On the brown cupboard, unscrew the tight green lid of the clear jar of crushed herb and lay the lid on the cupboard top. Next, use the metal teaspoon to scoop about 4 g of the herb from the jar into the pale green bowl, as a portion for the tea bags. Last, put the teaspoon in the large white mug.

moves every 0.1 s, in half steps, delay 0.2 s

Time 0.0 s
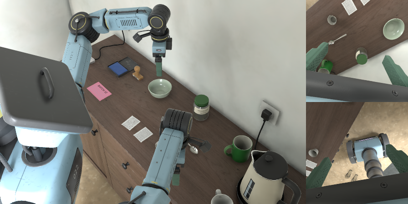C546 R511736402500600500491500400110e480694335 L499722512500600500509500600110e428686526

hold
L501500502
L500502511499498498500
L501506525499492496500
L501512542495488493500
L503518559493484492500
L503528570493482492500
L503542576493480492500
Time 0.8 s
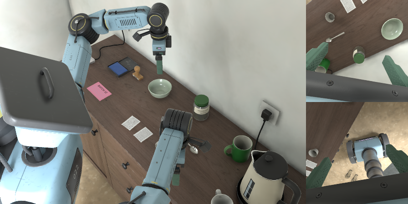C546 R511736402500600500491500400110e480694335 L499723517503600499504501600110e427689528

L505554577491478493500
L511568575489478493500
L518582564489480498500e516584513
L527592550489482500500e531588510
L538598533493486503500e542590499
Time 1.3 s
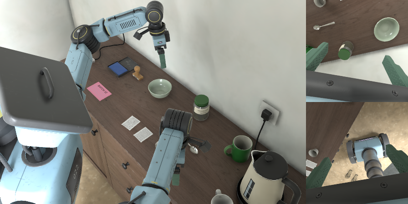C546 R511736402500600500491500400110e480694335 L501736537511599491486511598110e425707534

L548600514493490505500e556584490
L560596495496494506500e570574480
L569582478500498506500e577558473
L574566464504502509500e580544463
L576548457507506508500e583530458
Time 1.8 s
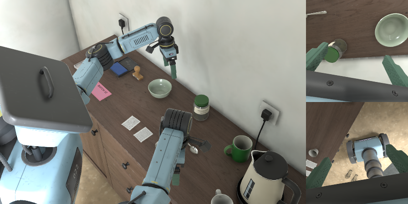C546 R511736403501600500491500400110e481694334 L512761544510598484474519595110e438730533

L573532451511508507500e579520455
L571518450513508506500e575506455
L562504455512508504500e563498457
L555496460513508501500e558492461
L543492467513506501500e544488469
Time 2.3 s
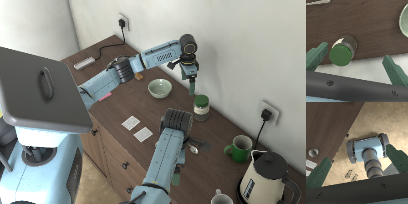C546 R511736402501600500491500400110e480694335 L531774533502599490477510597110e460737522

L533490475511506500500
L522490483506504500500
L512496491
hold
L500500500
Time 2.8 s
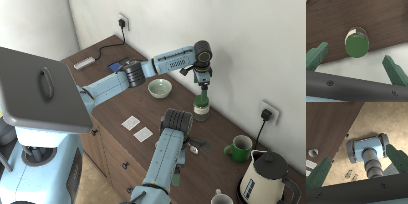C546 R511736402500600500491500400110e480694335 L542772525500600500483500599110e471735513

hold
hold
L503508501
L504518505500500500476
L507532506
L508542505
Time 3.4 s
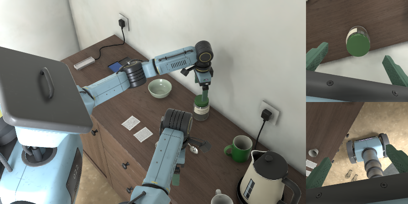C546 R511736402500600500491500400110e480694335 L543772525500600500483500599110e471735513

L508552505503500501500
L508558505
L506552504
L503538501
L500524500
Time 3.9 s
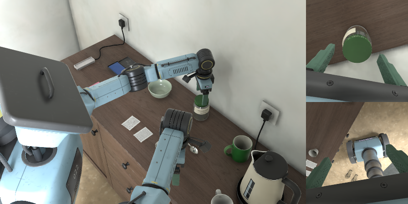C546 R511736402500600500491500400110e480694335 L545784526499600501483499599086e473738510

L500514500
hold
hold
L500500500500500500460
L500500500500500500460
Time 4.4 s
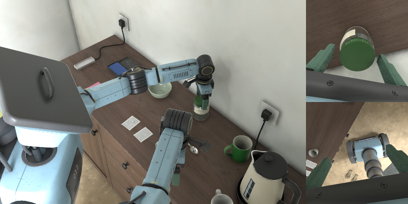C546 R511736402500600500491500400110e480694335 L545790526500600501483499599086e473741509

L500500500500500500460
L500500500500500500460
L500500500500500500490
L500500500500500500490
L500500500500500500490
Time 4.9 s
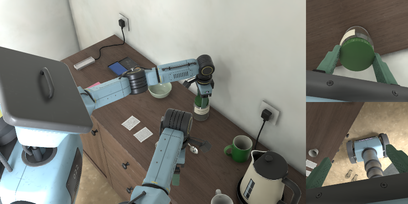C546 R511736402500600500491500400110e480694335 L545790526500600501483499599063e473741509

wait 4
R500508506505508502500 L500488500500502500500
R503520514514518508500 L499476498500504500500
R505536526526532514500 L495468491500514500500
R507548536535546519500 L491464482500528500500
R508556544542558527500 L488468474500542500500
R508556548544566533500 L485476465498554501500
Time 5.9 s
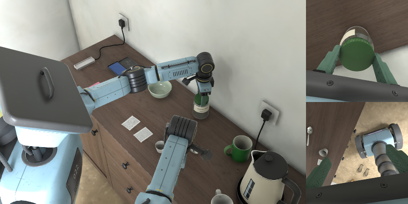C546 R511741407495599514473512405110e482699333 L544785525500600501491499600063e472740510

R509552548543568540500 L483484461498564501500
R509546546541566542500 L483488460498566501500
R508542544541566547500 L481490460500566500500e483496517
R505536543539566552500 L480492458500568500500
R507532540536564557500 L482490458498568501500
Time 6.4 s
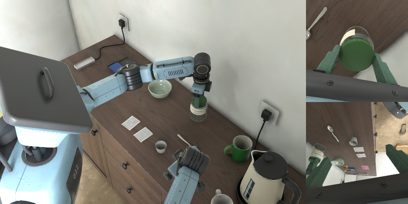C546 R514755419485581557419523447110e485718324 L540780516500600500543500590063e468740515

R507530540535560559500 L482490458498568501500
R508526538536556561500 L483490460500566500500
R503524537535554564500e484564487 L483490460500566500500
R502522533534552566500e482558487 L482490458500566500500
R503520531534548566500e483554494 L482490458500568500500
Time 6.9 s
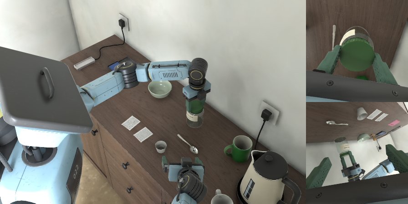C546 R515763430491548587402479501110e482738318 L535777504501600500588499547063e464739518

R500518530534542566500 L481490460500568500500
R499514530534540568500 L481490460499566503500
R496514529537538570500 L481490460499566503500
R495514527537536570500 L483490460500566500500
R493514526538532573500 L482488458500568500500
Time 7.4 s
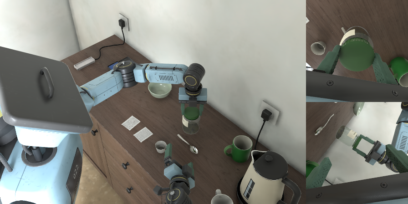C546 R516768438509518598440422520110e477753317 L530775493500600500599500486063e463739519

R492512524540530573500 L482488458500568500500
R491512522540530573500 L483490460500566500500e504486500
R488514524541528574500 L483490460500568500500e503480503
R486512520545526573500 L481488460500568500500e504484500
R484514519546526572500 L482490458498566501500
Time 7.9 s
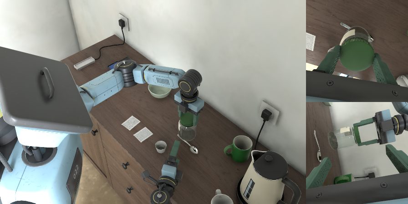C546 R514772445533496594507400494110e469770322 L526772482500600500572500430063e464738518

R482514515547526574500 L482490458498566501500e509490495
R480516514547524574500 L483490460500566500500e507484497
R476518511548524572500 L483488460500568500500
R476520509550526571500 L483490460500566500500
R483518511546524566500 L481490462500562500500
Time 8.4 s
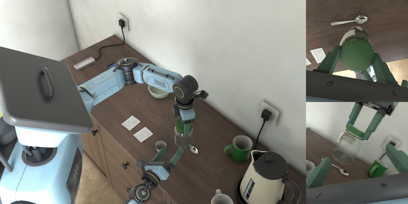C546 R509776449559490580560439448110e447791336 L521769471500600500517500401063e466734518

R493518515538520556500 L483492466500554500500e511480494
R512514526528516541500 L490494474500540500500
R528510534518510525500e485484568 L494496485498526501500
R522506526509506512500e521486526 L497498493498514501500
R510502509503502503500e539494485
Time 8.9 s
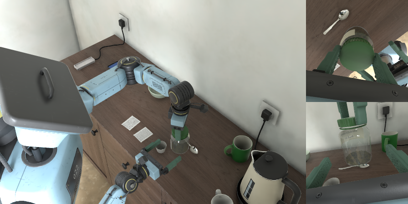C546 R508780454576499565565496424110e422799358 L517767462500600500468500405063e469731516

Re549498466
Re556494462
R500502500498500501500e561488462
Re563482463
Re566476466
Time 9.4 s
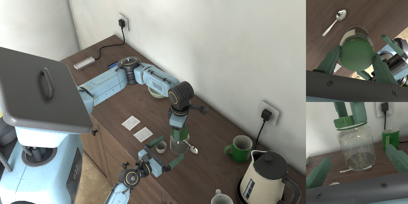C546 R510781456577500564564500423110e431797357 L516767462500600499465499406063e469732516

Re567470468
Re567464473
Re568458477
R515502511500500500486e559458497
R542502531e539464530
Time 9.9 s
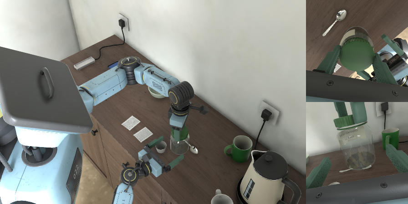C546 R510781456577500564564500423110e449790349 L517767461500600499465499406063e469731516

R553500544
R548500542
R534500528
R522500518e512480521
R510500509501500502460e514484508
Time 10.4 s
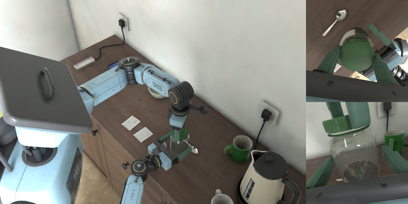C546 R520781464577500564564500423096e458781356 L517767461500600499465500406063e469732516

R504500505501500502460e508490504
R501500502500500500460e500498500
R500500500500500500460e498500501
R500500500498500501490e499502498
R500500500500500500490e499500498
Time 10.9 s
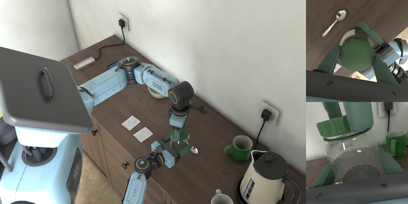C546 R522781466577500564564500423074e460778359 L517767461500600499465499406063e469731516

R500500500500500500490
hold
hold
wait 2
L500500500503482501500
L500500500503458501500
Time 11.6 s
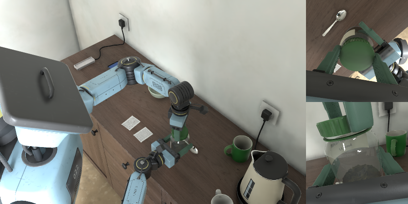C546 R522781466577500564564501423074e460778359 L517767461500600499465499406063e469731516

L500500500500430500500
L500500500500410500500
L500500500500396500500
L500500500500386500500
L498500501501388502500
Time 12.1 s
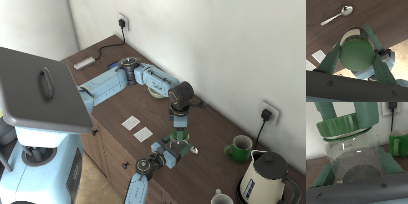C546 R522781466574500567567501426074e461777357 L516767461500600500504500400063e469732515

L498498501501388502500e502496499
L499500498501390502500
L499500498500390500500
L499500498498390501500
L500498500498388501500
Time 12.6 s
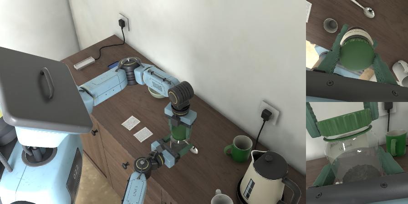C546 R522781466577500564564501423074e460778359 L517767462500600500588500452063e469732515

L499498498498388501500
L499498498498390501500e500498500
L499500498498390501500e498480505
L500500500498388501500
L500498500498388501500
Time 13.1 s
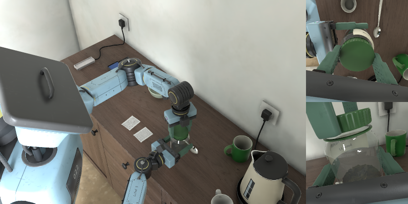C546 R522781466577500564564501423074e460778359 L516767462500600501587500550063e469733515

L502498499499390498500e500498500
L501498497499392498500
L500498500499390498500
R498500501 L500500500497388499500
L502500499499390498500e497498503
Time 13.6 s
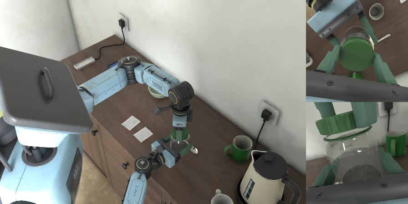C546 R523781466577500564564500423074e460778359 L516766462500600501503499600063e469730515

L502498499499388498500
L502498499499390498500
L501498502499390498500
L501498502499392498500
L502496499501412497500
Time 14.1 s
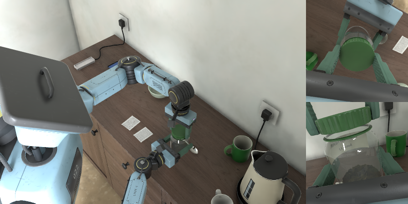C546 R522781466577500564564500423074e460777359 L516766461499600500416499554063e469730515

L500498500500438500500e502492499
L500498500500466500500
hold
hold
hold
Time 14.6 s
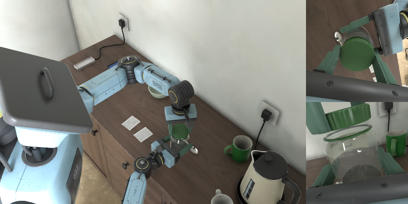C546 R522781466577500564564501423074e460778359 L516766462500600500401500488063e469730516

hold
L500498500
L500494500
L500486500
L500480500e502484499
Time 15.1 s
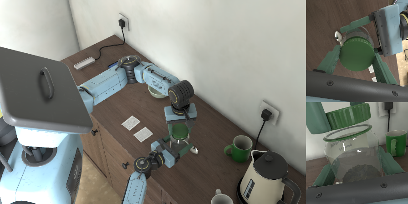C546 R522781466577500564564500423074e460778359 L516765462500600500401500487063e469730516

R499498498 L504480505500504500500e499482503
R499496496 L511488511500508500500e499484503
R499490485 L520512525500516500500
R499480475499500498500 L531534537500524500500
R500474470 L542556548500534500500
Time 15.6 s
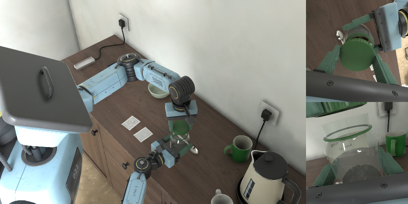C546 R522781466577500564564501423074e460778358 L517761463500600500400500490063e469727516

R496460474 L550580560502540499500
R500452478510500498490 L551602568504544499500
R511470485509502501490 L545604564504544499500
R509480495509502501490 L547598563504544499500
R502500499505502502490 L553584561502542499500
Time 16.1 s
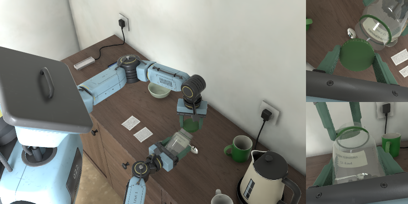C546 R521777459576502565565497424073e463777350 L529774475500600498402500521063e468731516

R500500500503502501490 L550582560500542500500
L546584555499538498500
L538582544501530497500
L526578531502522499500
L516564515502512499500
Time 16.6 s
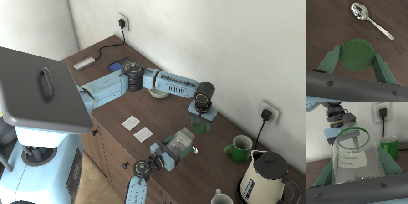C546 R522774459577500564564500423072e463777350 L542798492499600499417500556063e471738512

L507548506
L501530502499502498500
L500516500500502500519
hold
L499502498500500500500
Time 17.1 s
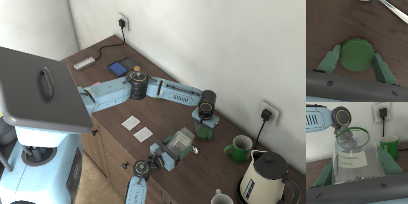C546 R522774459577500564564500423072e463778350 L546814496500600500424500564063e474744507

hold
hold
hold
L500488500
L500474500500502500463
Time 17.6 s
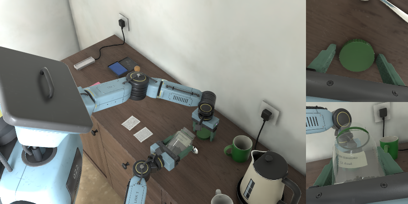C546 R522774459577500564564500423072e463777350 L546814496500600500424500565082e474745507

L496460500500510500500
L489456500500520500500
L480460499500536500500
L474470499500550500500
L470478499500560500500e476482528
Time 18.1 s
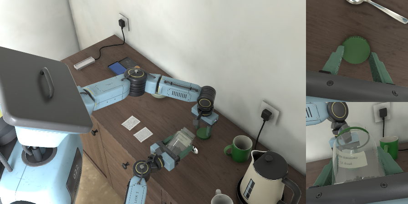C546 R522774459577500564564500423072e463777350 L544806496500600500431500573045e473742510

L465486498500566500500
L465488498500566500500
L465490498499566503500
L465490498499566503500
L465490498500566500500
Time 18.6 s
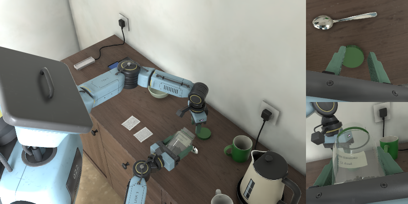C546 R522774459577500564564500423072e463778350 L536801496500600500482500598045e466738517

L465490498500568500500
L465490498500566500500
L465490498501566502500
L466488500501566502500
L468490499500560500500
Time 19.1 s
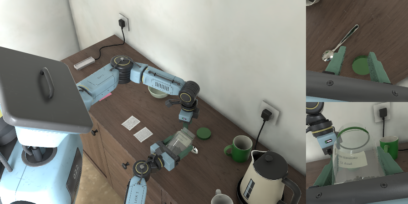C546 R522774459577500564564500423072e463778350 L526798495500600500543500590045e458736523

L471492498500552500500
L480494499500538500500
L489496500498524501500
hold
L499500498500502500500
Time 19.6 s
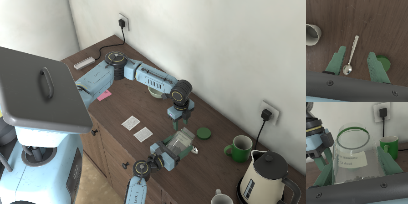C546 R522774459577500564564500423072e463778350 L519796495500600500579499561045e452734526

hold
L500500500
L500498500
R500498500501500497500 L501488502
R500496500502500493500 L499474503e501486502
R500494500502498489500 L497452503
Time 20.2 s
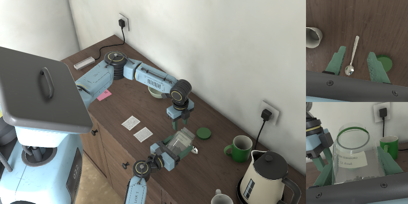C546 R522774459577500564564500423072e463778350 L519796495500600500581500559045e452733527

R498490501505498485500 L496430501
R499488498506498481500 L498412501
R499488498507498478500e492506501 L499402498497500503540
R498488501509498478500e494504502 L501402485492500507540
R498486501509498478500 L504410466483500511533
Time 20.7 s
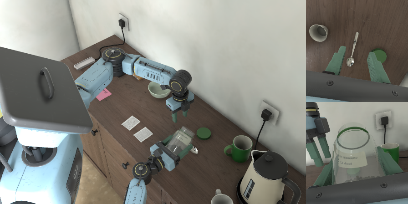C546 R522772459575489565565495424072e461780350 L518781495500600500581500559045e451729528

R498486501506498476500 L509422443474500516500
R498486501506498476500 L513428427467498519500
R497486499507498478500 L515436415463498522500
R497486499507498478500 L514444413462498523500e554490461
R498488501507498480500 L512456423467500519500
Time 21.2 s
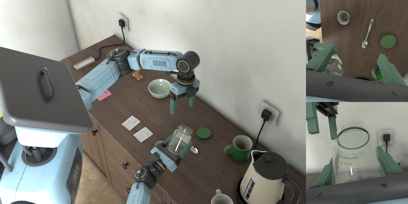C546 R521769459570469565564486425072e460780352 L520757484489598481580520557088e460725523

R498490501504498483500 L506474442475500514500
R498494501502498489500 L501490463486500507500
R498496501502498493500 L499502479493498505500
hold
hold
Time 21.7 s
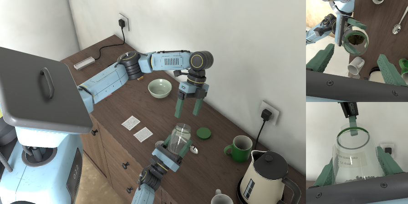C546 R520766459562455564563479425072e463777353 L522747466475587457574546549088e470724515

hold
L502500499
hold
L500500500500500500494
L497506499
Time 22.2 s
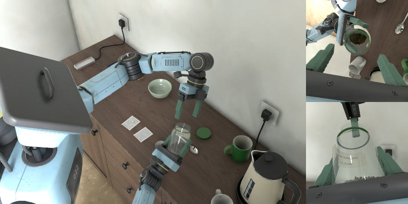C546 R520766459561454564563479425072e463776353 L522748465475586456573547549088e471725515

L495514493
L491524488499500498500
L490532485
L487536483
L489536483
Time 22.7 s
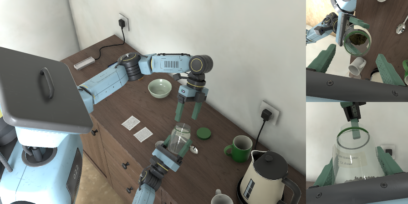C546 R520766459561454564563479425072e463776353 L521751464475586456574547549082e470726515

L491526488497500499500
L495516493
hold
L499502498
L499500498500500500493
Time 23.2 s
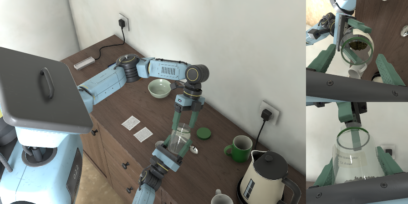C546 R520766459561454564563479425072e463776353 L519758460476586455574547548082e468729517

L500500500
hold
L500500500500500500493
hold
L500500500500500500493
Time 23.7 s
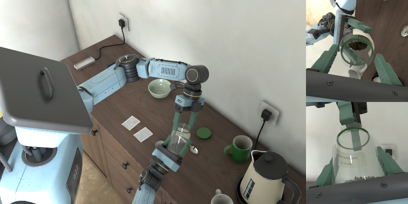C546 R520766459561454564563479425072e463776353 L519759460476586455574547548075e468730517

hold
L500500500500500500493
hold
L500500500500500500493
hold
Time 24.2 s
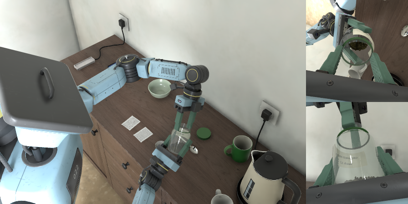C546 R520766459561454564563479425072e463776353 L519759460476586455574547548057e468730517

hold
hold
hold
R500500500500500500515 L500500500500500500490
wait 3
L500500500502500499500
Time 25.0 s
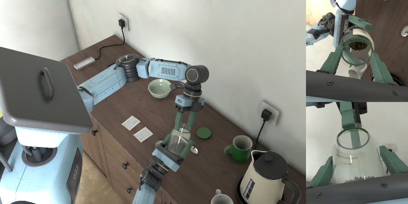C546 R520766459561454564563479425087e463776353 L519759460476586455574547548056e468730517

R500502500500502504500 L499500498504500499500
R502504499499502509500 L499502496507500497500
R502508499495502515500 L495504493514498493500
R502512499493502520500 L495504491520498490500
R502514499493502522500 L495504491522498490500
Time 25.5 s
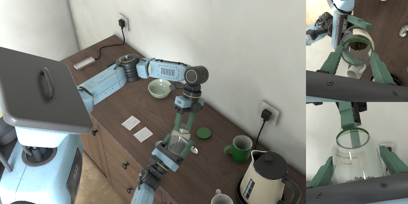C546 R521767459564457564563481425087e462777353 L519759460477588458575543551056e468729517

R504516499494502524500 L496504491521498488500
R504516500492502524500 L495506491523498487500
R503512501492504524500 L494504489524498489500
R502512499493504526500 L494504489524498489500
R500514500493502526500 L496504491523498487500
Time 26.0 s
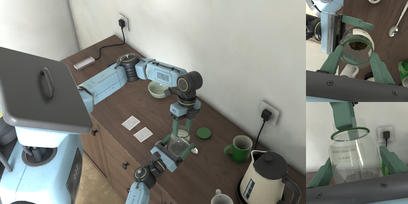C546 R522770459572477565565490424087e459781351 L517761457488597478577523559056e469728516

R500516500492502524500 L495504491521498488500
R502514499493502520500 L495502491520498490500
R500510500495502515500 L495502493515498494500e510488492
R500508500497502510500 L499502496509498496500
R498504501498500505500
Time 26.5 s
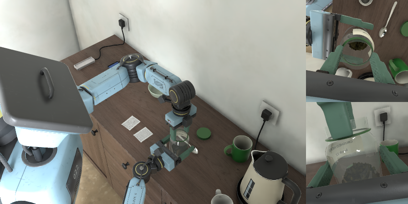C546 R522774459577497564564498423087e459781351 L516762455499600497577503563056e472726513

L500498500502500499500
R502500499
R502500499500500500460
R500498500500500500460
R500498500500500500460
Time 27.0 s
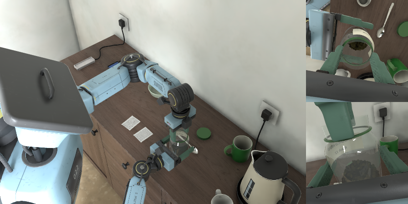C546 R522775459577500564564500423087e460780351 L516762454500600501577500564056e473725512

R502498499502500499460
R502500499502500499490
R500500500500500500490
R500500500500500500490
hold
hold
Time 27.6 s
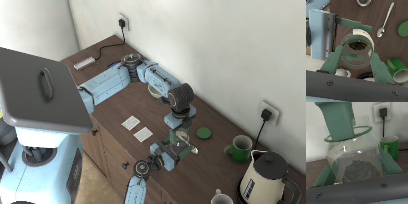C546 R522775459577500564564500423072e460780351 L516762454500600501577500564056e473725512

hold
hold
L498500501500500500530
hold
hold
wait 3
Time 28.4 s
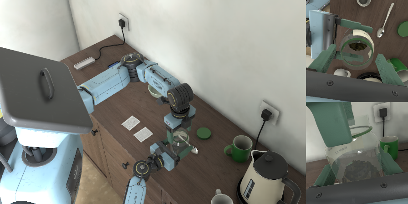C546 R522775459577500564564500423072e460780351 L516762454500600501577499564086e473725512

hold
L502492499
L500482500
L501466502e498480501
L502458510e495466504
L502458527500502500500
L502468546
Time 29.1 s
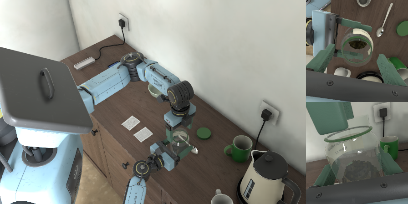C546 R522775459577500564564500423072e460780351 L516758454500600500577499564086e473722512

R500500500 L503486565498504501500
L506510579499506503460
L506536583501506502460
L504556580500504500464
L503572571500504500500
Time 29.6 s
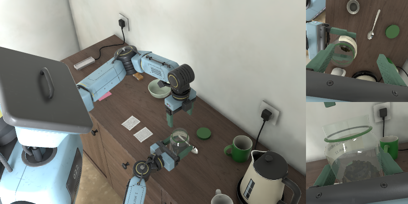C546 R522775459577500564564500423072e460780351 L517752468500600500579501561082e466720518

L503580565
L504586561500502500500
L504586556500504500500
L502586546
L501584532
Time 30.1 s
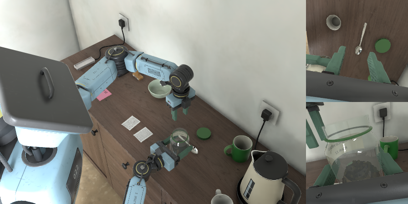C546 R522775459577500564564500423072e460780351 L518771487499600499581501559046e455726526

L500576517e494512502
L501564508e496506501
L501544504
L500526500
L499512498
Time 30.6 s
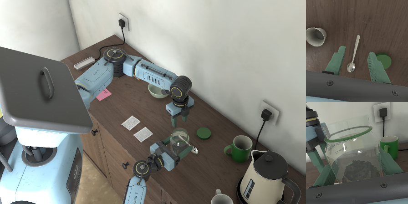C546 R522775459577500564564500423072e460780351 L518792495499600499582501558046e452730527

hold
hold
L500500500
L500506500
L500516500499500498481
L500528500
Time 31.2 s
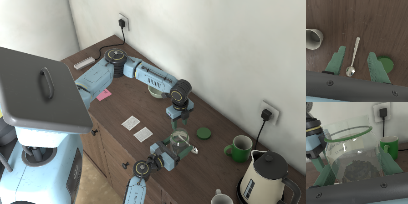C546 R522775459577500564564500423072e460780351 L518796495499600500582501558046e452730527

L500540500502502499500
L502548499
L502550499
L500544500
L500532500
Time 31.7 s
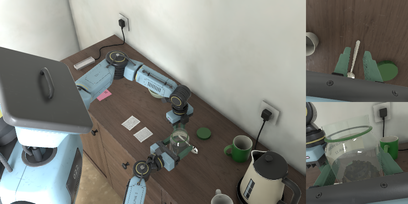C546 R522775459577500564564500423072e460780351 L518804495500600500582500557027e453733526

L500520500499500498500
L500510500
L500504500
hold
hold
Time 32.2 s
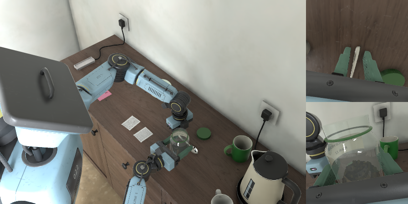C546 R522775459577500564564500423072e460780351 L518812495500600500582500557027e454736525

hold
L500502500
L500504500
L500506500
L498506501
L498506501
L500506500
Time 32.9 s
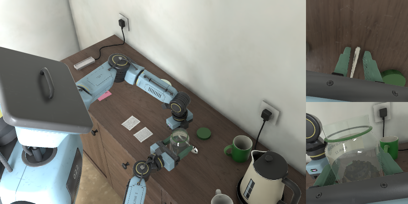C546 R522775459577500564564500423072e460780351 L518813495501600500582500557027e454736525

L500508500
L500508500500498500500
L500500500500500500500
hold
L500500500500500500500
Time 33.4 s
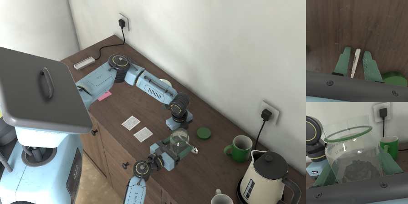C546 R522775459577500564564500423072e460780351 L518814495501600500582500557027e454736525

hold
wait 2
L500500500500500500492
hold
L501500502500498500492
hold
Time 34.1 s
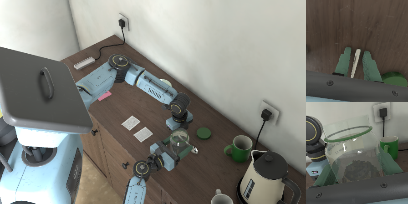C546 R522775459577500564564500423072e460780351 L518814495500600500582500557019e454736525

L500500500500500500496
hold
hold
hold
R500500500497500497500 L500488500500500500497
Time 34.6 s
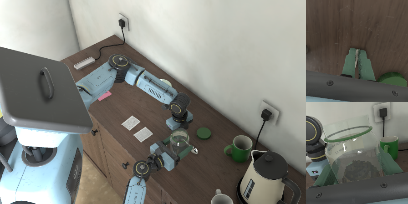C546 R522775459577500564564500423072e460780351 L518814495500600500582500558009e454736525

R498500501492502495500 L498474501
R497502499483504489500 L489454506503502501500
R496502500475504486500 L476438511503504501500
R494502500470504482500 L456426521505508502500
R493502498466506478500 L441422526506510504500
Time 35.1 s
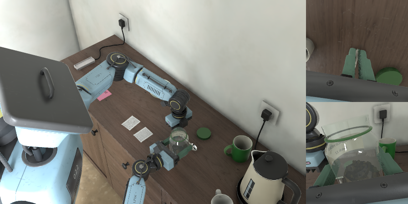C546 R521775459578501563562489423072e461779351 L517807496500600501582500557008e453735526

R493502498464506477500 L429422533507512506500
R494502500464506477500e519476506 L423426535508512505500
R494502500464506479500 L420428537508512505500
R495502498464506479500 L422428536508512505500
R495502498466506478500 L433438532507512506500
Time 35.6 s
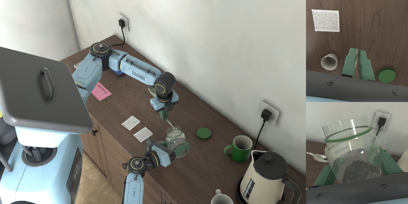C546 R520775459582504557552453429072e465774352 L499787504497600508588499548008e437726533

R493502498466506477500 L443448526507510506500
R494502500464506477500 L462466519504506505500
R496500500464506477500 L478480510
R495502498464506479500e513478512 L493492505501502502500
R495500498464506479500
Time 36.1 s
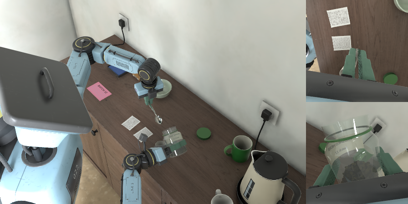C546 R518776458586505551535423447072e468770355 L484773510494599513591500541008e421720536

R494500500464506477500 L500500500
R494502500466506477500 L499500498
R493500498466506478500 L504500492
R495498498470506482500 L507500485
R497500499475504486500 L511500477
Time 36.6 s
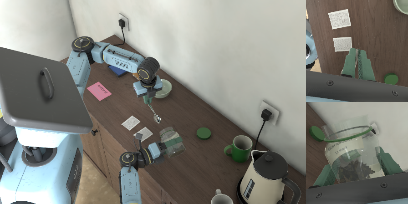C546 R516776458589502545515404475072e470765358 L484773510494599514592500540008e421720536

R497500499483502489500 L511500472
R498500501491502493500 L510500475
R498500501497500497500 L508500482
hold
hold
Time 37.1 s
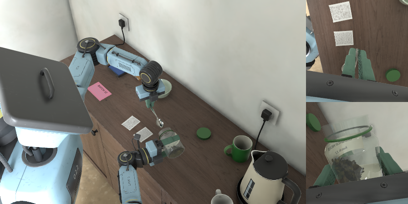C546 R515776458591499542503400492072e471763361 L486773504494599514592500540008e426722536

L500500500
hold
hold
L504496488507500502500
L511492477515500505500
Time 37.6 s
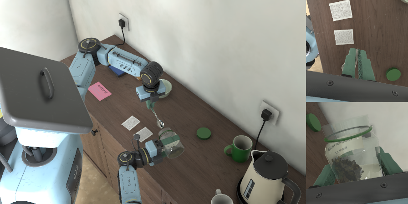C546 R515776458591500542503400492072e471763361 L487773504494599514592500540008e427722535

R502500499 L515490471520500507500
L513492472521500509500
R500500500498502501500 L511492472519500510500e567506479
R500500500e499496503 L511492472518500508500e562488477
Re503496501 L513490467521500509500e568464470
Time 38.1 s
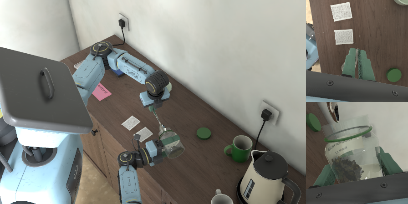C546 R515776458591500542503400492072e471763361 L489771498488595528592500540008e440725533

L518490461525500510500e579450460
L519492461525500510500e580448451
R500500500497500499500 L516498464520500507500e564454455
L513500467512498504500e550464458
L515500467505500502500e540472464
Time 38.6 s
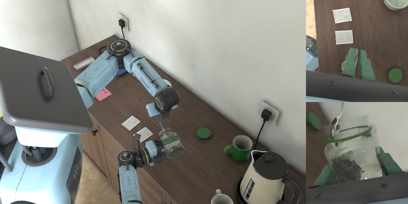C546 R515776458591500541504400493072e471762361 L494769488479586547592500540008e459716523

L515504467e531478469
L513504467e525488476
L513504472497500499500
R500500500497500499500 L511508477495500498500
L508508482490500495500
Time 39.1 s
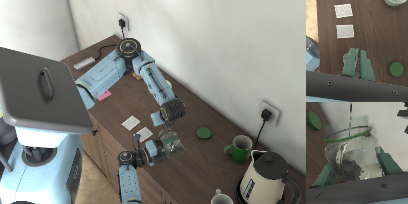C546 R515776458591500541503400494072e471762361 L498769479478584550592500540008e470709514

R500500500497500499500 L505510485488500496500
R500498500495500498500 L503514490485500495500
R500498500490500495500 L504520492481500490500
R501500502487498494500 L503526497474500486500
R501500502484498491500 L500534500464500484500
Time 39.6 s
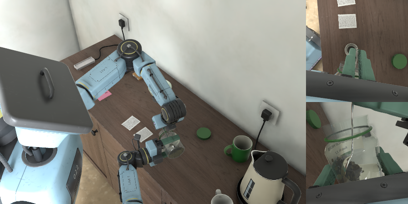C546 R515776458591500541501400498072e471762361 L499772475482589541592500540008e470710513

R500500500479500491500 L500538500459500483500
R498500501477500489500 L499540498457500482500
R498500501477500489500 L502540495456500480500
R500500500475500490500 L504540492456500478500
R500500500477500489500 L504536492459502481500
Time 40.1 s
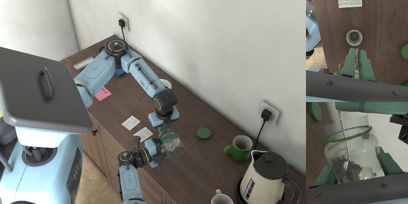C546 R515776458591500542493401516072e473759362 L500782475497600508591500541008e456717525

R500498500482500492500 L502528493462502484500
L502518495470500488500
R500500500500500500500 L500508500482500492500
R500500500508500504500e500498500 L498496505492500495500
R502500499515500507500 L495486510500500500500
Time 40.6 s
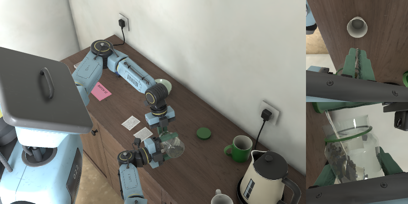C546 R515776458591501542487406530072e474756363 L500789473512596475592499540008e438723533

R500500500520500507500 L494480513506500504500
R499502498521500509500 L493480515510500505500
R500500500519500510500 L495480515510500505500
R500498500515500507500 L495484510508500504500
R500500500510500503500 L496490506506500504500
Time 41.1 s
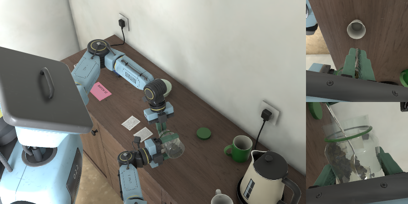C546 R515776458591500542493401515072e473758362 L499785476510597478592499540008e435723534

L499496503
hold
hold
hold
hold
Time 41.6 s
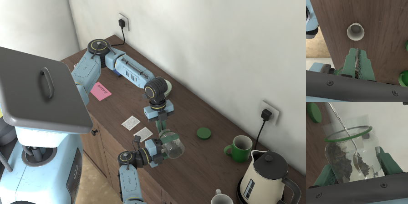C546 R515776458591500542496401510072e472760362 L499784477508598481592500540008e436722534

hold
hold
hold
hold
hold
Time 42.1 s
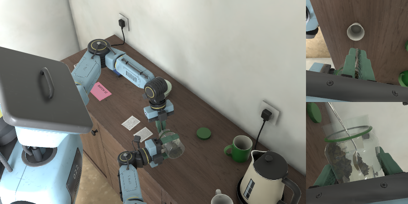C546 R515776458591500542496401510072e472760362 L499784477508598481592500540008e436723534

R500498500503500501500 L497498503502500499500
R500498500503500503500 L496496508504500500500
R500500500506500504500 L494494513508498504500
R500500500510500505500 L493492520510498505500
R500500500513502506500 L487488528513500506500
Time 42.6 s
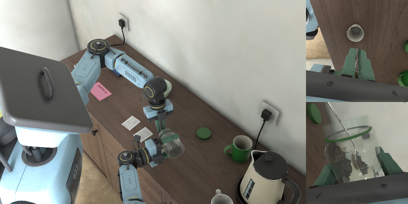C546 R515776458591501542497400508072e472760361 L498783478508598483592500540008e436723534

R498500501513502506500 L482488537513500506500
R498498501513500506500 L478490544510500505500
R500498500510500505500 L477494553508500504500
R500500500507500502500 L475496559505500502500
R500500500504500500500 L473498564503500503500
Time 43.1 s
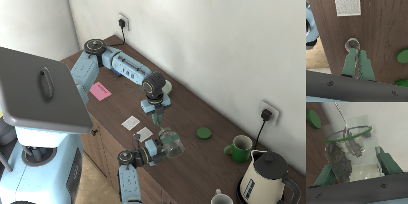C546 R515776458591501542502400497072e471762361 L494780488503600494591500541008e432723534

L471500566503500501500e444516504
R499500498501500502500e504494499 L474502567e446520503
L481504574503500501500e451518501
L487506580
R500502500503500501500 L491512585503500503500
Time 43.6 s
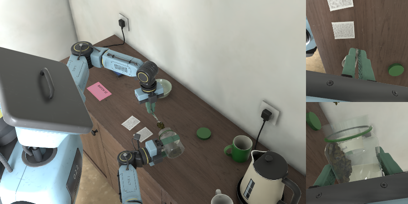C546 R515776458591500542503400494072e471762361 L487780505502600496591500541008e418726536

R501500502505500502500 L495514589505498502500
R500500500513500506500 L499516594507498502500
R500500500521500509500 L502516596507500502500
R500500500528500513500 L501516594505500502500e502504499
R500500500533500515500 L501516594505500502500
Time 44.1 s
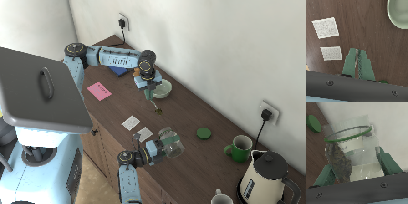C546 R515776458591501542507401487072e471763361 L485784529500600500591500541008e411728536

R500500500539500518500 L502516596507498502500
R500498500541502519500 L501516594507498502500
R500498500543500518500 L501514594505500502500
R498500501543500518500e489518498 L501516594505500502500
R500500500541500519500 L501516594507500502500
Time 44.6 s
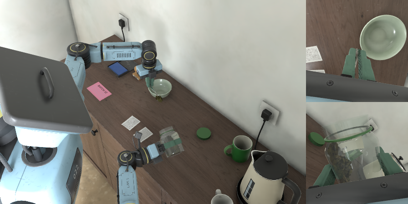C546 R515776458591501541522414454072e467768360 L485788555498600504591500542008e413727536

R501500502542500521500 L501516594507500502500
R500500500539500519500 L501514589507500502500
R500500500538502516500 L506510583511502502500
R500500500531502514500 L508502567519504506500
R500500500523500511500 L512496549526508507500
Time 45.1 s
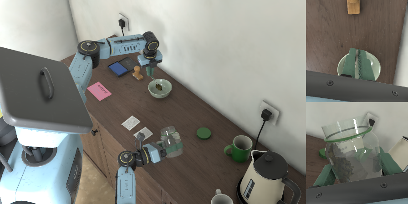C546 R515776458591501542535442426072e463774359 L485792580496599510591500542008e424725536

R499500498515498507500 L516486526534512511500
R499500498510500503500 L519476510541514512500
L523468498548516514500
L522466492551518515500
L522466485552520514500
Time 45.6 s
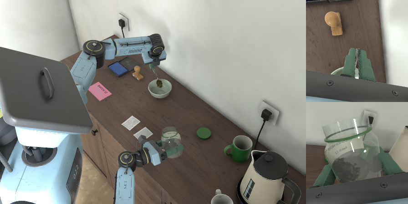C546 R515776458591500542538458418072e461777359 L488789589489591539595498532008e429725535

L521466481552520513500
L519470476553520510500
L517474472552518506500
L514476465553520504500
L513478461553520504500
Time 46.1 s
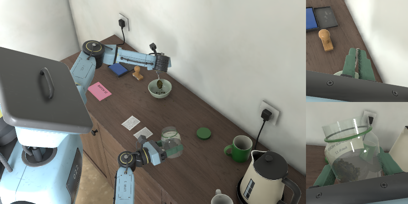C546 R515776458591500542538458418072e460777360 L494780584491561579599498513008e428725535

L511480462548520503500
L510484464544518503500
L508486469535514502500
L507490478526508501500
L504494488515504499500
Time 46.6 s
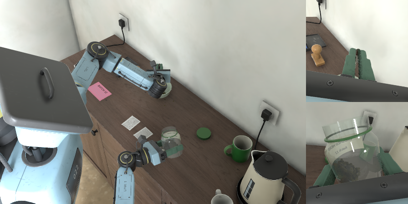C546 R515776458591500542538458418072e460777360 L497775574506520598600499495008e431727535

L500498496506502500500
hold
hold
hold
hold
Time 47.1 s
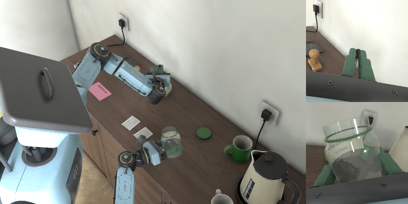C546 R515776458591500542538458418072e460777360 L498774572509511599600499491008e433727534

R500500500495500498500 L500482500
R500500500487500494500 L499466496497500499500
R500498500477500489500 L496460482489496498500
R500500500467500487500 L489464466475492497500
R500500500462500484500 L485482442462488495500
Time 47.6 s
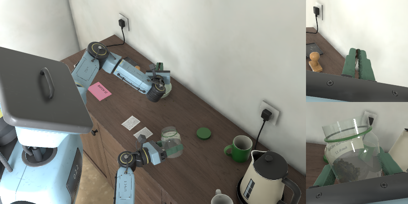C546 R515776458591500541536451421072e461776360 L497769571508513599600499492008e431727535

R500500500461498482500 L478504425450484493500
R500500500461498481500e521476499 L478516414443480491500
R502500499459500481500 L477518410443480491500
R502500499459500481500 L477518406441480490500
R500500500461500482500 L477518406441480490500
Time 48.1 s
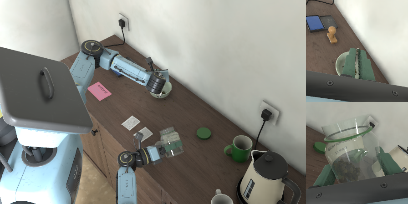C546 R515776458591500542526421444072e465772359 L493768553498552586599492507008e427725535

R500500500461500482500 L477516406441480492500
R501500502461500482500 L479516403441480492500
R500502500462500484500 L481514403441478490500
R500500500467500485500 L482512402441480492500
R498500501477500489500e510482503 L490510410450484493500
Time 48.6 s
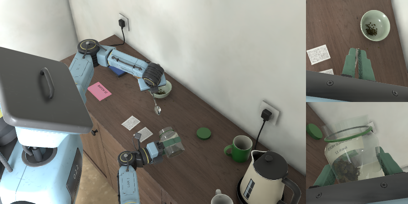C546 R516776458591500542511403477072e469767360 L487772527492588546596494528008e425724536

R500498500487500494500 L499506417464488494500
L510500426487492500500
L521492432509496507500
R502500499500500500500 L530484431526498514500e615480472
Re500496500 L529478434536500516500e635472456
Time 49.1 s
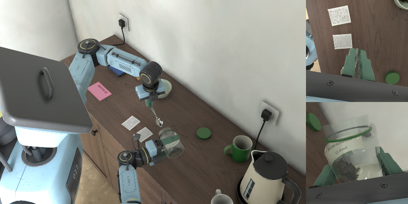C546 R515776458591500542504400492072e471763361 L486773505492598518592500540008e426723535

L527482441538500516500e625468447
R500500500497500499500 L522490451531500514500e603470444
L518494461522500509500e575472450
L514498465515500505500e557474457
L514502465508500504500e542476465
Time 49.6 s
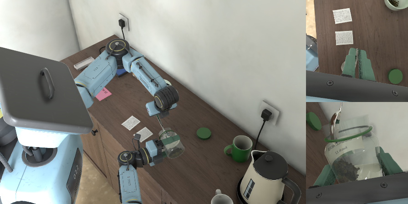C546 R515776458591500542503400494072e471763361 L493769489479586546592501540008e458716524

L514502465e535478468
L514504469e527476470
L514504469497500499500e524474472
R500500500497500499500 L512506474495500498500e515484482
L509508479492500496500
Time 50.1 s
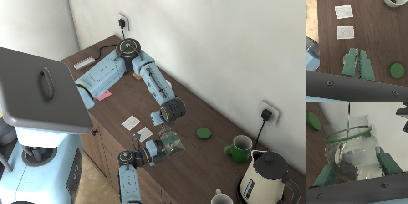C546 R515776458591500542503400493072e471763361 L497769480477583550591501540008e469709514

R500502500497500499500 L505510485490500495500
R500500500495500498500 L506512487487500494500
R500500500492500496500 L504518492482500492500
R500500500490500495500 L502524495475500490500
R498500501485500493500 L500530500467500487500
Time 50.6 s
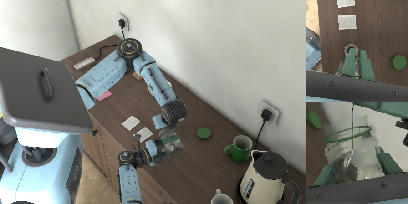C546 R516776458591500541502400497072e471762361 L500772475481588542591500541008e471708513

R498500501479498491500 L500536500461500482500
R500500500477498489500 L499540498458500479500
R502500499477500489500 L500540496456500480500
R500498500477500489500 L504538494456502480500
R500498500477500489500 L504538492456502480500
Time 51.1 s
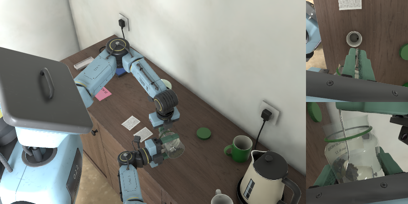C546 R515776458591500542494401514072e472760361 L500781475495599511591500541008e457715524

R500500500479500491500 L503532490461500482500
R500500500487500494500 L502524493469500486500
R500500500497500499500 L502512499477500489500
R500500500505500502500 L500502504487500494500
R500500500513500506500 L496490508
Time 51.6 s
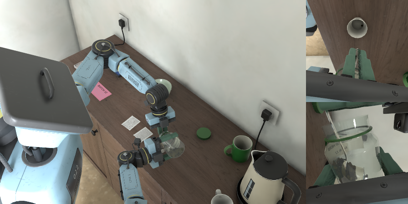C546 R515776458591500542486406530072e473757362 L500790473511597477592500540008e440723533

R502500499518500508500 L493482511503500503500
R500500500521500509500e496508500 L493478515508500505500
R498500501521500509500 L493478515510500505500
R500500500517500506500 L494484513510500505500
R500500500510500505500 L496488508508500504500
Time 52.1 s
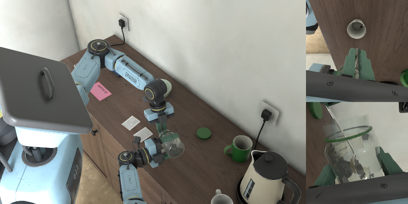C546 R515776458591500542493402517072e473759362 L499786476510597477592500540008e435723534

R500500500505500502500
hold
hold
hold
hold
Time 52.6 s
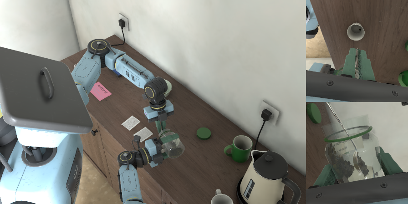C546 R515776458591500542496401509072e472761361 L498784477508598481592500540008e436722534

hold
L501500502
R500500500503500501500 L500498504503500501500
R500500500503500503500 L496496508505500502500
R500500500506500504500 L494492513510500503500
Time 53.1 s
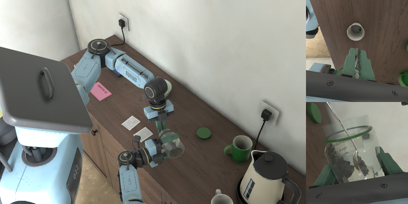C546 R515776458591500542496401509072e472761361 L499784478508598481592500540008e436722534

R500498500510500505500 L490490519513498506500
R499498498513502506500 L487490528514498508500
R499500498513502506500 L484490538515500507500
R498500501512500504500 L479490546513500506500
R500500500510500503500 L477492552510500503500
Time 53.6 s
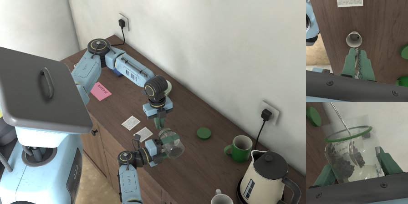C546 R515776458591501541500400501072e471762361 L496782483503600491591500541008e436722534

R500500500506500504500 L474494557505500502500
R500500500503500503500 L474496561503500503500
R500500500503500501500 L473498566
L475502569
L479506574503500501500
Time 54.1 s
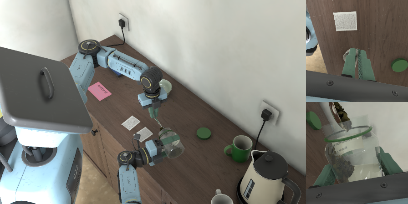C546 R515776458591501542503400494072e470763361 L490780498500600498591500541008e426724535

L485508580e459518498
R500500500503500501500 L493510584504500500500
R500500500507500502500 L497514589505500502500
R500500500513500506500 L498516592506500504500
R500500500521500509500 L502516596507498502500
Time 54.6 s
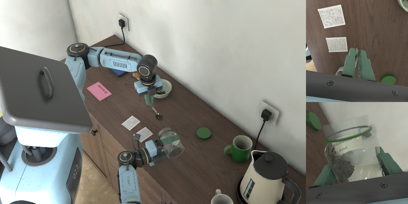C546 R515776458591500542504400493072e470763361 L485782519500600500591500541008e414728536

R498500501528500513500e495510498 L500516596507498502500
R500498500533500515500 L500516596505500502500
R500498500539500518500 L501516594505500502500
R500500500541500519500 L501516594507500502500
R498500501541500519500 L501516594507500502500
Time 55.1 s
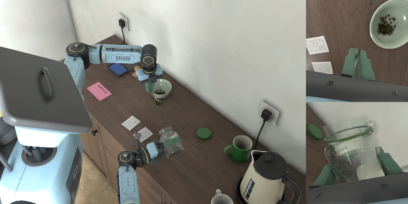C546 R515776458591500542515406469072e469766360 L485786545497600504591501541008e413727536

R500500500541502519500 L499516594e525500499
R500500500543500518500 L501516594505500502500e532498499
R500500500543500518500 L503516593507500502500e542494497
R500500500539500519500 L503514588510500503500
R500500500537500518500e487512500 L504510584511500502500
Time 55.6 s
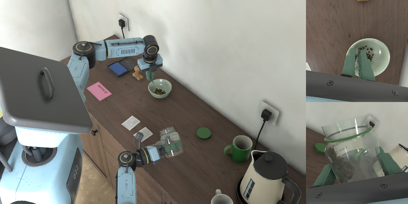C546 R515776458591500542530429436072e464773360 L485791570495599509591501541008e419726536

R500500500531500514500 L508502567518504504500
R500500500523500511500e500500500 L512494549526508507500
R500500500515500507500 L515486529534512511500
R500498500508500504500 L519476510541516512500
L522468496548518514500
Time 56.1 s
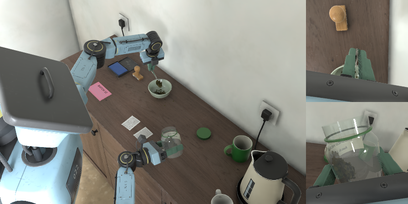C546 R515776458591501542538455419072e461776359 L486792589491596526592499538008e430725535

R500500500502500499500 L524464489551518515500
L522466485550518513500
L522468483551518511500
L519470476553518510500
L518472470552520508500
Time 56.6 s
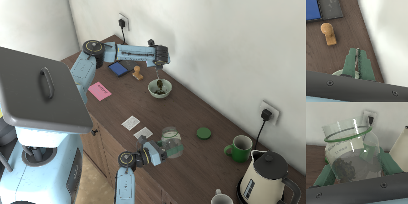C546 R515776458591500542538458418072e461776360 L492783587487574566598498521008e429725535

L514476465553522506500
L511478462553520504500
L511480462548520503500
L512482463543518501500
L508486469534514500500
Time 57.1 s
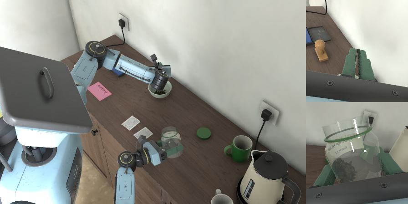C546 R515776458591500542538458418072e461776360 L496777578499533594600498502008e430726535

L507490478526510501500
L504496488515506501500
L500498496
hold
hold
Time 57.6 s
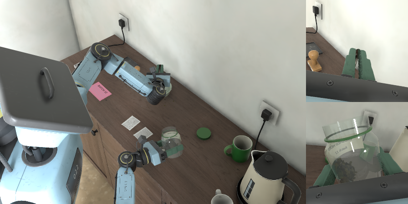C546 R515776458591500542538458418072e461776360 L498774572509509599600500491008e433727534

hold
L500500500
R500500500496500500500 L500492500
R500500500490500497500 L500476500
R500498500482500492500 L496464491494498500500
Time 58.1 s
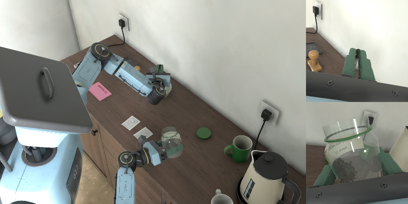C546 R515776458591500542538457418072e461776360 L498774572509509599600500491008e433727534

R498498501472500487500 L492460473484494497500
R500500500466500483500e517480500 L486472452470488494500
R499500498461500482500 L481494432455484493500
R502500499461500482500 L478512419446482493500
R500500500461500482500 L477518410443480489500
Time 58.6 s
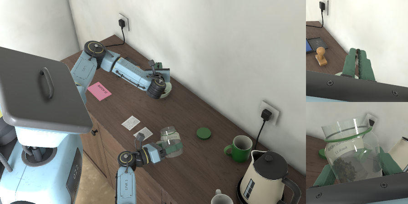C546 R515776458591500542532436430072e464773360 L496766564504526597600496497008e429726535

R500500500461500482500 L476520408441480490500
R500500500459500483500 L477520404441480490500
R500500500459500483500e518474504 L477520404441480490500
R500500500459500481500 L478518401439478491500
R500500500461498482500 L480516401439478491500
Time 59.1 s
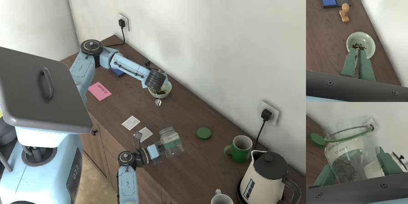C546 R515776458591501541519411459072e467768360 L490770540494571570598491518008e428724535

R500500500465500486500 L480514401441480492500
R500500500472500487500 L486512405448482492500
R500498500482500492500 L495508412457486495500
R502500499492500495500 L507504421478490498500
L520496428501494504500
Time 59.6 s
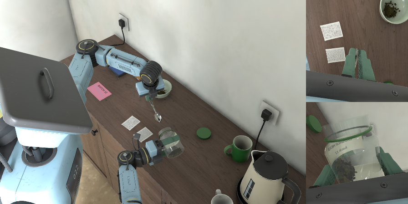C546 R515776458591501542505401490072e471763361 L485774514492596525593498537008e424724536

Re500498500 L527488430519498510500e604470476
L530480431534500517500
R499500498498500501500 L528476438541500517500
R499500498 L522488445533500515500
R500498500497500499500 L518496457523500511500e582472446
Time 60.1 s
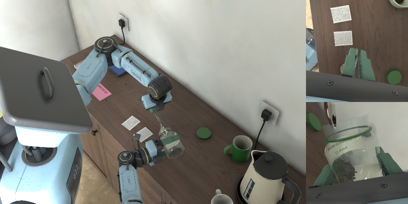C546 R515776458591500542504400492072e471762361 L491771495484592537592500540008e445718531

L516500464515500507500e563468451
L517500466510500505500e547470459
L515502467e537474463
L513504467e530472465
L514504469e525476469
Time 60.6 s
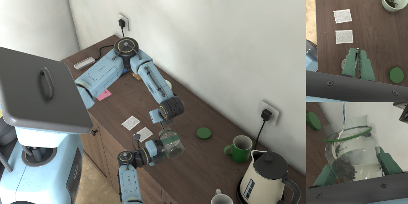C546 R515776458591500541503400494072e471761361 L496770484476582552591501540008e467710516

R500500500 L513504472497500497500
R500500500497500499500 L509506479494500496500
L507510485490500497500
R500500500496500500500 L506512487488500496500
R500500500495500498500 L505514490485500493500
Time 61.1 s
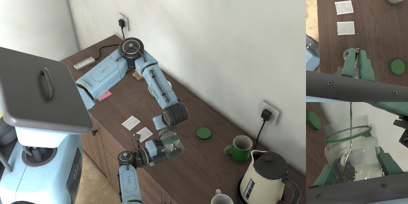C546 R515776458591500541503400495072e471761361 L499771477478584550591500541008e473705510

R500500500492500495500 L502520493479500491500
R500500500486500492500 L501528497472500487500
R500500500482500492500 L500534500464500484500
R501500502479500491500 L500538500459500481500
R501496502479500491500 L500542500456500480500
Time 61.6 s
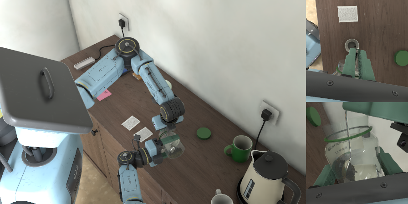C546 R515776457591500541499400504072e472760361 L500777475486594532591500541008e468709515

R498496501478500491500 L502544495456500480500
R497500499475500490500e508478505 L504540492456500480500
R500500500479498489500 L503534490459500481500
R500500500484500491500e500498500 L502528493464500484500
L501518497474500488500
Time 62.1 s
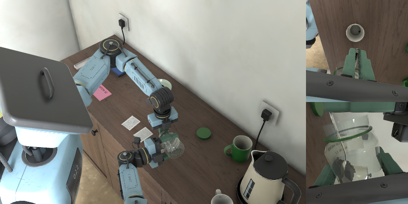C546 R515776458591500542489404525072e474756363 L501787473503600492591500541008e449718529

R502500499501500502500e495516493 L501506502485500493500
R502500499508500505500e493520492 L498496505492500496500
R500500500515500507500 L495486510500500500500
R498498501520500507500 L492480514508500504500
R500500500522500509500 L493478515511500507500
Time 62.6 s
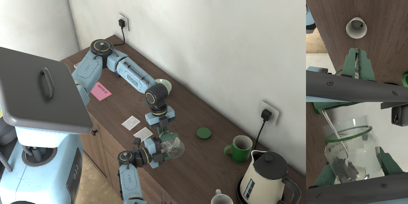C546 R515776458591501542489404527072e473758362 L500790474511596476591500541008e438723533

R500500500521500509500 L494480513510500505500
R500500500514500508500 L495484510508500504500
R500500500508500504500 L496492508505500502500
hold
hold
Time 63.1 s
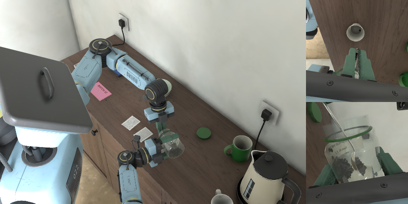C546 R515776458591501542496401510072e471762361 L499785477508598483591500541008e437722533

hold
hold
hold
hold
hold
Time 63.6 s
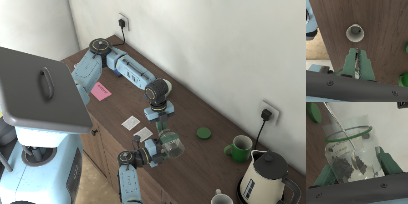C546 R515776458591500542496401510072e471762361 L499785477507598484591500541008e438722533

R500500500503500501500 L499496503503500501500
L498494505505500502500
R500500500508500504500 L494492513508500504500
R500500500510500505500 L490488519510500505500
R500500500512500504500 L485486529511502507500
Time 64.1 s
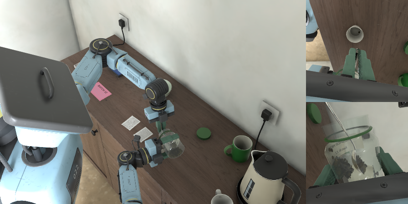C546 R515776458591500542497400508072e471762361 L498784478506599486591500541008e438721533

R500498500513500506500 L482486537513502506500
R500498500511500507500 L479488546510500505500
R498500501510500505500 L477490552508500504500
R498500501507500502500 L475494559505500502500
R500500500504500500500 L475496563
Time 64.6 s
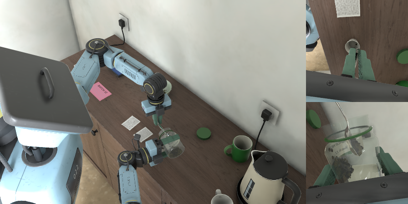C546 R515776458591501542502400497072e470764361 L494780488501600496592500540008e434722534

L474498567503500501500
L477500569503500501500
L481504574503500501500e453522500
R500500500501500502500 L485508580503500501500
R500500500503500503500 L491512585505498502500
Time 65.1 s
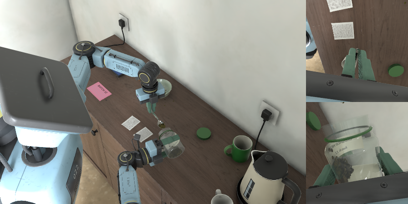C546 R515776458591500542502400494072e470765360 L487780505500600499592500540008e420726536

R500498500507500502500 L496516591505498502500
R500500500513500506500 L501516594505500502500
R500500500521500509500e497504499 L501516594505500502500
R500500500528500513500 L501516594505500502500
R500500500536500516500 L501516594507500502500e506502500
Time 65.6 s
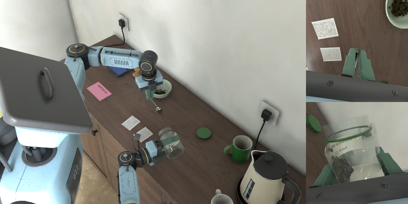C546 R515776458591500542506401487072e469766360 L486784529498600502591501540008e413729536

R498500501541500519500 L501516594507500502500e511502500
R498498501541500519500 L501516594507498502500e515498501
R500500500541500519500 L501516594e522494500
R500500500541500519500 L501516594505500502500e528494500
R500500500541502519500 L503514593507500502500
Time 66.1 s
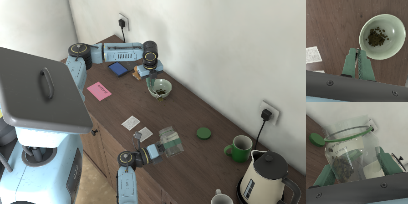C546 R515776458591500542521414454072e466770360 L486788555496600507591501541008e414728536

R500500500541500519500 L503516593507500502500
R500498500541500519500 L504514590507500502500
R501500497536500516500e487512500 L504512584510502503500
R500500500531500514500e498502501 L506504568518504504500
R500500500523500511500 L510494550526508507500
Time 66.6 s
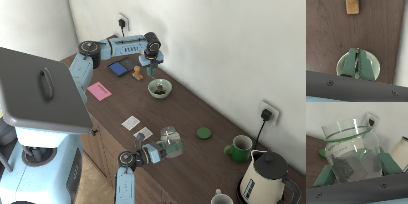C546 R515776458591500542534442426072e461776360 L486792580494599512591501541008e425726536

R500500500515500507500 L515484529534512511500
R500500500508500504500 L521476511541514512500
L523470498548516514500
L522466492552518514500
L522464485552520513500
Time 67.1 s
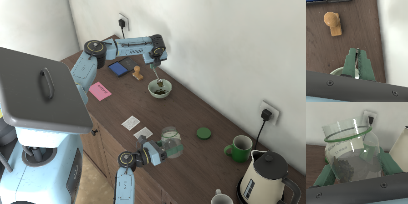C546 R515776458591500542538458418072e460777360 L489789589488590541595498532008e430725535

L521464481552520513500
L519470476551518511500
L517474470552520508500
L514476465553522506500
L513478461552520502500
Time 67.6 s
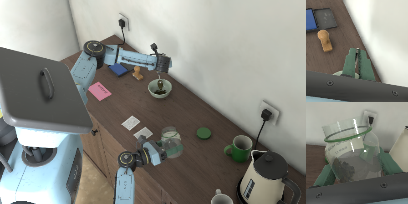C546 R515776458591500542538457418072e460777360 L495780584490559580599498513008e429725535

L513480461549520501500
L511482462546518502500
L508486469535514502500
L507490478524510502500
L502494489515506501500
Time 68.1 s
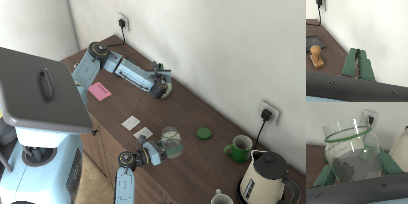C546 R515776458591500542538457418072e460777360 L498775574506518598600499494008e432727534

hold
hold
hold
hold
hold
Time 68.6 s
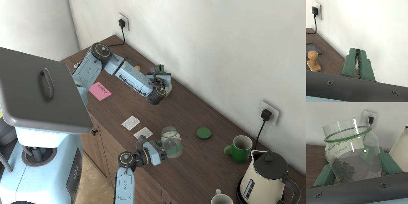C546 R515776458591500542538457418072e460777360 L498774572509509599600500490008e434727534

R500500500495500498500 L499484498
R500500500487500494500 L500468496497498499500
R500500500477500489500 L494460483489496498500
R500500500468500484500e517480500 L489464466477492496500
R500498500461500482500 L483482442461486493500
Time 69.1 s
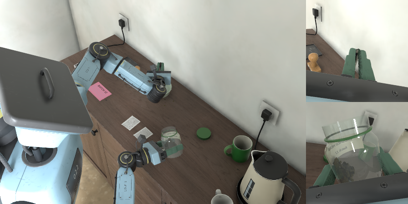C546 R515776458591500542536451421072e461777359 L498769571509511599600500491008e432727534

R500500500459500483500 L477504423450482493500
R500500500461500482500 L476516413445482491500
R500500500461500482500 L475518411443480491500
R500500500461500482500 L475520411441480492500
R500500500461500482500 L478518408441480490500
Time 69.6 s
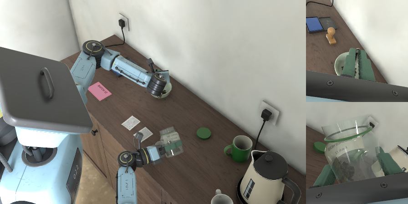C546 R515776458591500542526421444072e465772360 L493768552498549587599492506008e428725535

R500500500459500481500e518474502 L477518404441478490500
R500500500461500481500 L479516403441480490500
R500500500464500484500 L479516403441480490500
R500500500467500487500 L479514403443480491500
R500498500477500489500 L487510409452482492500
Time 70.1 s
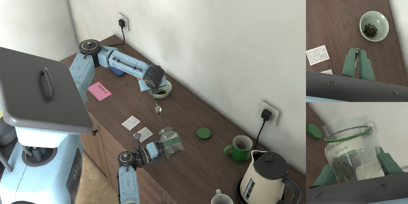C546 R515776458591499542510403477072e469766360 L487772527492587548596493528008e427724535

R500500500487500494500 L498508415464486494500
R500500500495500498500 L512500425485492501500
L523492430507496508500
Re500500500 L530484431526498514500e618462468
R501500497500500500500 L530480431538500516500e637452451
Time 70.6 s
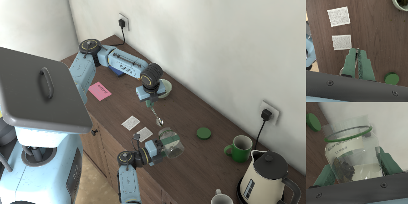C546 R515776458591500542503400492072e470763361 L487773505491597521592500540008e428723535

L527480441538500516500e627452440
R500500500497500499500 L522492449529500515500e603462438
L519496459521500509500e576468446
L516498464515500505500e558470450
L515502467508500504500e541470461
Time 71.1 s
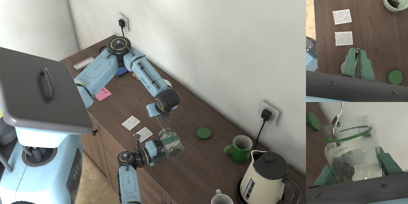C546 R515776458591500542503400493072e470763361 L494769489479585548591500541008e459712523

L515502467
L513504467
L514504469497500499500
R500500500497500499500 L512506474495500498500e515510488
L509508479492500496500
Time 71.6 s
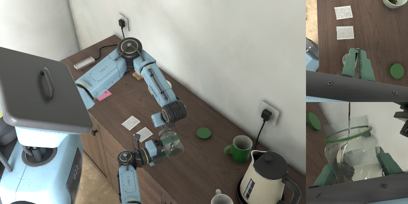C546 R515776458591500542503400493072e471763361 L498770480477582552591500541008e471707512

R500500500497500499500 L507510485490500495500
R500500500495500498500 L506512487487500494500
R500500500492500496500 L504518492482500492500
R500500500490500495500 L503524497477500489500
R500500500485500493500 L500530500469500486500
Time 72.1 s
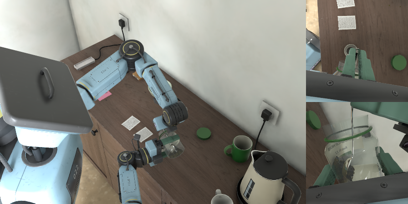C546 R515776458591500542501400497072e471763361 L500773475480587545591500541008e472709511

R500498500479500491500 L500536500461500482500
R498498501477500489500 L499538498456502480500
R498496501479498491500 L500542496456502480500
R499496503482498492500e508482505 L502546493456500480500
R500500500477500489500 L505538492456500480500
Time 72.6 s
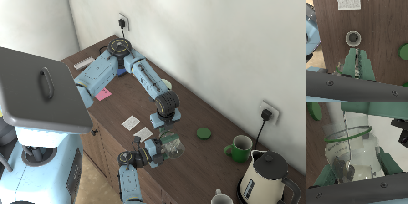C546 R515776457591500542493401515072e472760361 L500781474494599513591500540008e459715523

R499500503479500491500 L504532492461500482500
R498500501487500494500 L502524493469500486500
R500500500497502499500 L501512497479500491500
R502500499505502502500 L499500503487500494500
R500500500513500506500 L496490508497500497500
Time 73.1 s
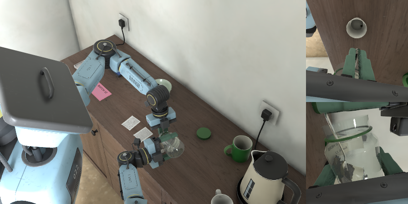C546 R515776458591500542486406530072e474757362 L501790472510597479591499541008e441722532

R499500498518500508500 L494484513505500502500
R499500498521500509500 L493478515508500505500
R502500499521500509500 L493478515511500507500
R500500500515500507500 L494482513510500505500
R500500500510500505500 L496488508508500504500
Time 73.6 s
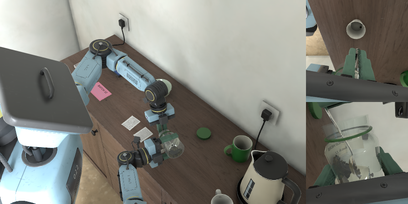C546 R515776458591500542492402516072e473759362 L500786476509597480591500541008e437723533

R500500500505500502500
R500500500503500501500
hold
hold
hold
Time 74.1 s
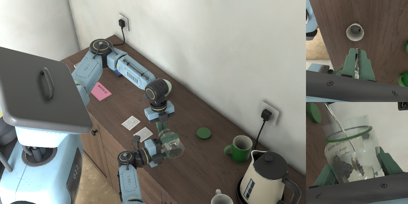C546 R515776458591500542496401509072e472761361 L499784477507598484591500541008e438722533

R500500500503500501500 L498498505
L496496508503500501500
R500500500505500502500 L493492515508500504500
R500500500510500505500 L491488521510500505500
R502500499513500506500 L486486531511500507500
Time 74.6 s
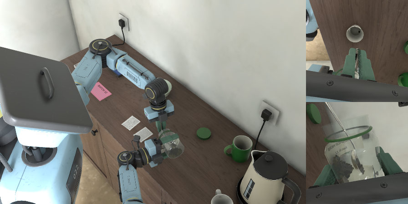C546 R515776458591500542496400508072e472761361 L498784478507599486591500541008e438722533

R500500500513500506500 L481486541513500506500
R500500500511500507500 L478490549510500505500
R500500500510500505500 L475492554508500504500
L473494559505500502500
R500500500504500500500e503496501 L472498562
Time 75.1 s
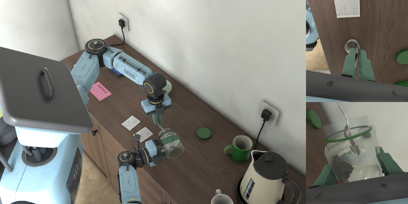C546 R515776458591500542502400497072e471763361 L494781489502600496591500541008e434722534

R500500500503500501500 L473500566503500501500
L477500569503500501500e447522501
L481504574503500501500e456516502
L486508578503500501500e461512500
R500500500503500501500 L490514587505500502500e474506499
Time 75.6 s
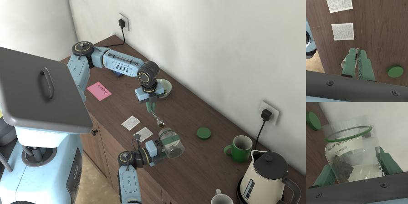C546 R515776458591500542503400494072e471763361 L487780506501600498591500540008e419726536

R500500500506500504500 L498514591505500502500e480506499
R500500500513500506500 L500516592505500502500e491504499
R500498500520500507500 L501516594505498502500e496502500
R500500500528500513500 L499518594505498502500
R500500500536500516500 L501516594507500502500
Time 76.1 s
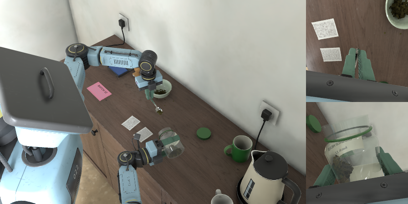C546 R515776458591500542506401487072e471763361 L485784530499600502591500540008e412728536

R500500500539500518500 L503516593507500502500
R500500500541500519500 L503516593507500502500
R500500500541500519500 L501516594505500502500
R498500501541500519500e487518499 L501518594505500502500
R498500501542500521500 L504518595507500502500
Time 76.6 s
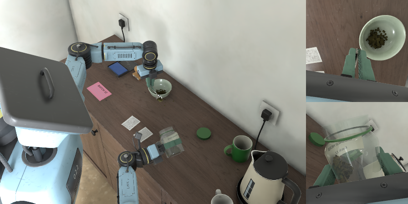C546 R515776458591500542521413455072e467769360 L485788555497600507591500541008e414727536

R500498500542502521500 L503516593507500502500
R500500500541502519500 L501514589507500502500
R500500500538500516500 L505512581511500502500
R500500500530500512500e491510499 L508504567519504506500
R500500500523500511500 L512494549526508507500
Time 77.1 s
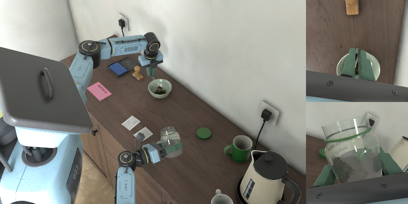C546 R515776458591500542534442426072e462775360 L485793580494599512591500541008e425725536

R500500500515500507500 L516484526534512511500
R500500500508500504500 L519476510543516512500
R500500500503500501500 L523470498547518512500
R500498500 L522466492550518513500
L522464485552518514500
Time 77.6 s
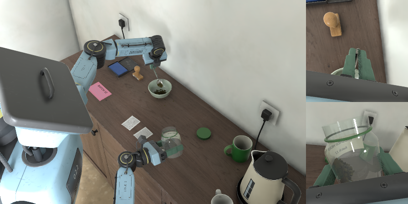C546 R515776458591500542538457418072e461777360 L489789589488590542595498531008e430725535

L521466481552518513500
L519470476551520511500
L517474470552520506500
L514476465553520504500
L513478461553520504500
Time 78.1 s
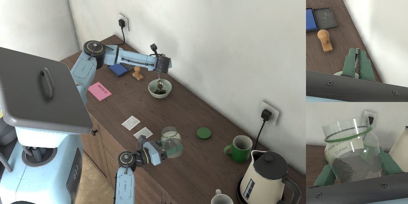C546 R515776458591500542538457418072e461777360 L494781584491559580599498513008e429725535

L512480459550520503500
L512482463543518501500
L507486472534514500500
L505490479526510501500
L504494488515504501500
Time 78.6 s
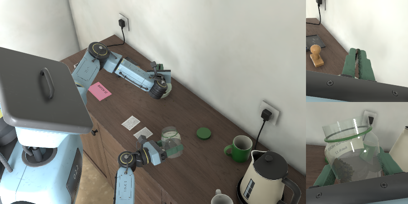C546 R515776458591500542538457418072e461777360 L498775574506519598600499494008e432727534

L502498495507502502500
hold
hold
hold
L500498500
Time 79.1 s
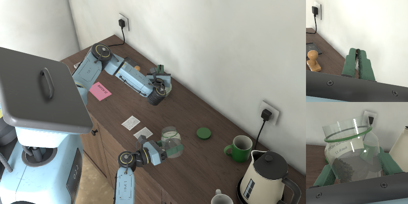C546 R515776458591500542538457418072e461777360 L498774572509508599600500491008e434728534

hold
hold
hold
hold
R500500500495500498500 L500486500
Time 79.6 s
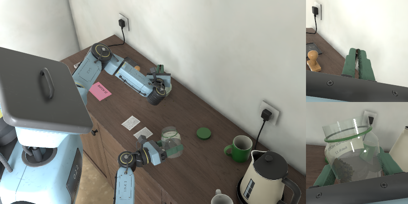C546 R515776458591500542538457418072e461777360 L498774572509509599600500491008e434728534

R500500500490500495500 L499470496497500499500
R500500500479500491500 L494460485489496498500
R500500500471500485500 L489462472480492497500
R500500500466500483500 L485478450466488496500
R500500500462500484500 L480500430455484493500
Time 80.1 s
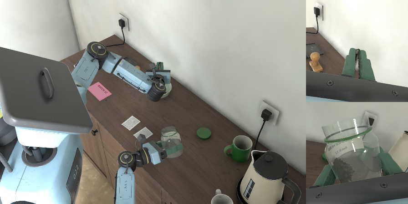C546 R515776458591500542535446423072e461776360 L498768570508514599600499492008e431727535

R499500498462500484500e519478499 L479512420450482491500
R500500500464498484500 L477516417447482490500
R500500500463500482500 L476518413445482491500
R500500500461500482500 L475518411443480491500
R500500500461500482500 L477516410443480491500
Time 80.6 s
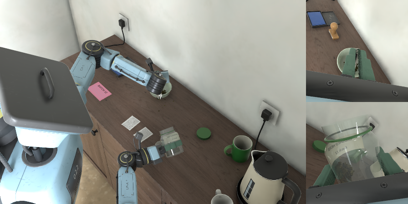C546 R515776458591500542525419447072e466771359 L492768550497554584599491509008e428725535

R500500500464500484500 L481514409443480491500
R500500500464500484500 L480514407443482491500
R500498500465500486500e514474503 L481512409443482491500
R500498500472500487500e510482505 L483512410448482494500e485508501
R500500500479500491500 L488508412453482494500
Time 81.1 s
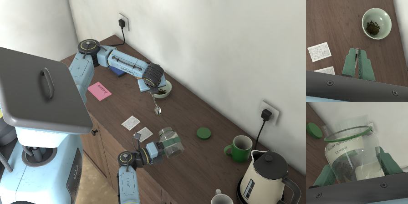C546 R515776458591500542510403478072e469767360 L487772526492589546595493529008e426724536

R500502500489500493500 L500506425466488496500
L505504440482492496500
L510502458491496499500
L510500475
L507500489
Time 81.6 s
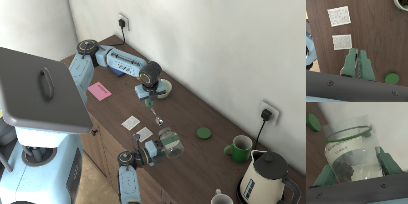C546 R515776458591499542503400491072e470764361 L486774506493598516591500541008e425724536

hold
hold
hold
R500500500498500501500
L499500498502500499500
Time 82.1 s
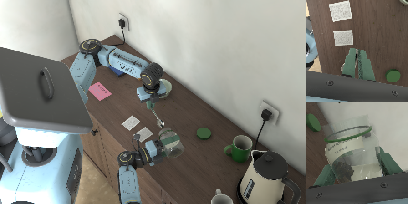C546 R515776458591499542503400491072e470764361 L487773504493599515591500541008e428723535

L504496488510500503500
L511492472518502508500
L521486454531502514500
R502500499498500501500 L526482443541500517500e628458454
L524486444538500516500
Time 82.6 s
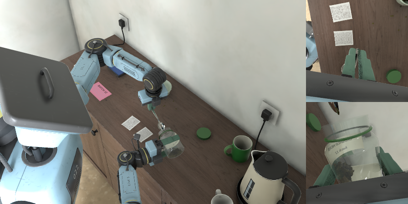C546 R515776458591500542504400492072e470764361 L488772500489596525592500540008e434722534

R500500500497500499500 L520490452530500512500
L516498458521500509500e575470448
L516500464513500506500e554466456
R500500500498500501500 L515500467e542468459
R500500500 L513502467503500501500e532472467
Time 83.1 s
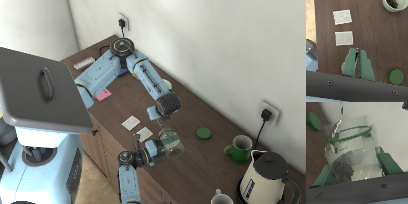C546 R515776458591500542503400494072e470764361 L494770487478583551592500540008e463713520

L513504467500500500500e530474465
L514504469497500499500
L512506474495500498500
R500500500497500499500 L508508482492500496500
R500500500497500497500 L507510485490500495500
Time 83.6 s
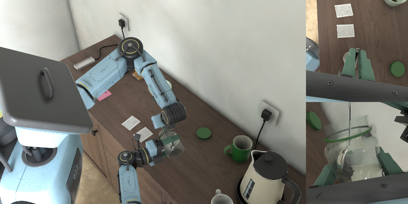C546 R515776458591501542504400495072e470763361 L498771478478583552592500540008e472706511

R500500500495500498500 L506512487487500494500
R500500500492500496500 L503518490480500493500
R500500500490498495500 L500524496474500488500
R500500500485498493500e509484501 L500532500467500485500
R500500500479500491500 L500536500461502482500
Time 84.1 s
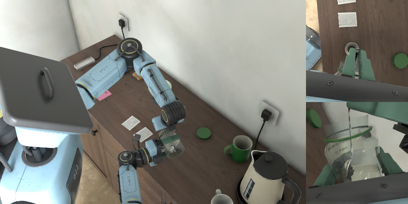C546 R515776458591501542501400500072e471763361 L499774475482590540592500540008e471707512

R498498501479500489500 L502540499459502481500
R498498501477500489500 L502542495457500482500
R500498500475500490500 L504540492454500481500
R501500502477500489500 L504536492456500480500
R498500501481500490500 L504530492461500482500
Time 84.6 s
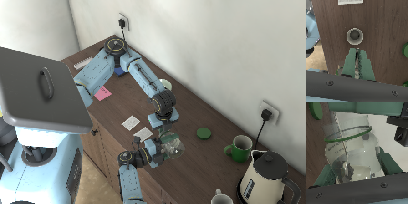C546 R515776458591501542492402520072e473759361 L500784474498600505592500540008e455716526

R500500500487500494500 L504522492469500486500
R502500499497500499500 L501512497479500491500
R502500499505500502500 L497500503488500496500
R499500498513500506500 L495490510497500499500
R499500498519500510500 L495482515505500502500
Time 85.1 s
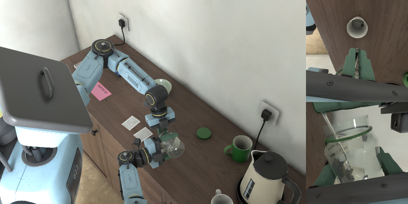C546 R515776458591501542487406530072e474757362 L500790473511597476592499540008e439722533

R500500500521500511500 L493478515508500505500
R500500500521500509500 L493478515510500505500
R500500500517502506500 L494484513510500505500
R500500500510500505500e501500502 L496490508508500504500
R500500500505500502500 L499496503
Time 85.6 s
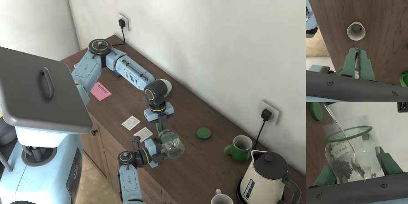C546 R515776458591501542495401514072e472760361 L499785476509598482592499540008e437722533

hold
hold
hold
L500500500
hold
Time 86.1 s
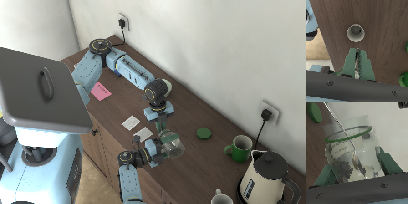C546 R515776458591501542496401510072e472760361 L498785477508598484592500540008e437722533

R500500500503500501500 L498498505503500501500
R500500500505500502500 L495494510505500502500
R500500500508500504500 L493490515508500505500
R500498500510500505500 L491488522513500506500
R500498500512500504500 L487488533515500505500
R500500500512500504500 L482488543513500506500
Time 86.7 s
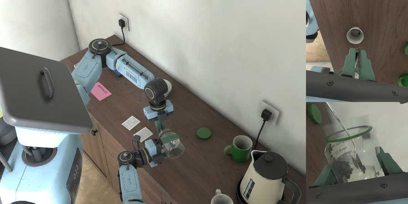C546 R515776458591501542498400507072e472761361 L497784479505599487592500540008e437722533

R500500500512500504500 L478490551511500507500
R500500500510500505500 L476492556508500505500
L475496559505500502500
R498500501503500501500 L473498564503500501500
R498498501503500501500 L474500567
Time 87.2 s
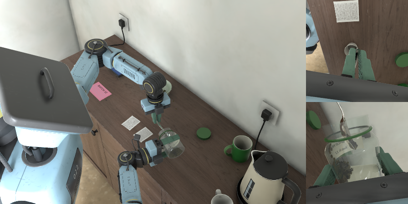C546 R515776458591500542502400496072e471763361 L493781491500600498592500540008e432723535

R500500500 L477502570503500501500
L483506575e455520500
L487508580503500501500
R501500502503500501500 L494512586505500502500
R500498500508500504500 L498516591
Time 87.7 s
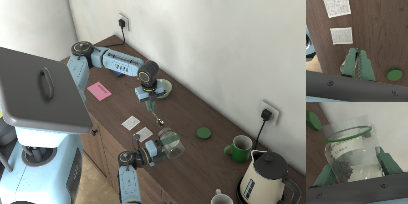C546 R515776458591500542503400494072e471763361 L486781509499600500592500540008e417727536

R500498500515500507500 L501516594505498502500
R500500500523500511500 L502516596507498502500
R500500500531500514500 L501516594507500502500e502504499
R500500500536502516500 L501516594505500502500e506504500
R500500500541502517500 L501516594505500502500e511500500
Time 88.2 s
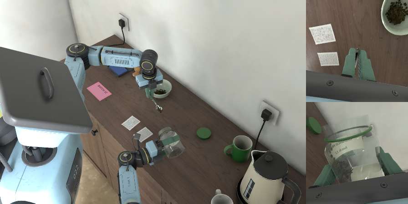C546 R515776458591500542508402484072e470765360 L485785534498600504591501541008e413728536

R498500501541500519500 L501516594507500502500
R500500500541500519500e488516496 L501516594507500502500
R500498500543500518500 L504516595507498502500
R501500502541500519500 L504516595507498502500
R500500500541500519500 L502516591507500502500
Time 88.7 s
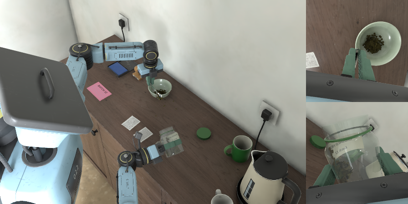C546 R515776458591500542523417449072e466770360 L485789559495600509591501541008e416728536

R500500500541500519500 L503514587508502504500
R500500500536500516500 L506508579512502504500
R500500500528500513500e493508498 L509500563519506506500
R499500498521500509500 L512492543529510508500
R499500498513500506500e504498499 L517482522538512511500
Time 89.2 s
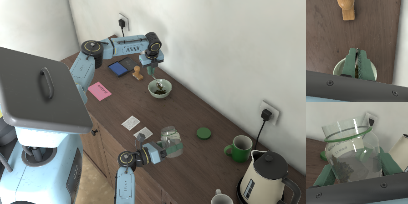C546 R515776458591500542535447423072e461776360 L486793583492598516591500541008e429725535

R500500500506500504500 L521472505545516513500
R500500500503500501500 L524466495550518513500
L524464489550518513500
R500500500 L522464483552518513500
L520468480551520511500
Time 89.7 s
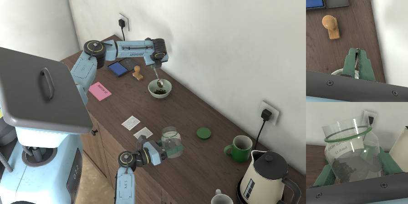C546 R515776458591500542538458418072e461776360 L490788589487586550596498528008e430725535

L518472474552520508500
L516474468552520508500
L514474463553520506500
L513478461552520502500
L511482462548520501500
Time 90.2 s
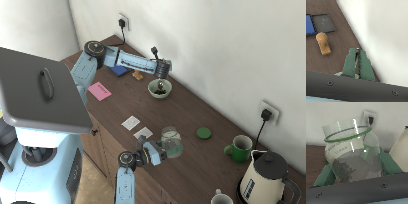C546 R515776458591500542538458418072e461776360 L495780583493551586600498510008e430726535

L508484465541518502500
L507488472532512501500
L504492482522508500500
L503494490511504500500
L501498497504502500500
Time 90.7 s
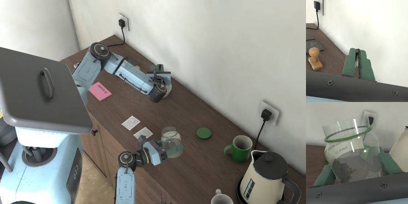C546 R515776458591500542538458418072e461776360 L498775573507512599600499493008e433727534

L502500499
hold
hold
hold
hold
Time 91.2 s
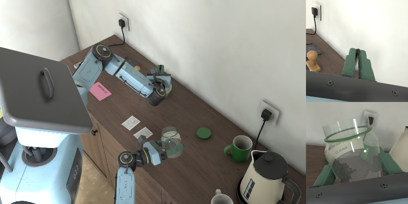C546 R515776458591500542538458418072e461776360 L499774572510507599600500490008e435728534

hold
R500500500508500505500 L498484501
R500500500521500509500e497502499 L497466497497498499500
R499500498536500516500e500498500 L493458481487496499500
R499500498546500521500e500500500 L490464461475492497500
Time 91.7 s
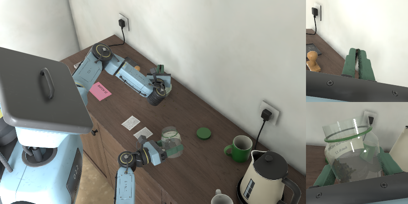C546 R515776458591500542539460417072e461776360 L498773572510507599600500490008e434728534

R500500500537500518500 L483484438459486494500
R500500500518500508500e504496500 L477506421448482492500
R500498500490500495500 L475516411443480491500
R500500500464500484500 L476520408441480490500
R500500500446500475500 L475520405439478491500
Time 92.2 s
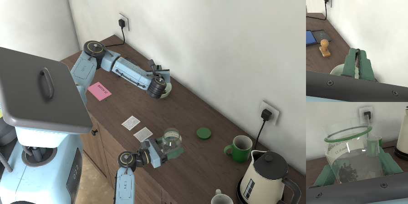C546 R515776458591500542542492410072e461776359 L495767559501535594600494501008e429725535

R500500500441500473500e524470502 L474518403439478491500
R500500500441500473500 L476518402441478490500
R502500499441500473500 L478516401441478490500
R500500500441500473500e523466504 L478516401439480491500
R500500500441500473500 L479514405443480491500
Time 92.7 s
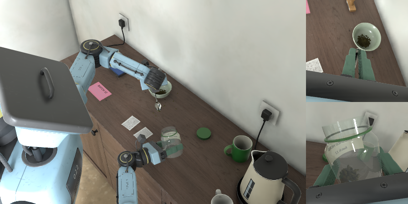C546 R515776458591500542535445424072e467770360 L488771534492579561597492523008e428724535

R500500500441500473500 L485510425455484493500
R500500500441500475500 L491506448468488495500
R502500499446500475500e515464507 L496504472482494498500
R500498500453498477500 L501502485
R500500500467500485500 L509502479
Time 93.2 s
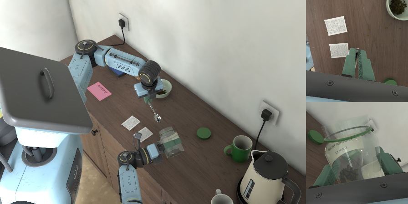C546 R515776458591500542515407467072e472761361 L484774512492598521592499540008e423724536

R500500500483500494500 L514500469
L512500470
L509500478
R500500500500500500500 L504500488
hold
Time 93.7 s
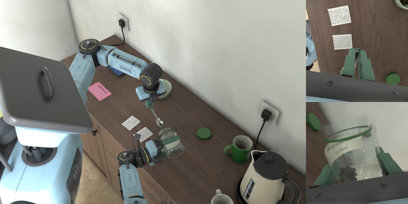C546 R515776458591500542504400492072e474756362 L486774506492598518592500540008e427723535

hold
hold
hold
hold
hold
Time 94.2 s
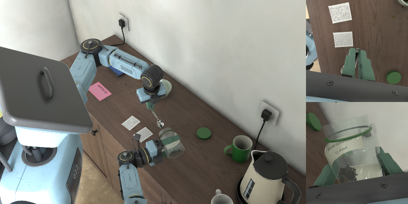C546 R515776458591500542504400492072e474756362 L487774504492598518592500540008e429723535

hold
hold
L507496489508500504500
L512490474517500506500
L521482454530500512500
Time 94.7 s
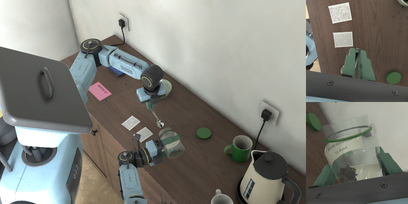C546 R515776458591500542504400492072e474756362 L487774504492598518592500540008e429723535

L525478441539500518500
R500500500499500498500 L527484441537500518500e626470442
L522490451531500514500e600456441
R498500501499500498500 L518494461522500509500e574456447
L514498465515500505500e555464454
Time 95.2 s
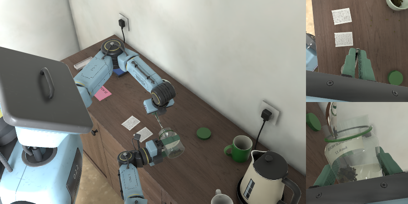C546 R515776458591500542504400492072e474756363 L492771492480588543592501540008e455718526

R500502500498500501500 L515502467e541474461
R500500500 L515502467503500501500e533484468
L513504467e528492472
L514506469497500499500
R500500500499500498500 L512506474495500498500
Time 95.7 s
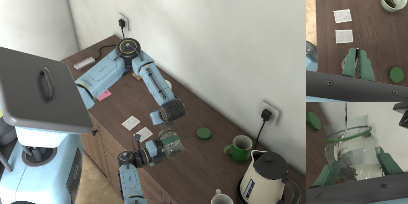C546 R515776458591500542503400494072e474756363 L496770483476581554592500540008e470709514

R500498500497500499500 L509506479492500496500
R500500500497500499500 L507510485490500495500
R500500500495500498500 L506512487487500494500
R500500500492500496500 L504518492482500492500
R500500500490500495500e497506499 L502524495475500490500
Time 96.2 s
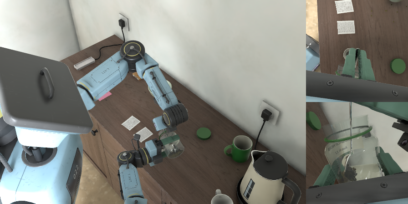C546 R515776458591500542502400495072e474756363 L499772476478584550591500540008e473709510

R498500501485500493500e495512498 L499530498467500487500
R500500500481500490500 L500536500461500482500
R500496500479500489500 L500540500458500479500
R499494503479500491500 L501544497456500480500
R498498501480500493500e500500500 L504544492456500480500
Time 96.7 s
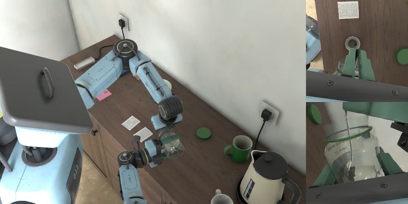C546 R515777458591500542496400508072e473757363 L500778475488596527591500541008e464713520

R500500500477500489500e497510497 L505540490456500480500
R500500500479500491500 L503532490461500482500
R498500501487500494500 L502522495469500486500
R500500500497500499500 L502512499479500489500
R500502500505500502500 L499502503487500494500
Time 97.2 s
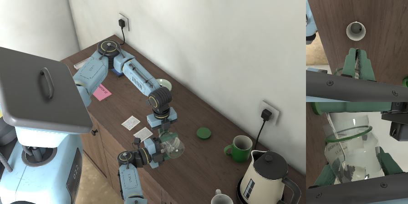C546 R515776458591500542487405528072e474756363 L501789473506599488591500541008e445722531

R501502497513500506500 L495490508496500500500
R501500497518500508500 L494482513503500503500
R500500500521500509500 L493478515510500505500
R500498500521500509500 L493478515513500506500
R500500500515500507500 L494484513510500505500
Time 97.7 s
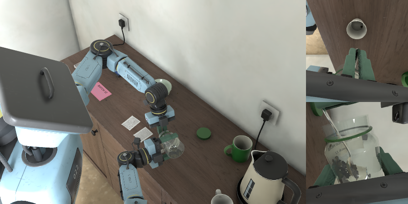C546 R515776458591500542490403522072e473757362 L500789474510597478591500541008e438723533

R500500500510500505500 L496490508506500504500
L498494505
R500500500503500501500
hold
hold
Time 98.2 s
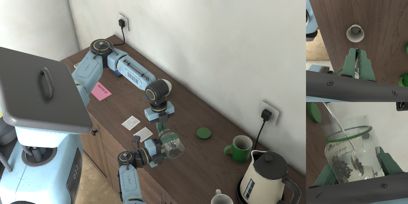C546 R515776458591500542495401510072e472760361 L499785477506599485591500541008e439722533

hold
hold
hold
hold
L499498503502500499500
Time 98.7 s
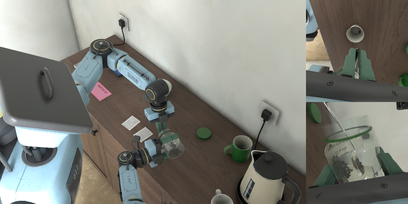C546 R515776458591500542496401509072e472760361 L499785477506599485591500541008e438722533

R500498500503500501500 L498496507504500500500
R500498500508500504500 L494492513508500504500
R500500500510500505500 L490488519510502505500
R500500500513500506500 L487488528513502506500
R500500500514500508500 L482488539515500505500
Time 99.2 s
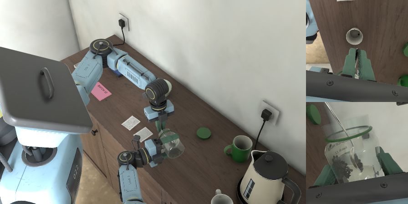C546 R515776458591500542497400506072e472760361 L498784479505599489591500541008e438722533

R500500500513500506500 L480488548512500504500
R500500500510500503500 L477492553508500504500
R500500500505500502500 L473494559505500502500
R500500500503500503500 L473498564
L474500567503500501500
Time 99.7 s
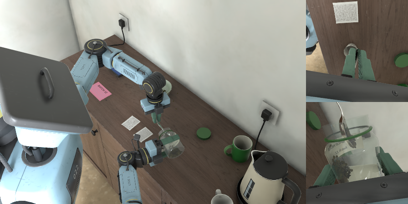C546 R515776458591500542502400495072e471762361 L492781491501600499592499540008e433723534

L477502570
L481504575503500501500e451514501
R500500500502500499500 L486508582503500503500e460516500
R500500500504500500500 L494512586503500503500e472512500
R500500500508500504500 L498514592505498502500e478506500
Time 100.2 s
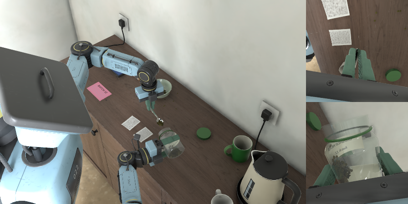C546 R515776458591500542503400494072e471763361 L486781510500600501592499540008e418726536

R500500500514500508500 L499516594507498502500e485504499
R501498502521500509500 L500516596507500502500
R501500502531500514500 L502516596505500502500
R500500500536502516500 L502516596505500502500
R499500498541502519500e489518498 L502516597507500502500
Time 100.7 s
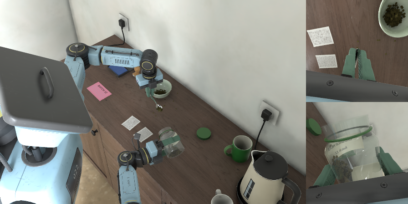C546 R515776458591500542509402481072e470764360 L486785536498600506591500540008e413728536

R498500501541500519500 L502516596507500502500
R500498500543500518500 L502516596505498502500
R500498500544500520500 L502516596505498502500
R500500500542500521500 L502516596507500502500
R500500500541500519500 L501516594507500502500
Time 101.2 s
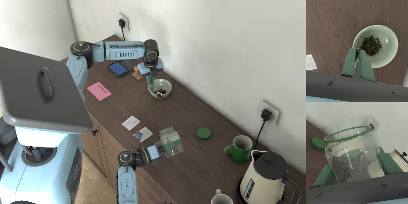C546 R515776458591500541525420445072e466770360 L486790562495599510591500541008e417726536

R500500500541500517500 L503512588509502501500
R500500500536500516500e489512500 L509508580513504501500
R500500500528500513500 L512500562520510503500
R500500500521500509500 L518492542527516505500
R500500500513500506500 L522484519536522506500
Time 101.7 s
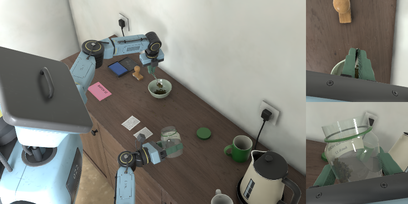C546 R515776458591500542536450422072e462775360 L487793585493598518592499539008e428725535

L527476505543526507500
R500500500503500501500 L529470493548528508500
L533466490548530508500
L534464487547530506500
L530466484549530505500
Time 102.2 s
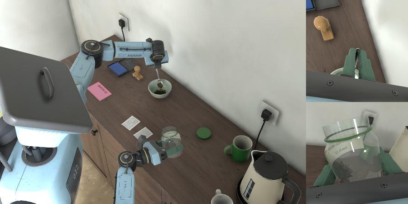C546 R515776458591500542538458418072e461776360 L493787588496584554599495516008e427725535

L523470481548530503500
L518474478549528499500e477508500
L511478472548528492500e472510500
L505482468547528489500e472510500
L499484464548528484500
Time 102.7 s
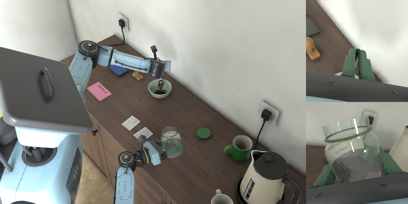C546 R515776458591500542538458418072e461777360 L500779583513552584599496487008e423726536

L496486461549528482500
L495486457549530482500
L495484457547528482500
L493486458545526483500
L495488459541524485500
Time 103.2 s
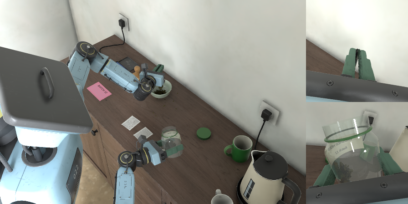C546 R515776458591500542538458418072e461777360 L499775573541508591591494459008e417727536

L496492467532520488500e528500500
L496494478522514492500e523502498
L498496488513508495500e513502500
L500496494507502497500e506504500
Le504500500
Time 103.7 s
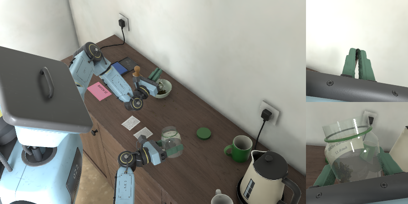C546 R515776458591500542538458418072e460776360 L497773564556477580582499443008e423727536

hold
L500500500500500500500
hold
hold
R499500498508500504500e508494499 L500486500
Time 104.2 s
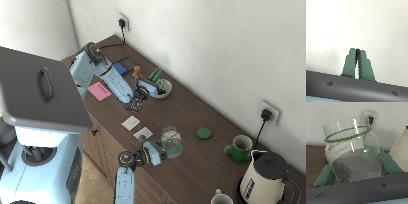C546 R515776458591500542538458418072e460776360 L497773564556475579582500442008e424727536

R499500498518500508500 L498470501498500501500
R500500500533500513500e500500500 L495458493490496502500
R498500501544500520500e500500500 L494460483479490501500e462482501
R500500500539500518500 L491478469467484502500
R501500497524500512500e502500499 L486500458455480506500
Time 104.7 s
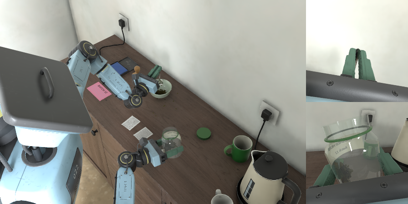C546 R515776458591499542540476412072e461776360 L497766563554480582583497444008e418726536

R499500498497500499500 L485510450449476506500
R500498500472500487500 L485514448448474504500
R501500502456500480500 L487516447446474505500
R500500500448500477500 L483518449447474507500
R500500500443500474500 L481518445447474507500
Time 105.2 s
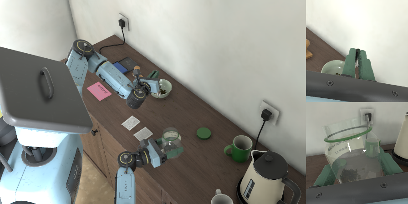C546 R515776458591500542541478411072e462775359 L493767551536520591593481467008e415724536

R500500500443500474500 L485516442446476505500
R502500499443500474500 L485516442446476505500
R500500500443500474500 L482516441446474505500
R500500500446500475500e521466505 L483514438445474508500
R500500500446500475500 L484514435445474508500
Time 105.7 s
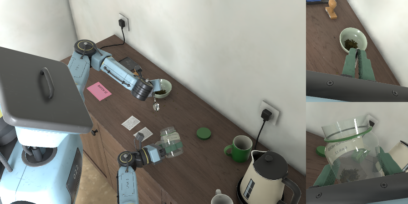C546 R515776458591500542529428437072e467769360 L489771535515564576598478500008e420724536

R500500500443500474500 L484512435445474506500
R500500500446500475500 L484512434446476505500
R500500500456500480500 L489508436451478506500
R500500500469500486500 L494506438457480505500
R500500500482500492500 L502504444469486503500
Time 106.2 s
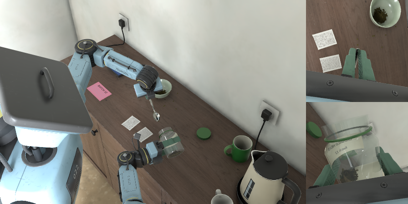C546 R515776458591499542508402481072e472761361 L485774518497593537595491531008e423724536

R500498500492500496500 L508504452484492502500
R500500500 L509502462
L508500476
hold
L501500497
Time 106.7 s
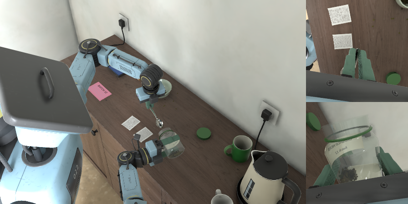C546 R515776458591500542503400493072e473758362 L486775505492598518592500540008e427723535

hold
hold
hold
hold
hold
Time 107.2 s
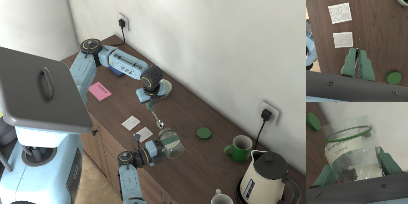C546 R515776458591500542503400492072e473758362 L486775504492598518592500540008e429723535

hold
hold
L506496487508500504500
L514490474516500509500
R502500499501500502500e500500500 L524482455528500513500e603480472
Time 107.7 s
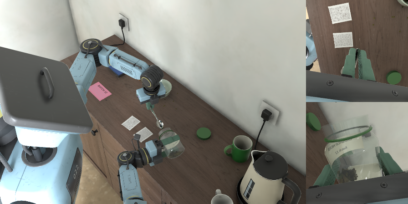C546 R515776458591500542503400492072e473758362 L486775504492598519592500540008e429723535

Re503492501 L526478443538500516500
R500500500 L525480441538500516500
L522490449531500514500e605464437
R498500501497500499500 L519496459521500509500e577456443
L516498464515500505500e555460454
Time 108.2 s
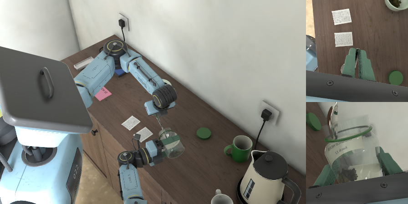C546 R515776458591500542504400492072e473757362 L492770491480587546592501540009e455718526

R500498500 L515502467508500504500e543474460
L515502467e533472464
L513504467e527472469
L512504470497500499500e521472471
R500500500497500499500 L512506474495500498500
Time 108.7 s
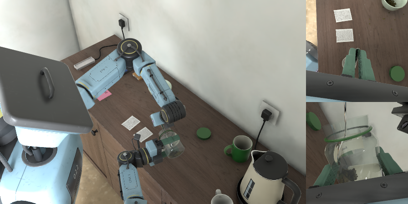C546 R515776458591500542503400493072e473757362 L497770481476581554592501540008e470708513

L509508479492500496500
R500500500497500499500 L507508485490500495500
R500500500495500498500 L506510487487500494500
R500500500492500496500 L505518490482500492500
R500500500490500495500 L502524495475500490500
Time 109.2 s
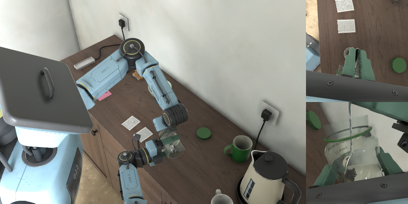C546 R515776458591500542502400495072e473757362 L499772476478585549592500540008e473705509

R498500501485498493500 L499532498467500487500
R499498503482498492500e500498500 L500536500461500482500
R499496503481500490500e496508500 L502540499459500481500
R499494503481500490500 L501544497456500480500
R496496501479500491500 L502548493456500478500
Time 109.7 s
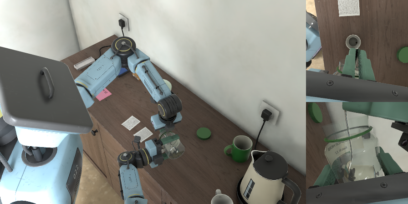C546 R516777458591501542495401512072e474756362 L500779474490597523592500540009e464710519

R498498501477500489500e500498500 L505540490456500480500
R498500501480500493500 L505532490461500482500
R500502500487500494500e497510497 L504524492469500486500
R500502500497500499500 L501512497479500489500
R501502497505500502500 L499500503487500494500
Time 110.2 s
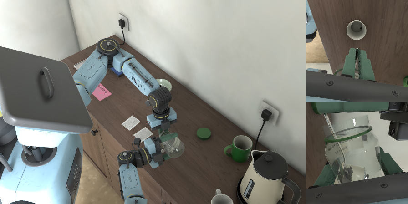C546 R515776458591500542487405529072e474756363 L501790472507599485591500540008e446720530

R502498499513500506500 L496490508496500500500
R500500500518500508500 L494484513503500503500
R500500500521500509500 L492478518510500505500
R499500498521500509500 L492478518513500506500
R500500500516500509500 L494482513510500505500
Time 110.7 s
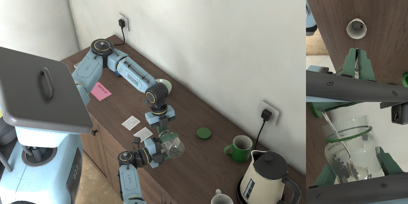C546 R515776458591500542491403520072e473758362 L500788474509597479592500540008e439722533

R500500500510500505500 L496488508506500504500
R500500500505502502500
hold
R500500500
hold
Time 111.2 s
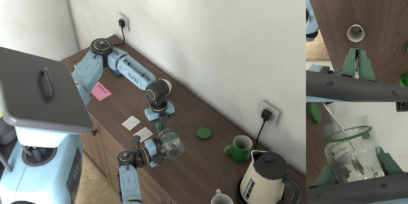C546 R515776458591500542496401510072e472761361 L499785477506599485592501540008e439721533

hold
hold
hold
hold
R500500500503500501500 L498498505502500499500
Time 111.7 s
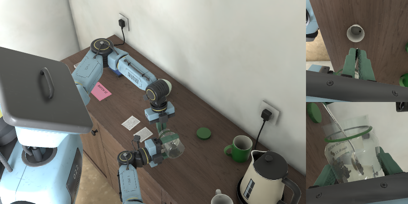C546 R515776458591500542496401510072e472761361 L499785477506599485592501540008e439721533

R500500500505498502500 L496496508504500500500
R500500500507498502500 L494492513508500504500
R500500500510500503500 L491490521510500505500
R500500500513500506500 L486488531513500506500
R500498500513500506500 L481488539515500505500
R500500500513500506500 L480490548512500504500
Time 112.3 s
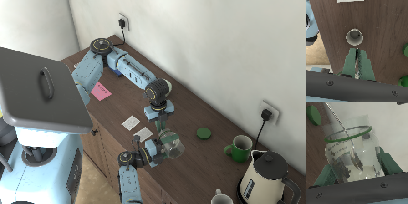C546 R515776458591500542498400504072e471762361 L497784480504599491592500540008e439721533

R500500500510500505500 L477492553508500504500
L474494561505500502500
R500500500504500500500 L473496564
L474500567503500501500
L475502571
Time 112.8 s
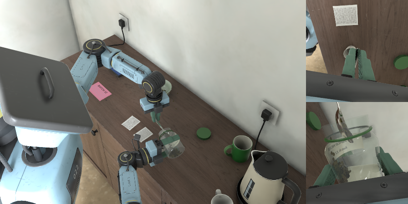C546 R515776458591500542502400495072e470764360 L492781493500600500592500540008e430723535

L479504576503498501500
R498498501501500502500 L486508582503498503500
R500498500503500503500 L492512586505500502500e470514499
R500500500506500504500 L498514591505500502500e480512499
R500502500513500506500 L499516594505500502500e485508499
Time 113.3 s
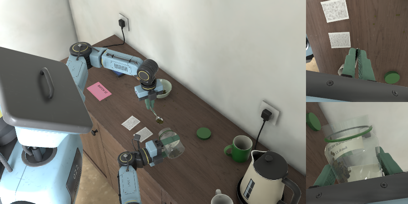C546 R515776458591500542503400493072e470764360 L486782513499600502591500541008e416727536

R500500500522500509500 L500516596505500502500e496502500
R502500499531500514500 L502516597507500502500e500498500
R500498500537500518500 L502516597507498502500e504496500
R498500501541500519500 L499516594507498502500e511500500
R500500500543500518500 L502516596505500502500
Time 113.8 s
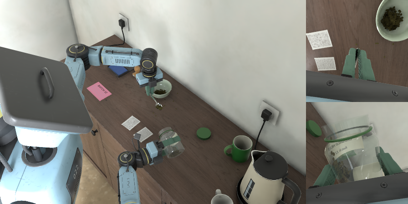C546 R515776458591500542511403477072e469766360 L485786539497600506591500541008e413729536

R500500500541500519500 L502514597505500502500
R500500500542500521500e487516500 L502516596507500502500
R500500500544500520500 L502516596507500502500
R500500500541500519500 L501516594507500502500
R500500500539500519500 L503512588510502503500
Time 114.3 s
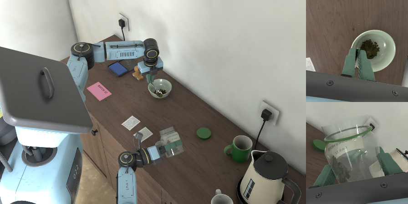C546 R515776458591500542527423442072e465772359 L485790565495599511591500541008e418727536

R500498500536500516500 L506508579513504501500
R500500500528500513500 L512500562520508503500
R500500500521500509500e494504502 L516492543527514505500
R500500500513500506500 L522482519534522506500
Re509492501 L527476503541528508500
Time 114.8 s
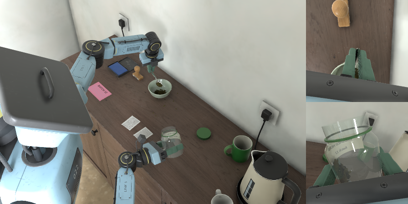C546 R515776458591500542537452421072e460777359 L486793587493597521592498539008e429725535

L532470494548530508500
R500498500500500500500 L533466490547530506500
L533464485547530506500
L529466485549530505500
L527470481550530503500
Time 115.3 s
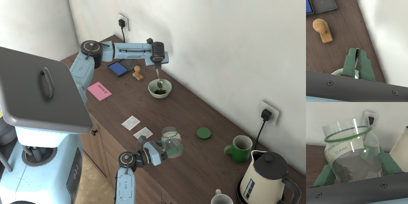C546 R515776458591500542538458418072e461776359 L494786588497582558599495513008e426725536

L519474478549528499500
L509478473548528492500e474512499
L503482469549528488500e468512501
L499484464548528484500
R500500500 L497486458548528484500
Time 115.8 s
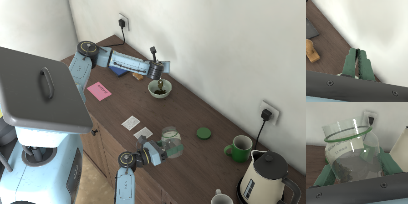C546 R515776458591500542538458418072e461776359 L499779583516548586599496484008e421727536

L495486457548528484500
L495486457549528482500e511490502
L495486459545528483500e524490502
L496488461539524485500
L494490468532518488500
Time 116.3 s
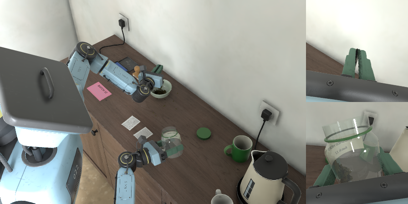C546 R515776458591500542538458418072e461776359 L498775572543503590590495457008e418727536

L496494478522514492500
L498496488513508495500
L500498494507504497500
hold
hold
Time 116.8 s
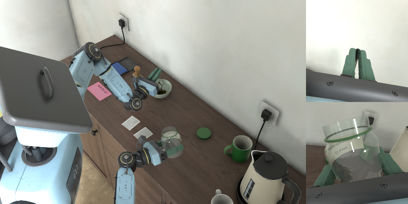C546 R515776458591500542538458418072e461776359 L497773565556476580582500443008e423727536

hold
hold
hold
R496500489503498503500 L500486500
R492500473508496504500 L500470500
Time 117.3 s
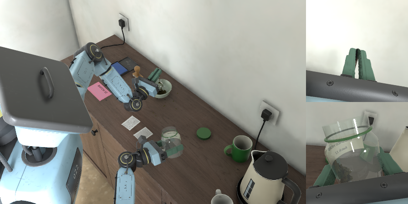C546 R515776458591500542538458418072e461776359 L497773564556475579581500442008e423727536

R485498448514492508500 L502452493500502500500
R478496429517488511500e506518408 L508442482501504502500e460480502
R473496410522484513500e502516386 L517442459500512504500
R471496400525484516500e492512375 L527454436500520506500
R470496396528482517500e480508368 L536472414500526506500
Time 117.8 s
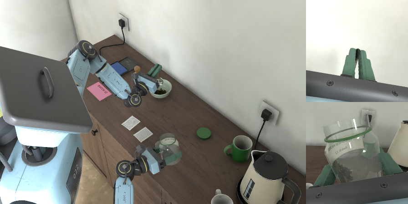C546 R512776448588501548545467417072e462779346 L498763563557475578581500441008e416725536

R469496401525482516500e472502374 L542490397499532509500
R474496414522486513500e468496392 L548498388500534511500
R479496433519490510500e471492417 L547498386502534510500
R488498457511492507500e478494446 L547500386500536511500
R494500479506496504500e487496471 L546500384500536511500
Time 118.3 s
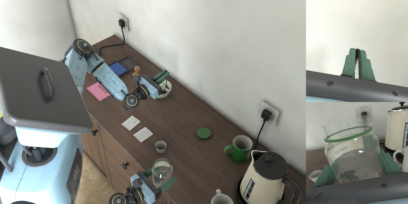C546 R504775421579501561561494421072e456781313 L508757539577481561563506423008e414723536

R497500493503498501500e494498489 L544498385500534511500
R499500498 L544498385500534511500
L544500383500536511500
L542500384500536511500
L543500386500534511500
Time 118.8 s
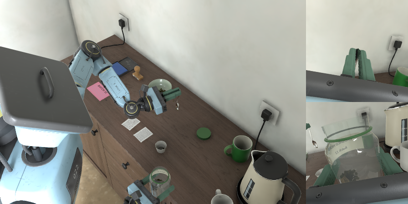C546 R502775415577500564564500423072e453780305 L520757508594490534535511407008e424726536

R500500500 L544498383500534511500
L541498382500536511500
L539498383500536511500
L539498387500534511500
L540500385500536513500e570500470
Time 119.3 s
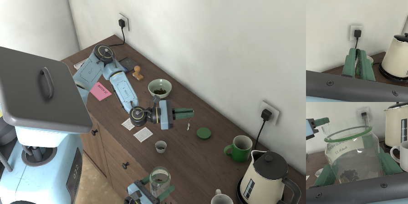C546 R503775415577500564564500423072e453780305 L532756476600500502502512401008e439729533

L539500383500536513500
L537498383500534511500
L536500386500534511500
L536498386500534511500
L536498386500534511500e568486449
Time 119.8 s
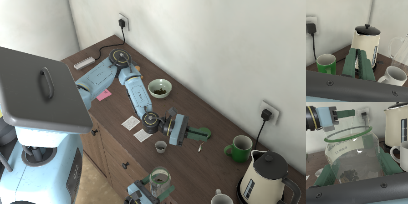C546 R503775415577500564564500423072e453780305 L542756444595510470469510405008e457730524

L534498385500536511500e568478442
L534500387500536513500e564482437
L533500389500534513500e563482429
L530498399500530511500
L525500414499526509500
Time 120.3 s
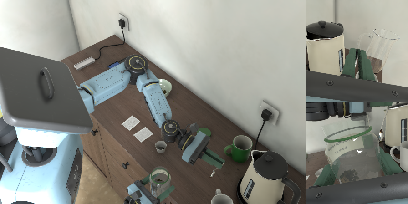C546 R503775415577500564564500423072e453780305 L552756413579519441440505421008e476727510

L518498440500518506500
L512500463500512504500
L507500485
hold
L500500500
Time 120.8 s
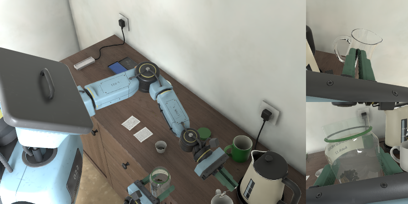C546 R503774415577500564564500423072e453780305 L558755393563524426424500435008e486723495

hold
hold
L501510502
L500520500
L498538501499500498500
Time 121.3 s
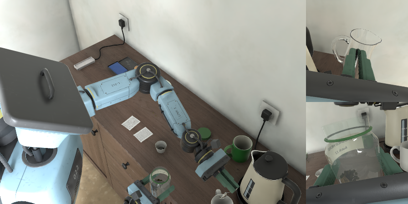C546 R503775415577500564564500423072e453780305 L558756392563524426424499435008e486723494

L497554499
L497566499499502498500
L497570497497502497500
L496568500
L496560501
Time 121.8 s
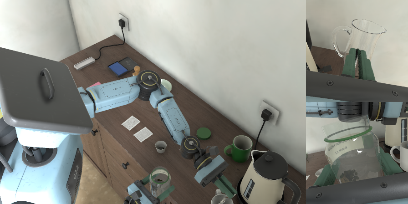C546 R503775415577500564564500423072e453780305 L558767392562523425423500436008e486735494

L500540500
L499530498
L499518498
L500512500500500500522
hold
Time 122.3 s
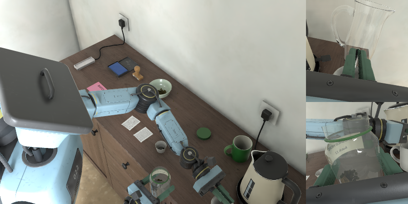C546 R503775415577500564564500423072e453780305 L558781392562521425423500436008e482750493

hold
hold
hold
hold
hold
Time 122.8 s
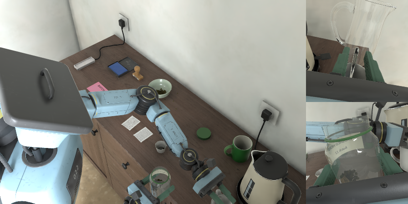C546 R503775415577500564564500423072e453780305 L558782392562521425423500436030e482751492

L497494503
L494486507
L489472515
R501500502 L482460522501500502540
R504502509 L478450532505498507540
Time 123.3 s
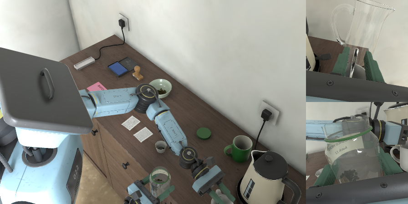C546 R503775415577500564564500423072e453780305 L557780393563521425423500436030e482750493

R508502522 L473444542511496511540
R515504539 L470446552516494520540e493368537
R520508554 L469450559521492526527e486354525
R524510564 L467454561524490529500e476348515
R525510566500500500500 L467462561524490529500e470352499
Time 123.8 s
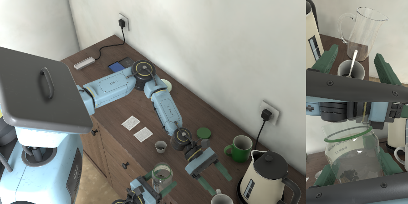C546 R505775421577500564564500423072e455781310 L550766404562534429426497433081e481727503

R527508567 L469462561524490529500e461348482
R524508557 L473470553522492526500e461360465
R517506545 L480478544519492521500e467396468
R513504536 L486486537515492518500e474444486
R513504536 L483490534513494517500e477472500
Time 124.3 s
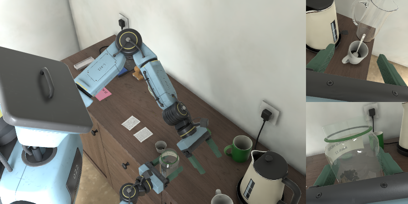C546 R512778438577499564564500423072e459782327 L541757419555562444433493426086e472689502

R515504535 L480492533513494517500e479484508
R517504540 L476492539516492520500e482498520
R526508563501500497500e506490566 L464496563525488533500e479516536
R532512584e503486588 L447500592534484545500e479528542
R530512581e499484588 L437502605539484552500e484530536
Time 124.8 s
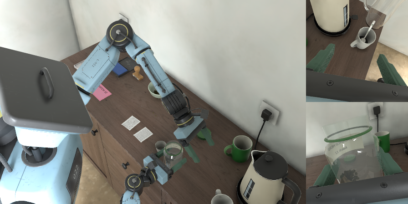C546 R516779449577499564564500423072e460781338 L536754429547578458440493420086e466681503

R523508562e497484572 L438504602539484552500e494530524
R517506539 L443510592535484547500e502530516
R508504521 L454518577529486538496e508528510
R503502507 L468532557523488528500e514532508
L481544535515492516500e515536507
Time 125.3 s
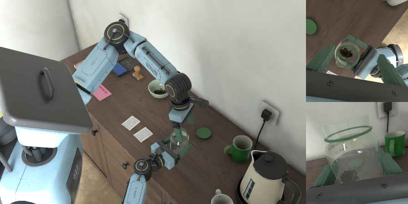C546 R522781466577498564564500423072e460778357 L520755455511599490453497412086e462689512

L491548516507498508500e512536508
L498546505e513536506
L502534499e508530505
R500500500 L502520499500498500492e504520505
L500508500
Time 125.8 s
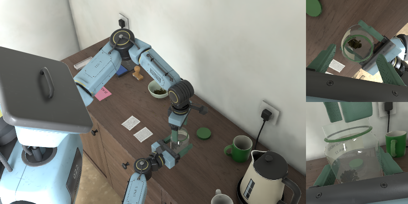C546 R522782466577498564564500423072e460777358 L516767461500600500457500410082e465698514

L500502500499500498492
hold
L500500500500500500492
hold
L502500499500500500492
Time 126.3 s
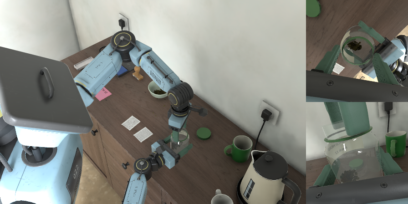C546 R522782466577498564564500423072e460777358 L516768461500600500457500409060e466700515

L500500500
hold
hold
R500500500500500500533 L501500502500500500492
hold
hold
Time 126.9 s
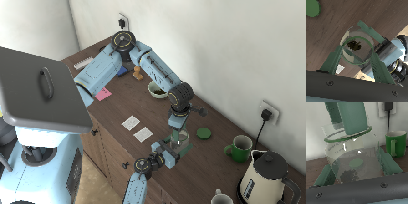C546 R523782466577499564564500423072e460777359 L516768461500600500457500409057e466700515

hold
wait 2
R497500499
R491500493
R481500484
R466502472
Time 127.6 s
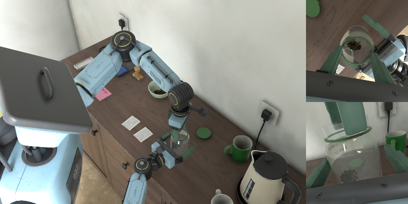C546 R522782466577499564564500423105e460777358 L516768461500600500457500409057e466701515

R454502462 L500500500500498500500
R444500455 L502500506500488500500
R444500455e487522447 L507502512500478500500
R456500463e491516459 L511504524500462500500e495516510
R469500475e491512471 L514506531500450500500e492522514
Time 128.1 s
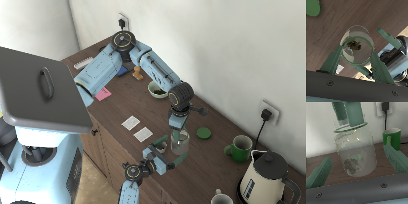C546 R512782458577499564564500423105e458783348 L517768462500600500461500408057e466701515

R482500487e494506485 L514508537500440500500e492516512
R494500496 L515508539502436499500e491506510
L517510540502434499500e492504507
R500500500 L517510540499432498500e492504507
L517508539499432498500
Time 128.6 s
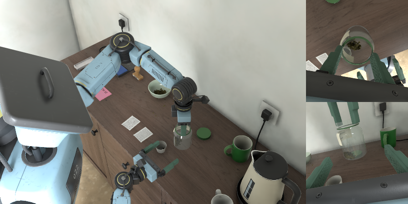C546 R505782452577499564564500423105e456785342 L520770470500600500507500400057e464704518

L517506540500432500500
L517508540500434500500
L517508539500434500500e498514505
L517510539502434499500e498516505
L515510541502434499500
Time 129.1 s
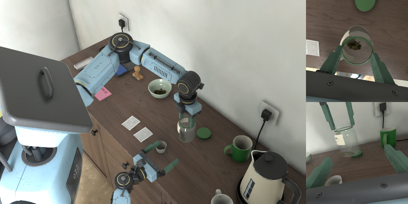C546 R505782452577499564564500423105e456785342 L525773481500600500565500424057e462706520

L517508540499432498500
L517508540499432498500
L517508539500434500500
L517508539500434500500e505496496
L517508539500434500500
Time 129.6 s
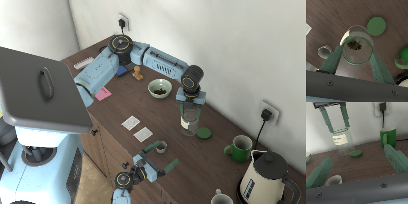C546 R505782452577499564564500423105e456785342 L529775492500600500597500477057e461709521

L517508540502432499500
L517510540502434499500
L517508540499434498500
L517508539499434498500
L517508539500432500500
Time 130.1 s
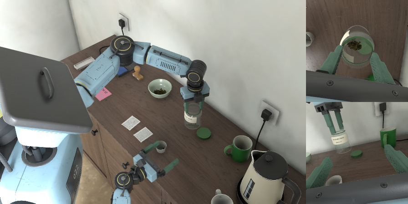C546 R505782452577499564564500423105e456785342 L534778503500600501592500538057e463710520

L517510539500432500500
L517510539502434499500
L517508540502434499500
L517508540499434498500
L517512539499436498500
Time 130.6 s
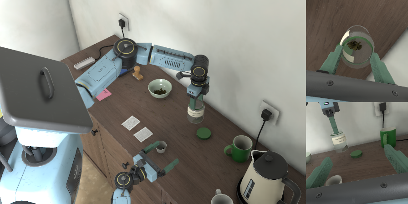C546 R505782452577499564564500423105e456785342 L538780513500600500552500585057e465712518

L515518533500442500500
L512524526502454499500
L508532521502468499500
L504534511500482500500
L501530504
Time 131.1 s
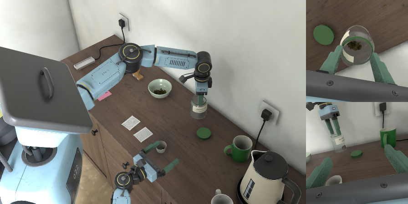C546 R505782452577499564564500423105e456785342 L542784523500600500499500600057e470716515

L500520500
L500512500500500500530
hold
hold
hold
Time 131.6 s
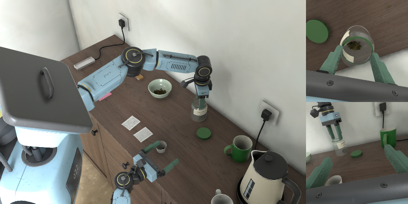C546 R505782452577499564564500423105e456785342 L543791525500600500491500600057e471719514

hold
hold
L500498500
L500490500
L500480500
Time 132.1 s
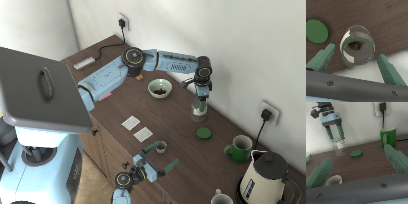C546 R505782452577499564564500423105e456785342 L543791524500600500491500600087e471719514

L497464499
L492450496500500500514e486470509
L482440492
L473436485
L465442481500500500500
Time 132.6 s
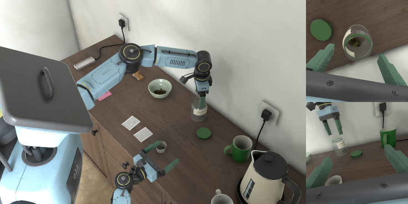C546 R505782452577499564564500423105e456785342 L542782524500600500491500600095e470715515

L463452482
L468466484
L481480488
L492492495
hold
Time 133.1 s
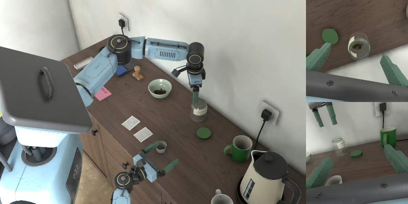C546 R505782452577499564564500423105e456785342 L533769519500600500491500600101e460710522

hold
hold
hold
hold
hold
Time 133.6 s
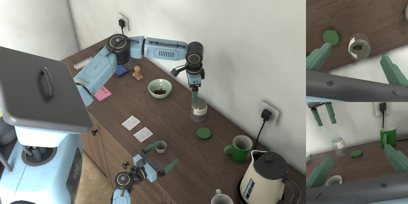C546 R505782452577499564564500423105e456785342 L533769519500600500491500600101e459710523

hold
hold
hold
hold
hold
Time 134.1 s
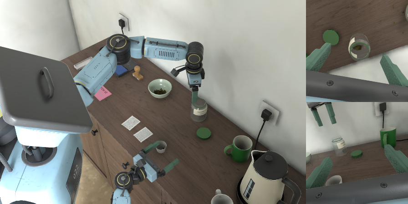C546 R505782452577499564564500423105e456785342 L533769519500600500491500600101e459710523

done
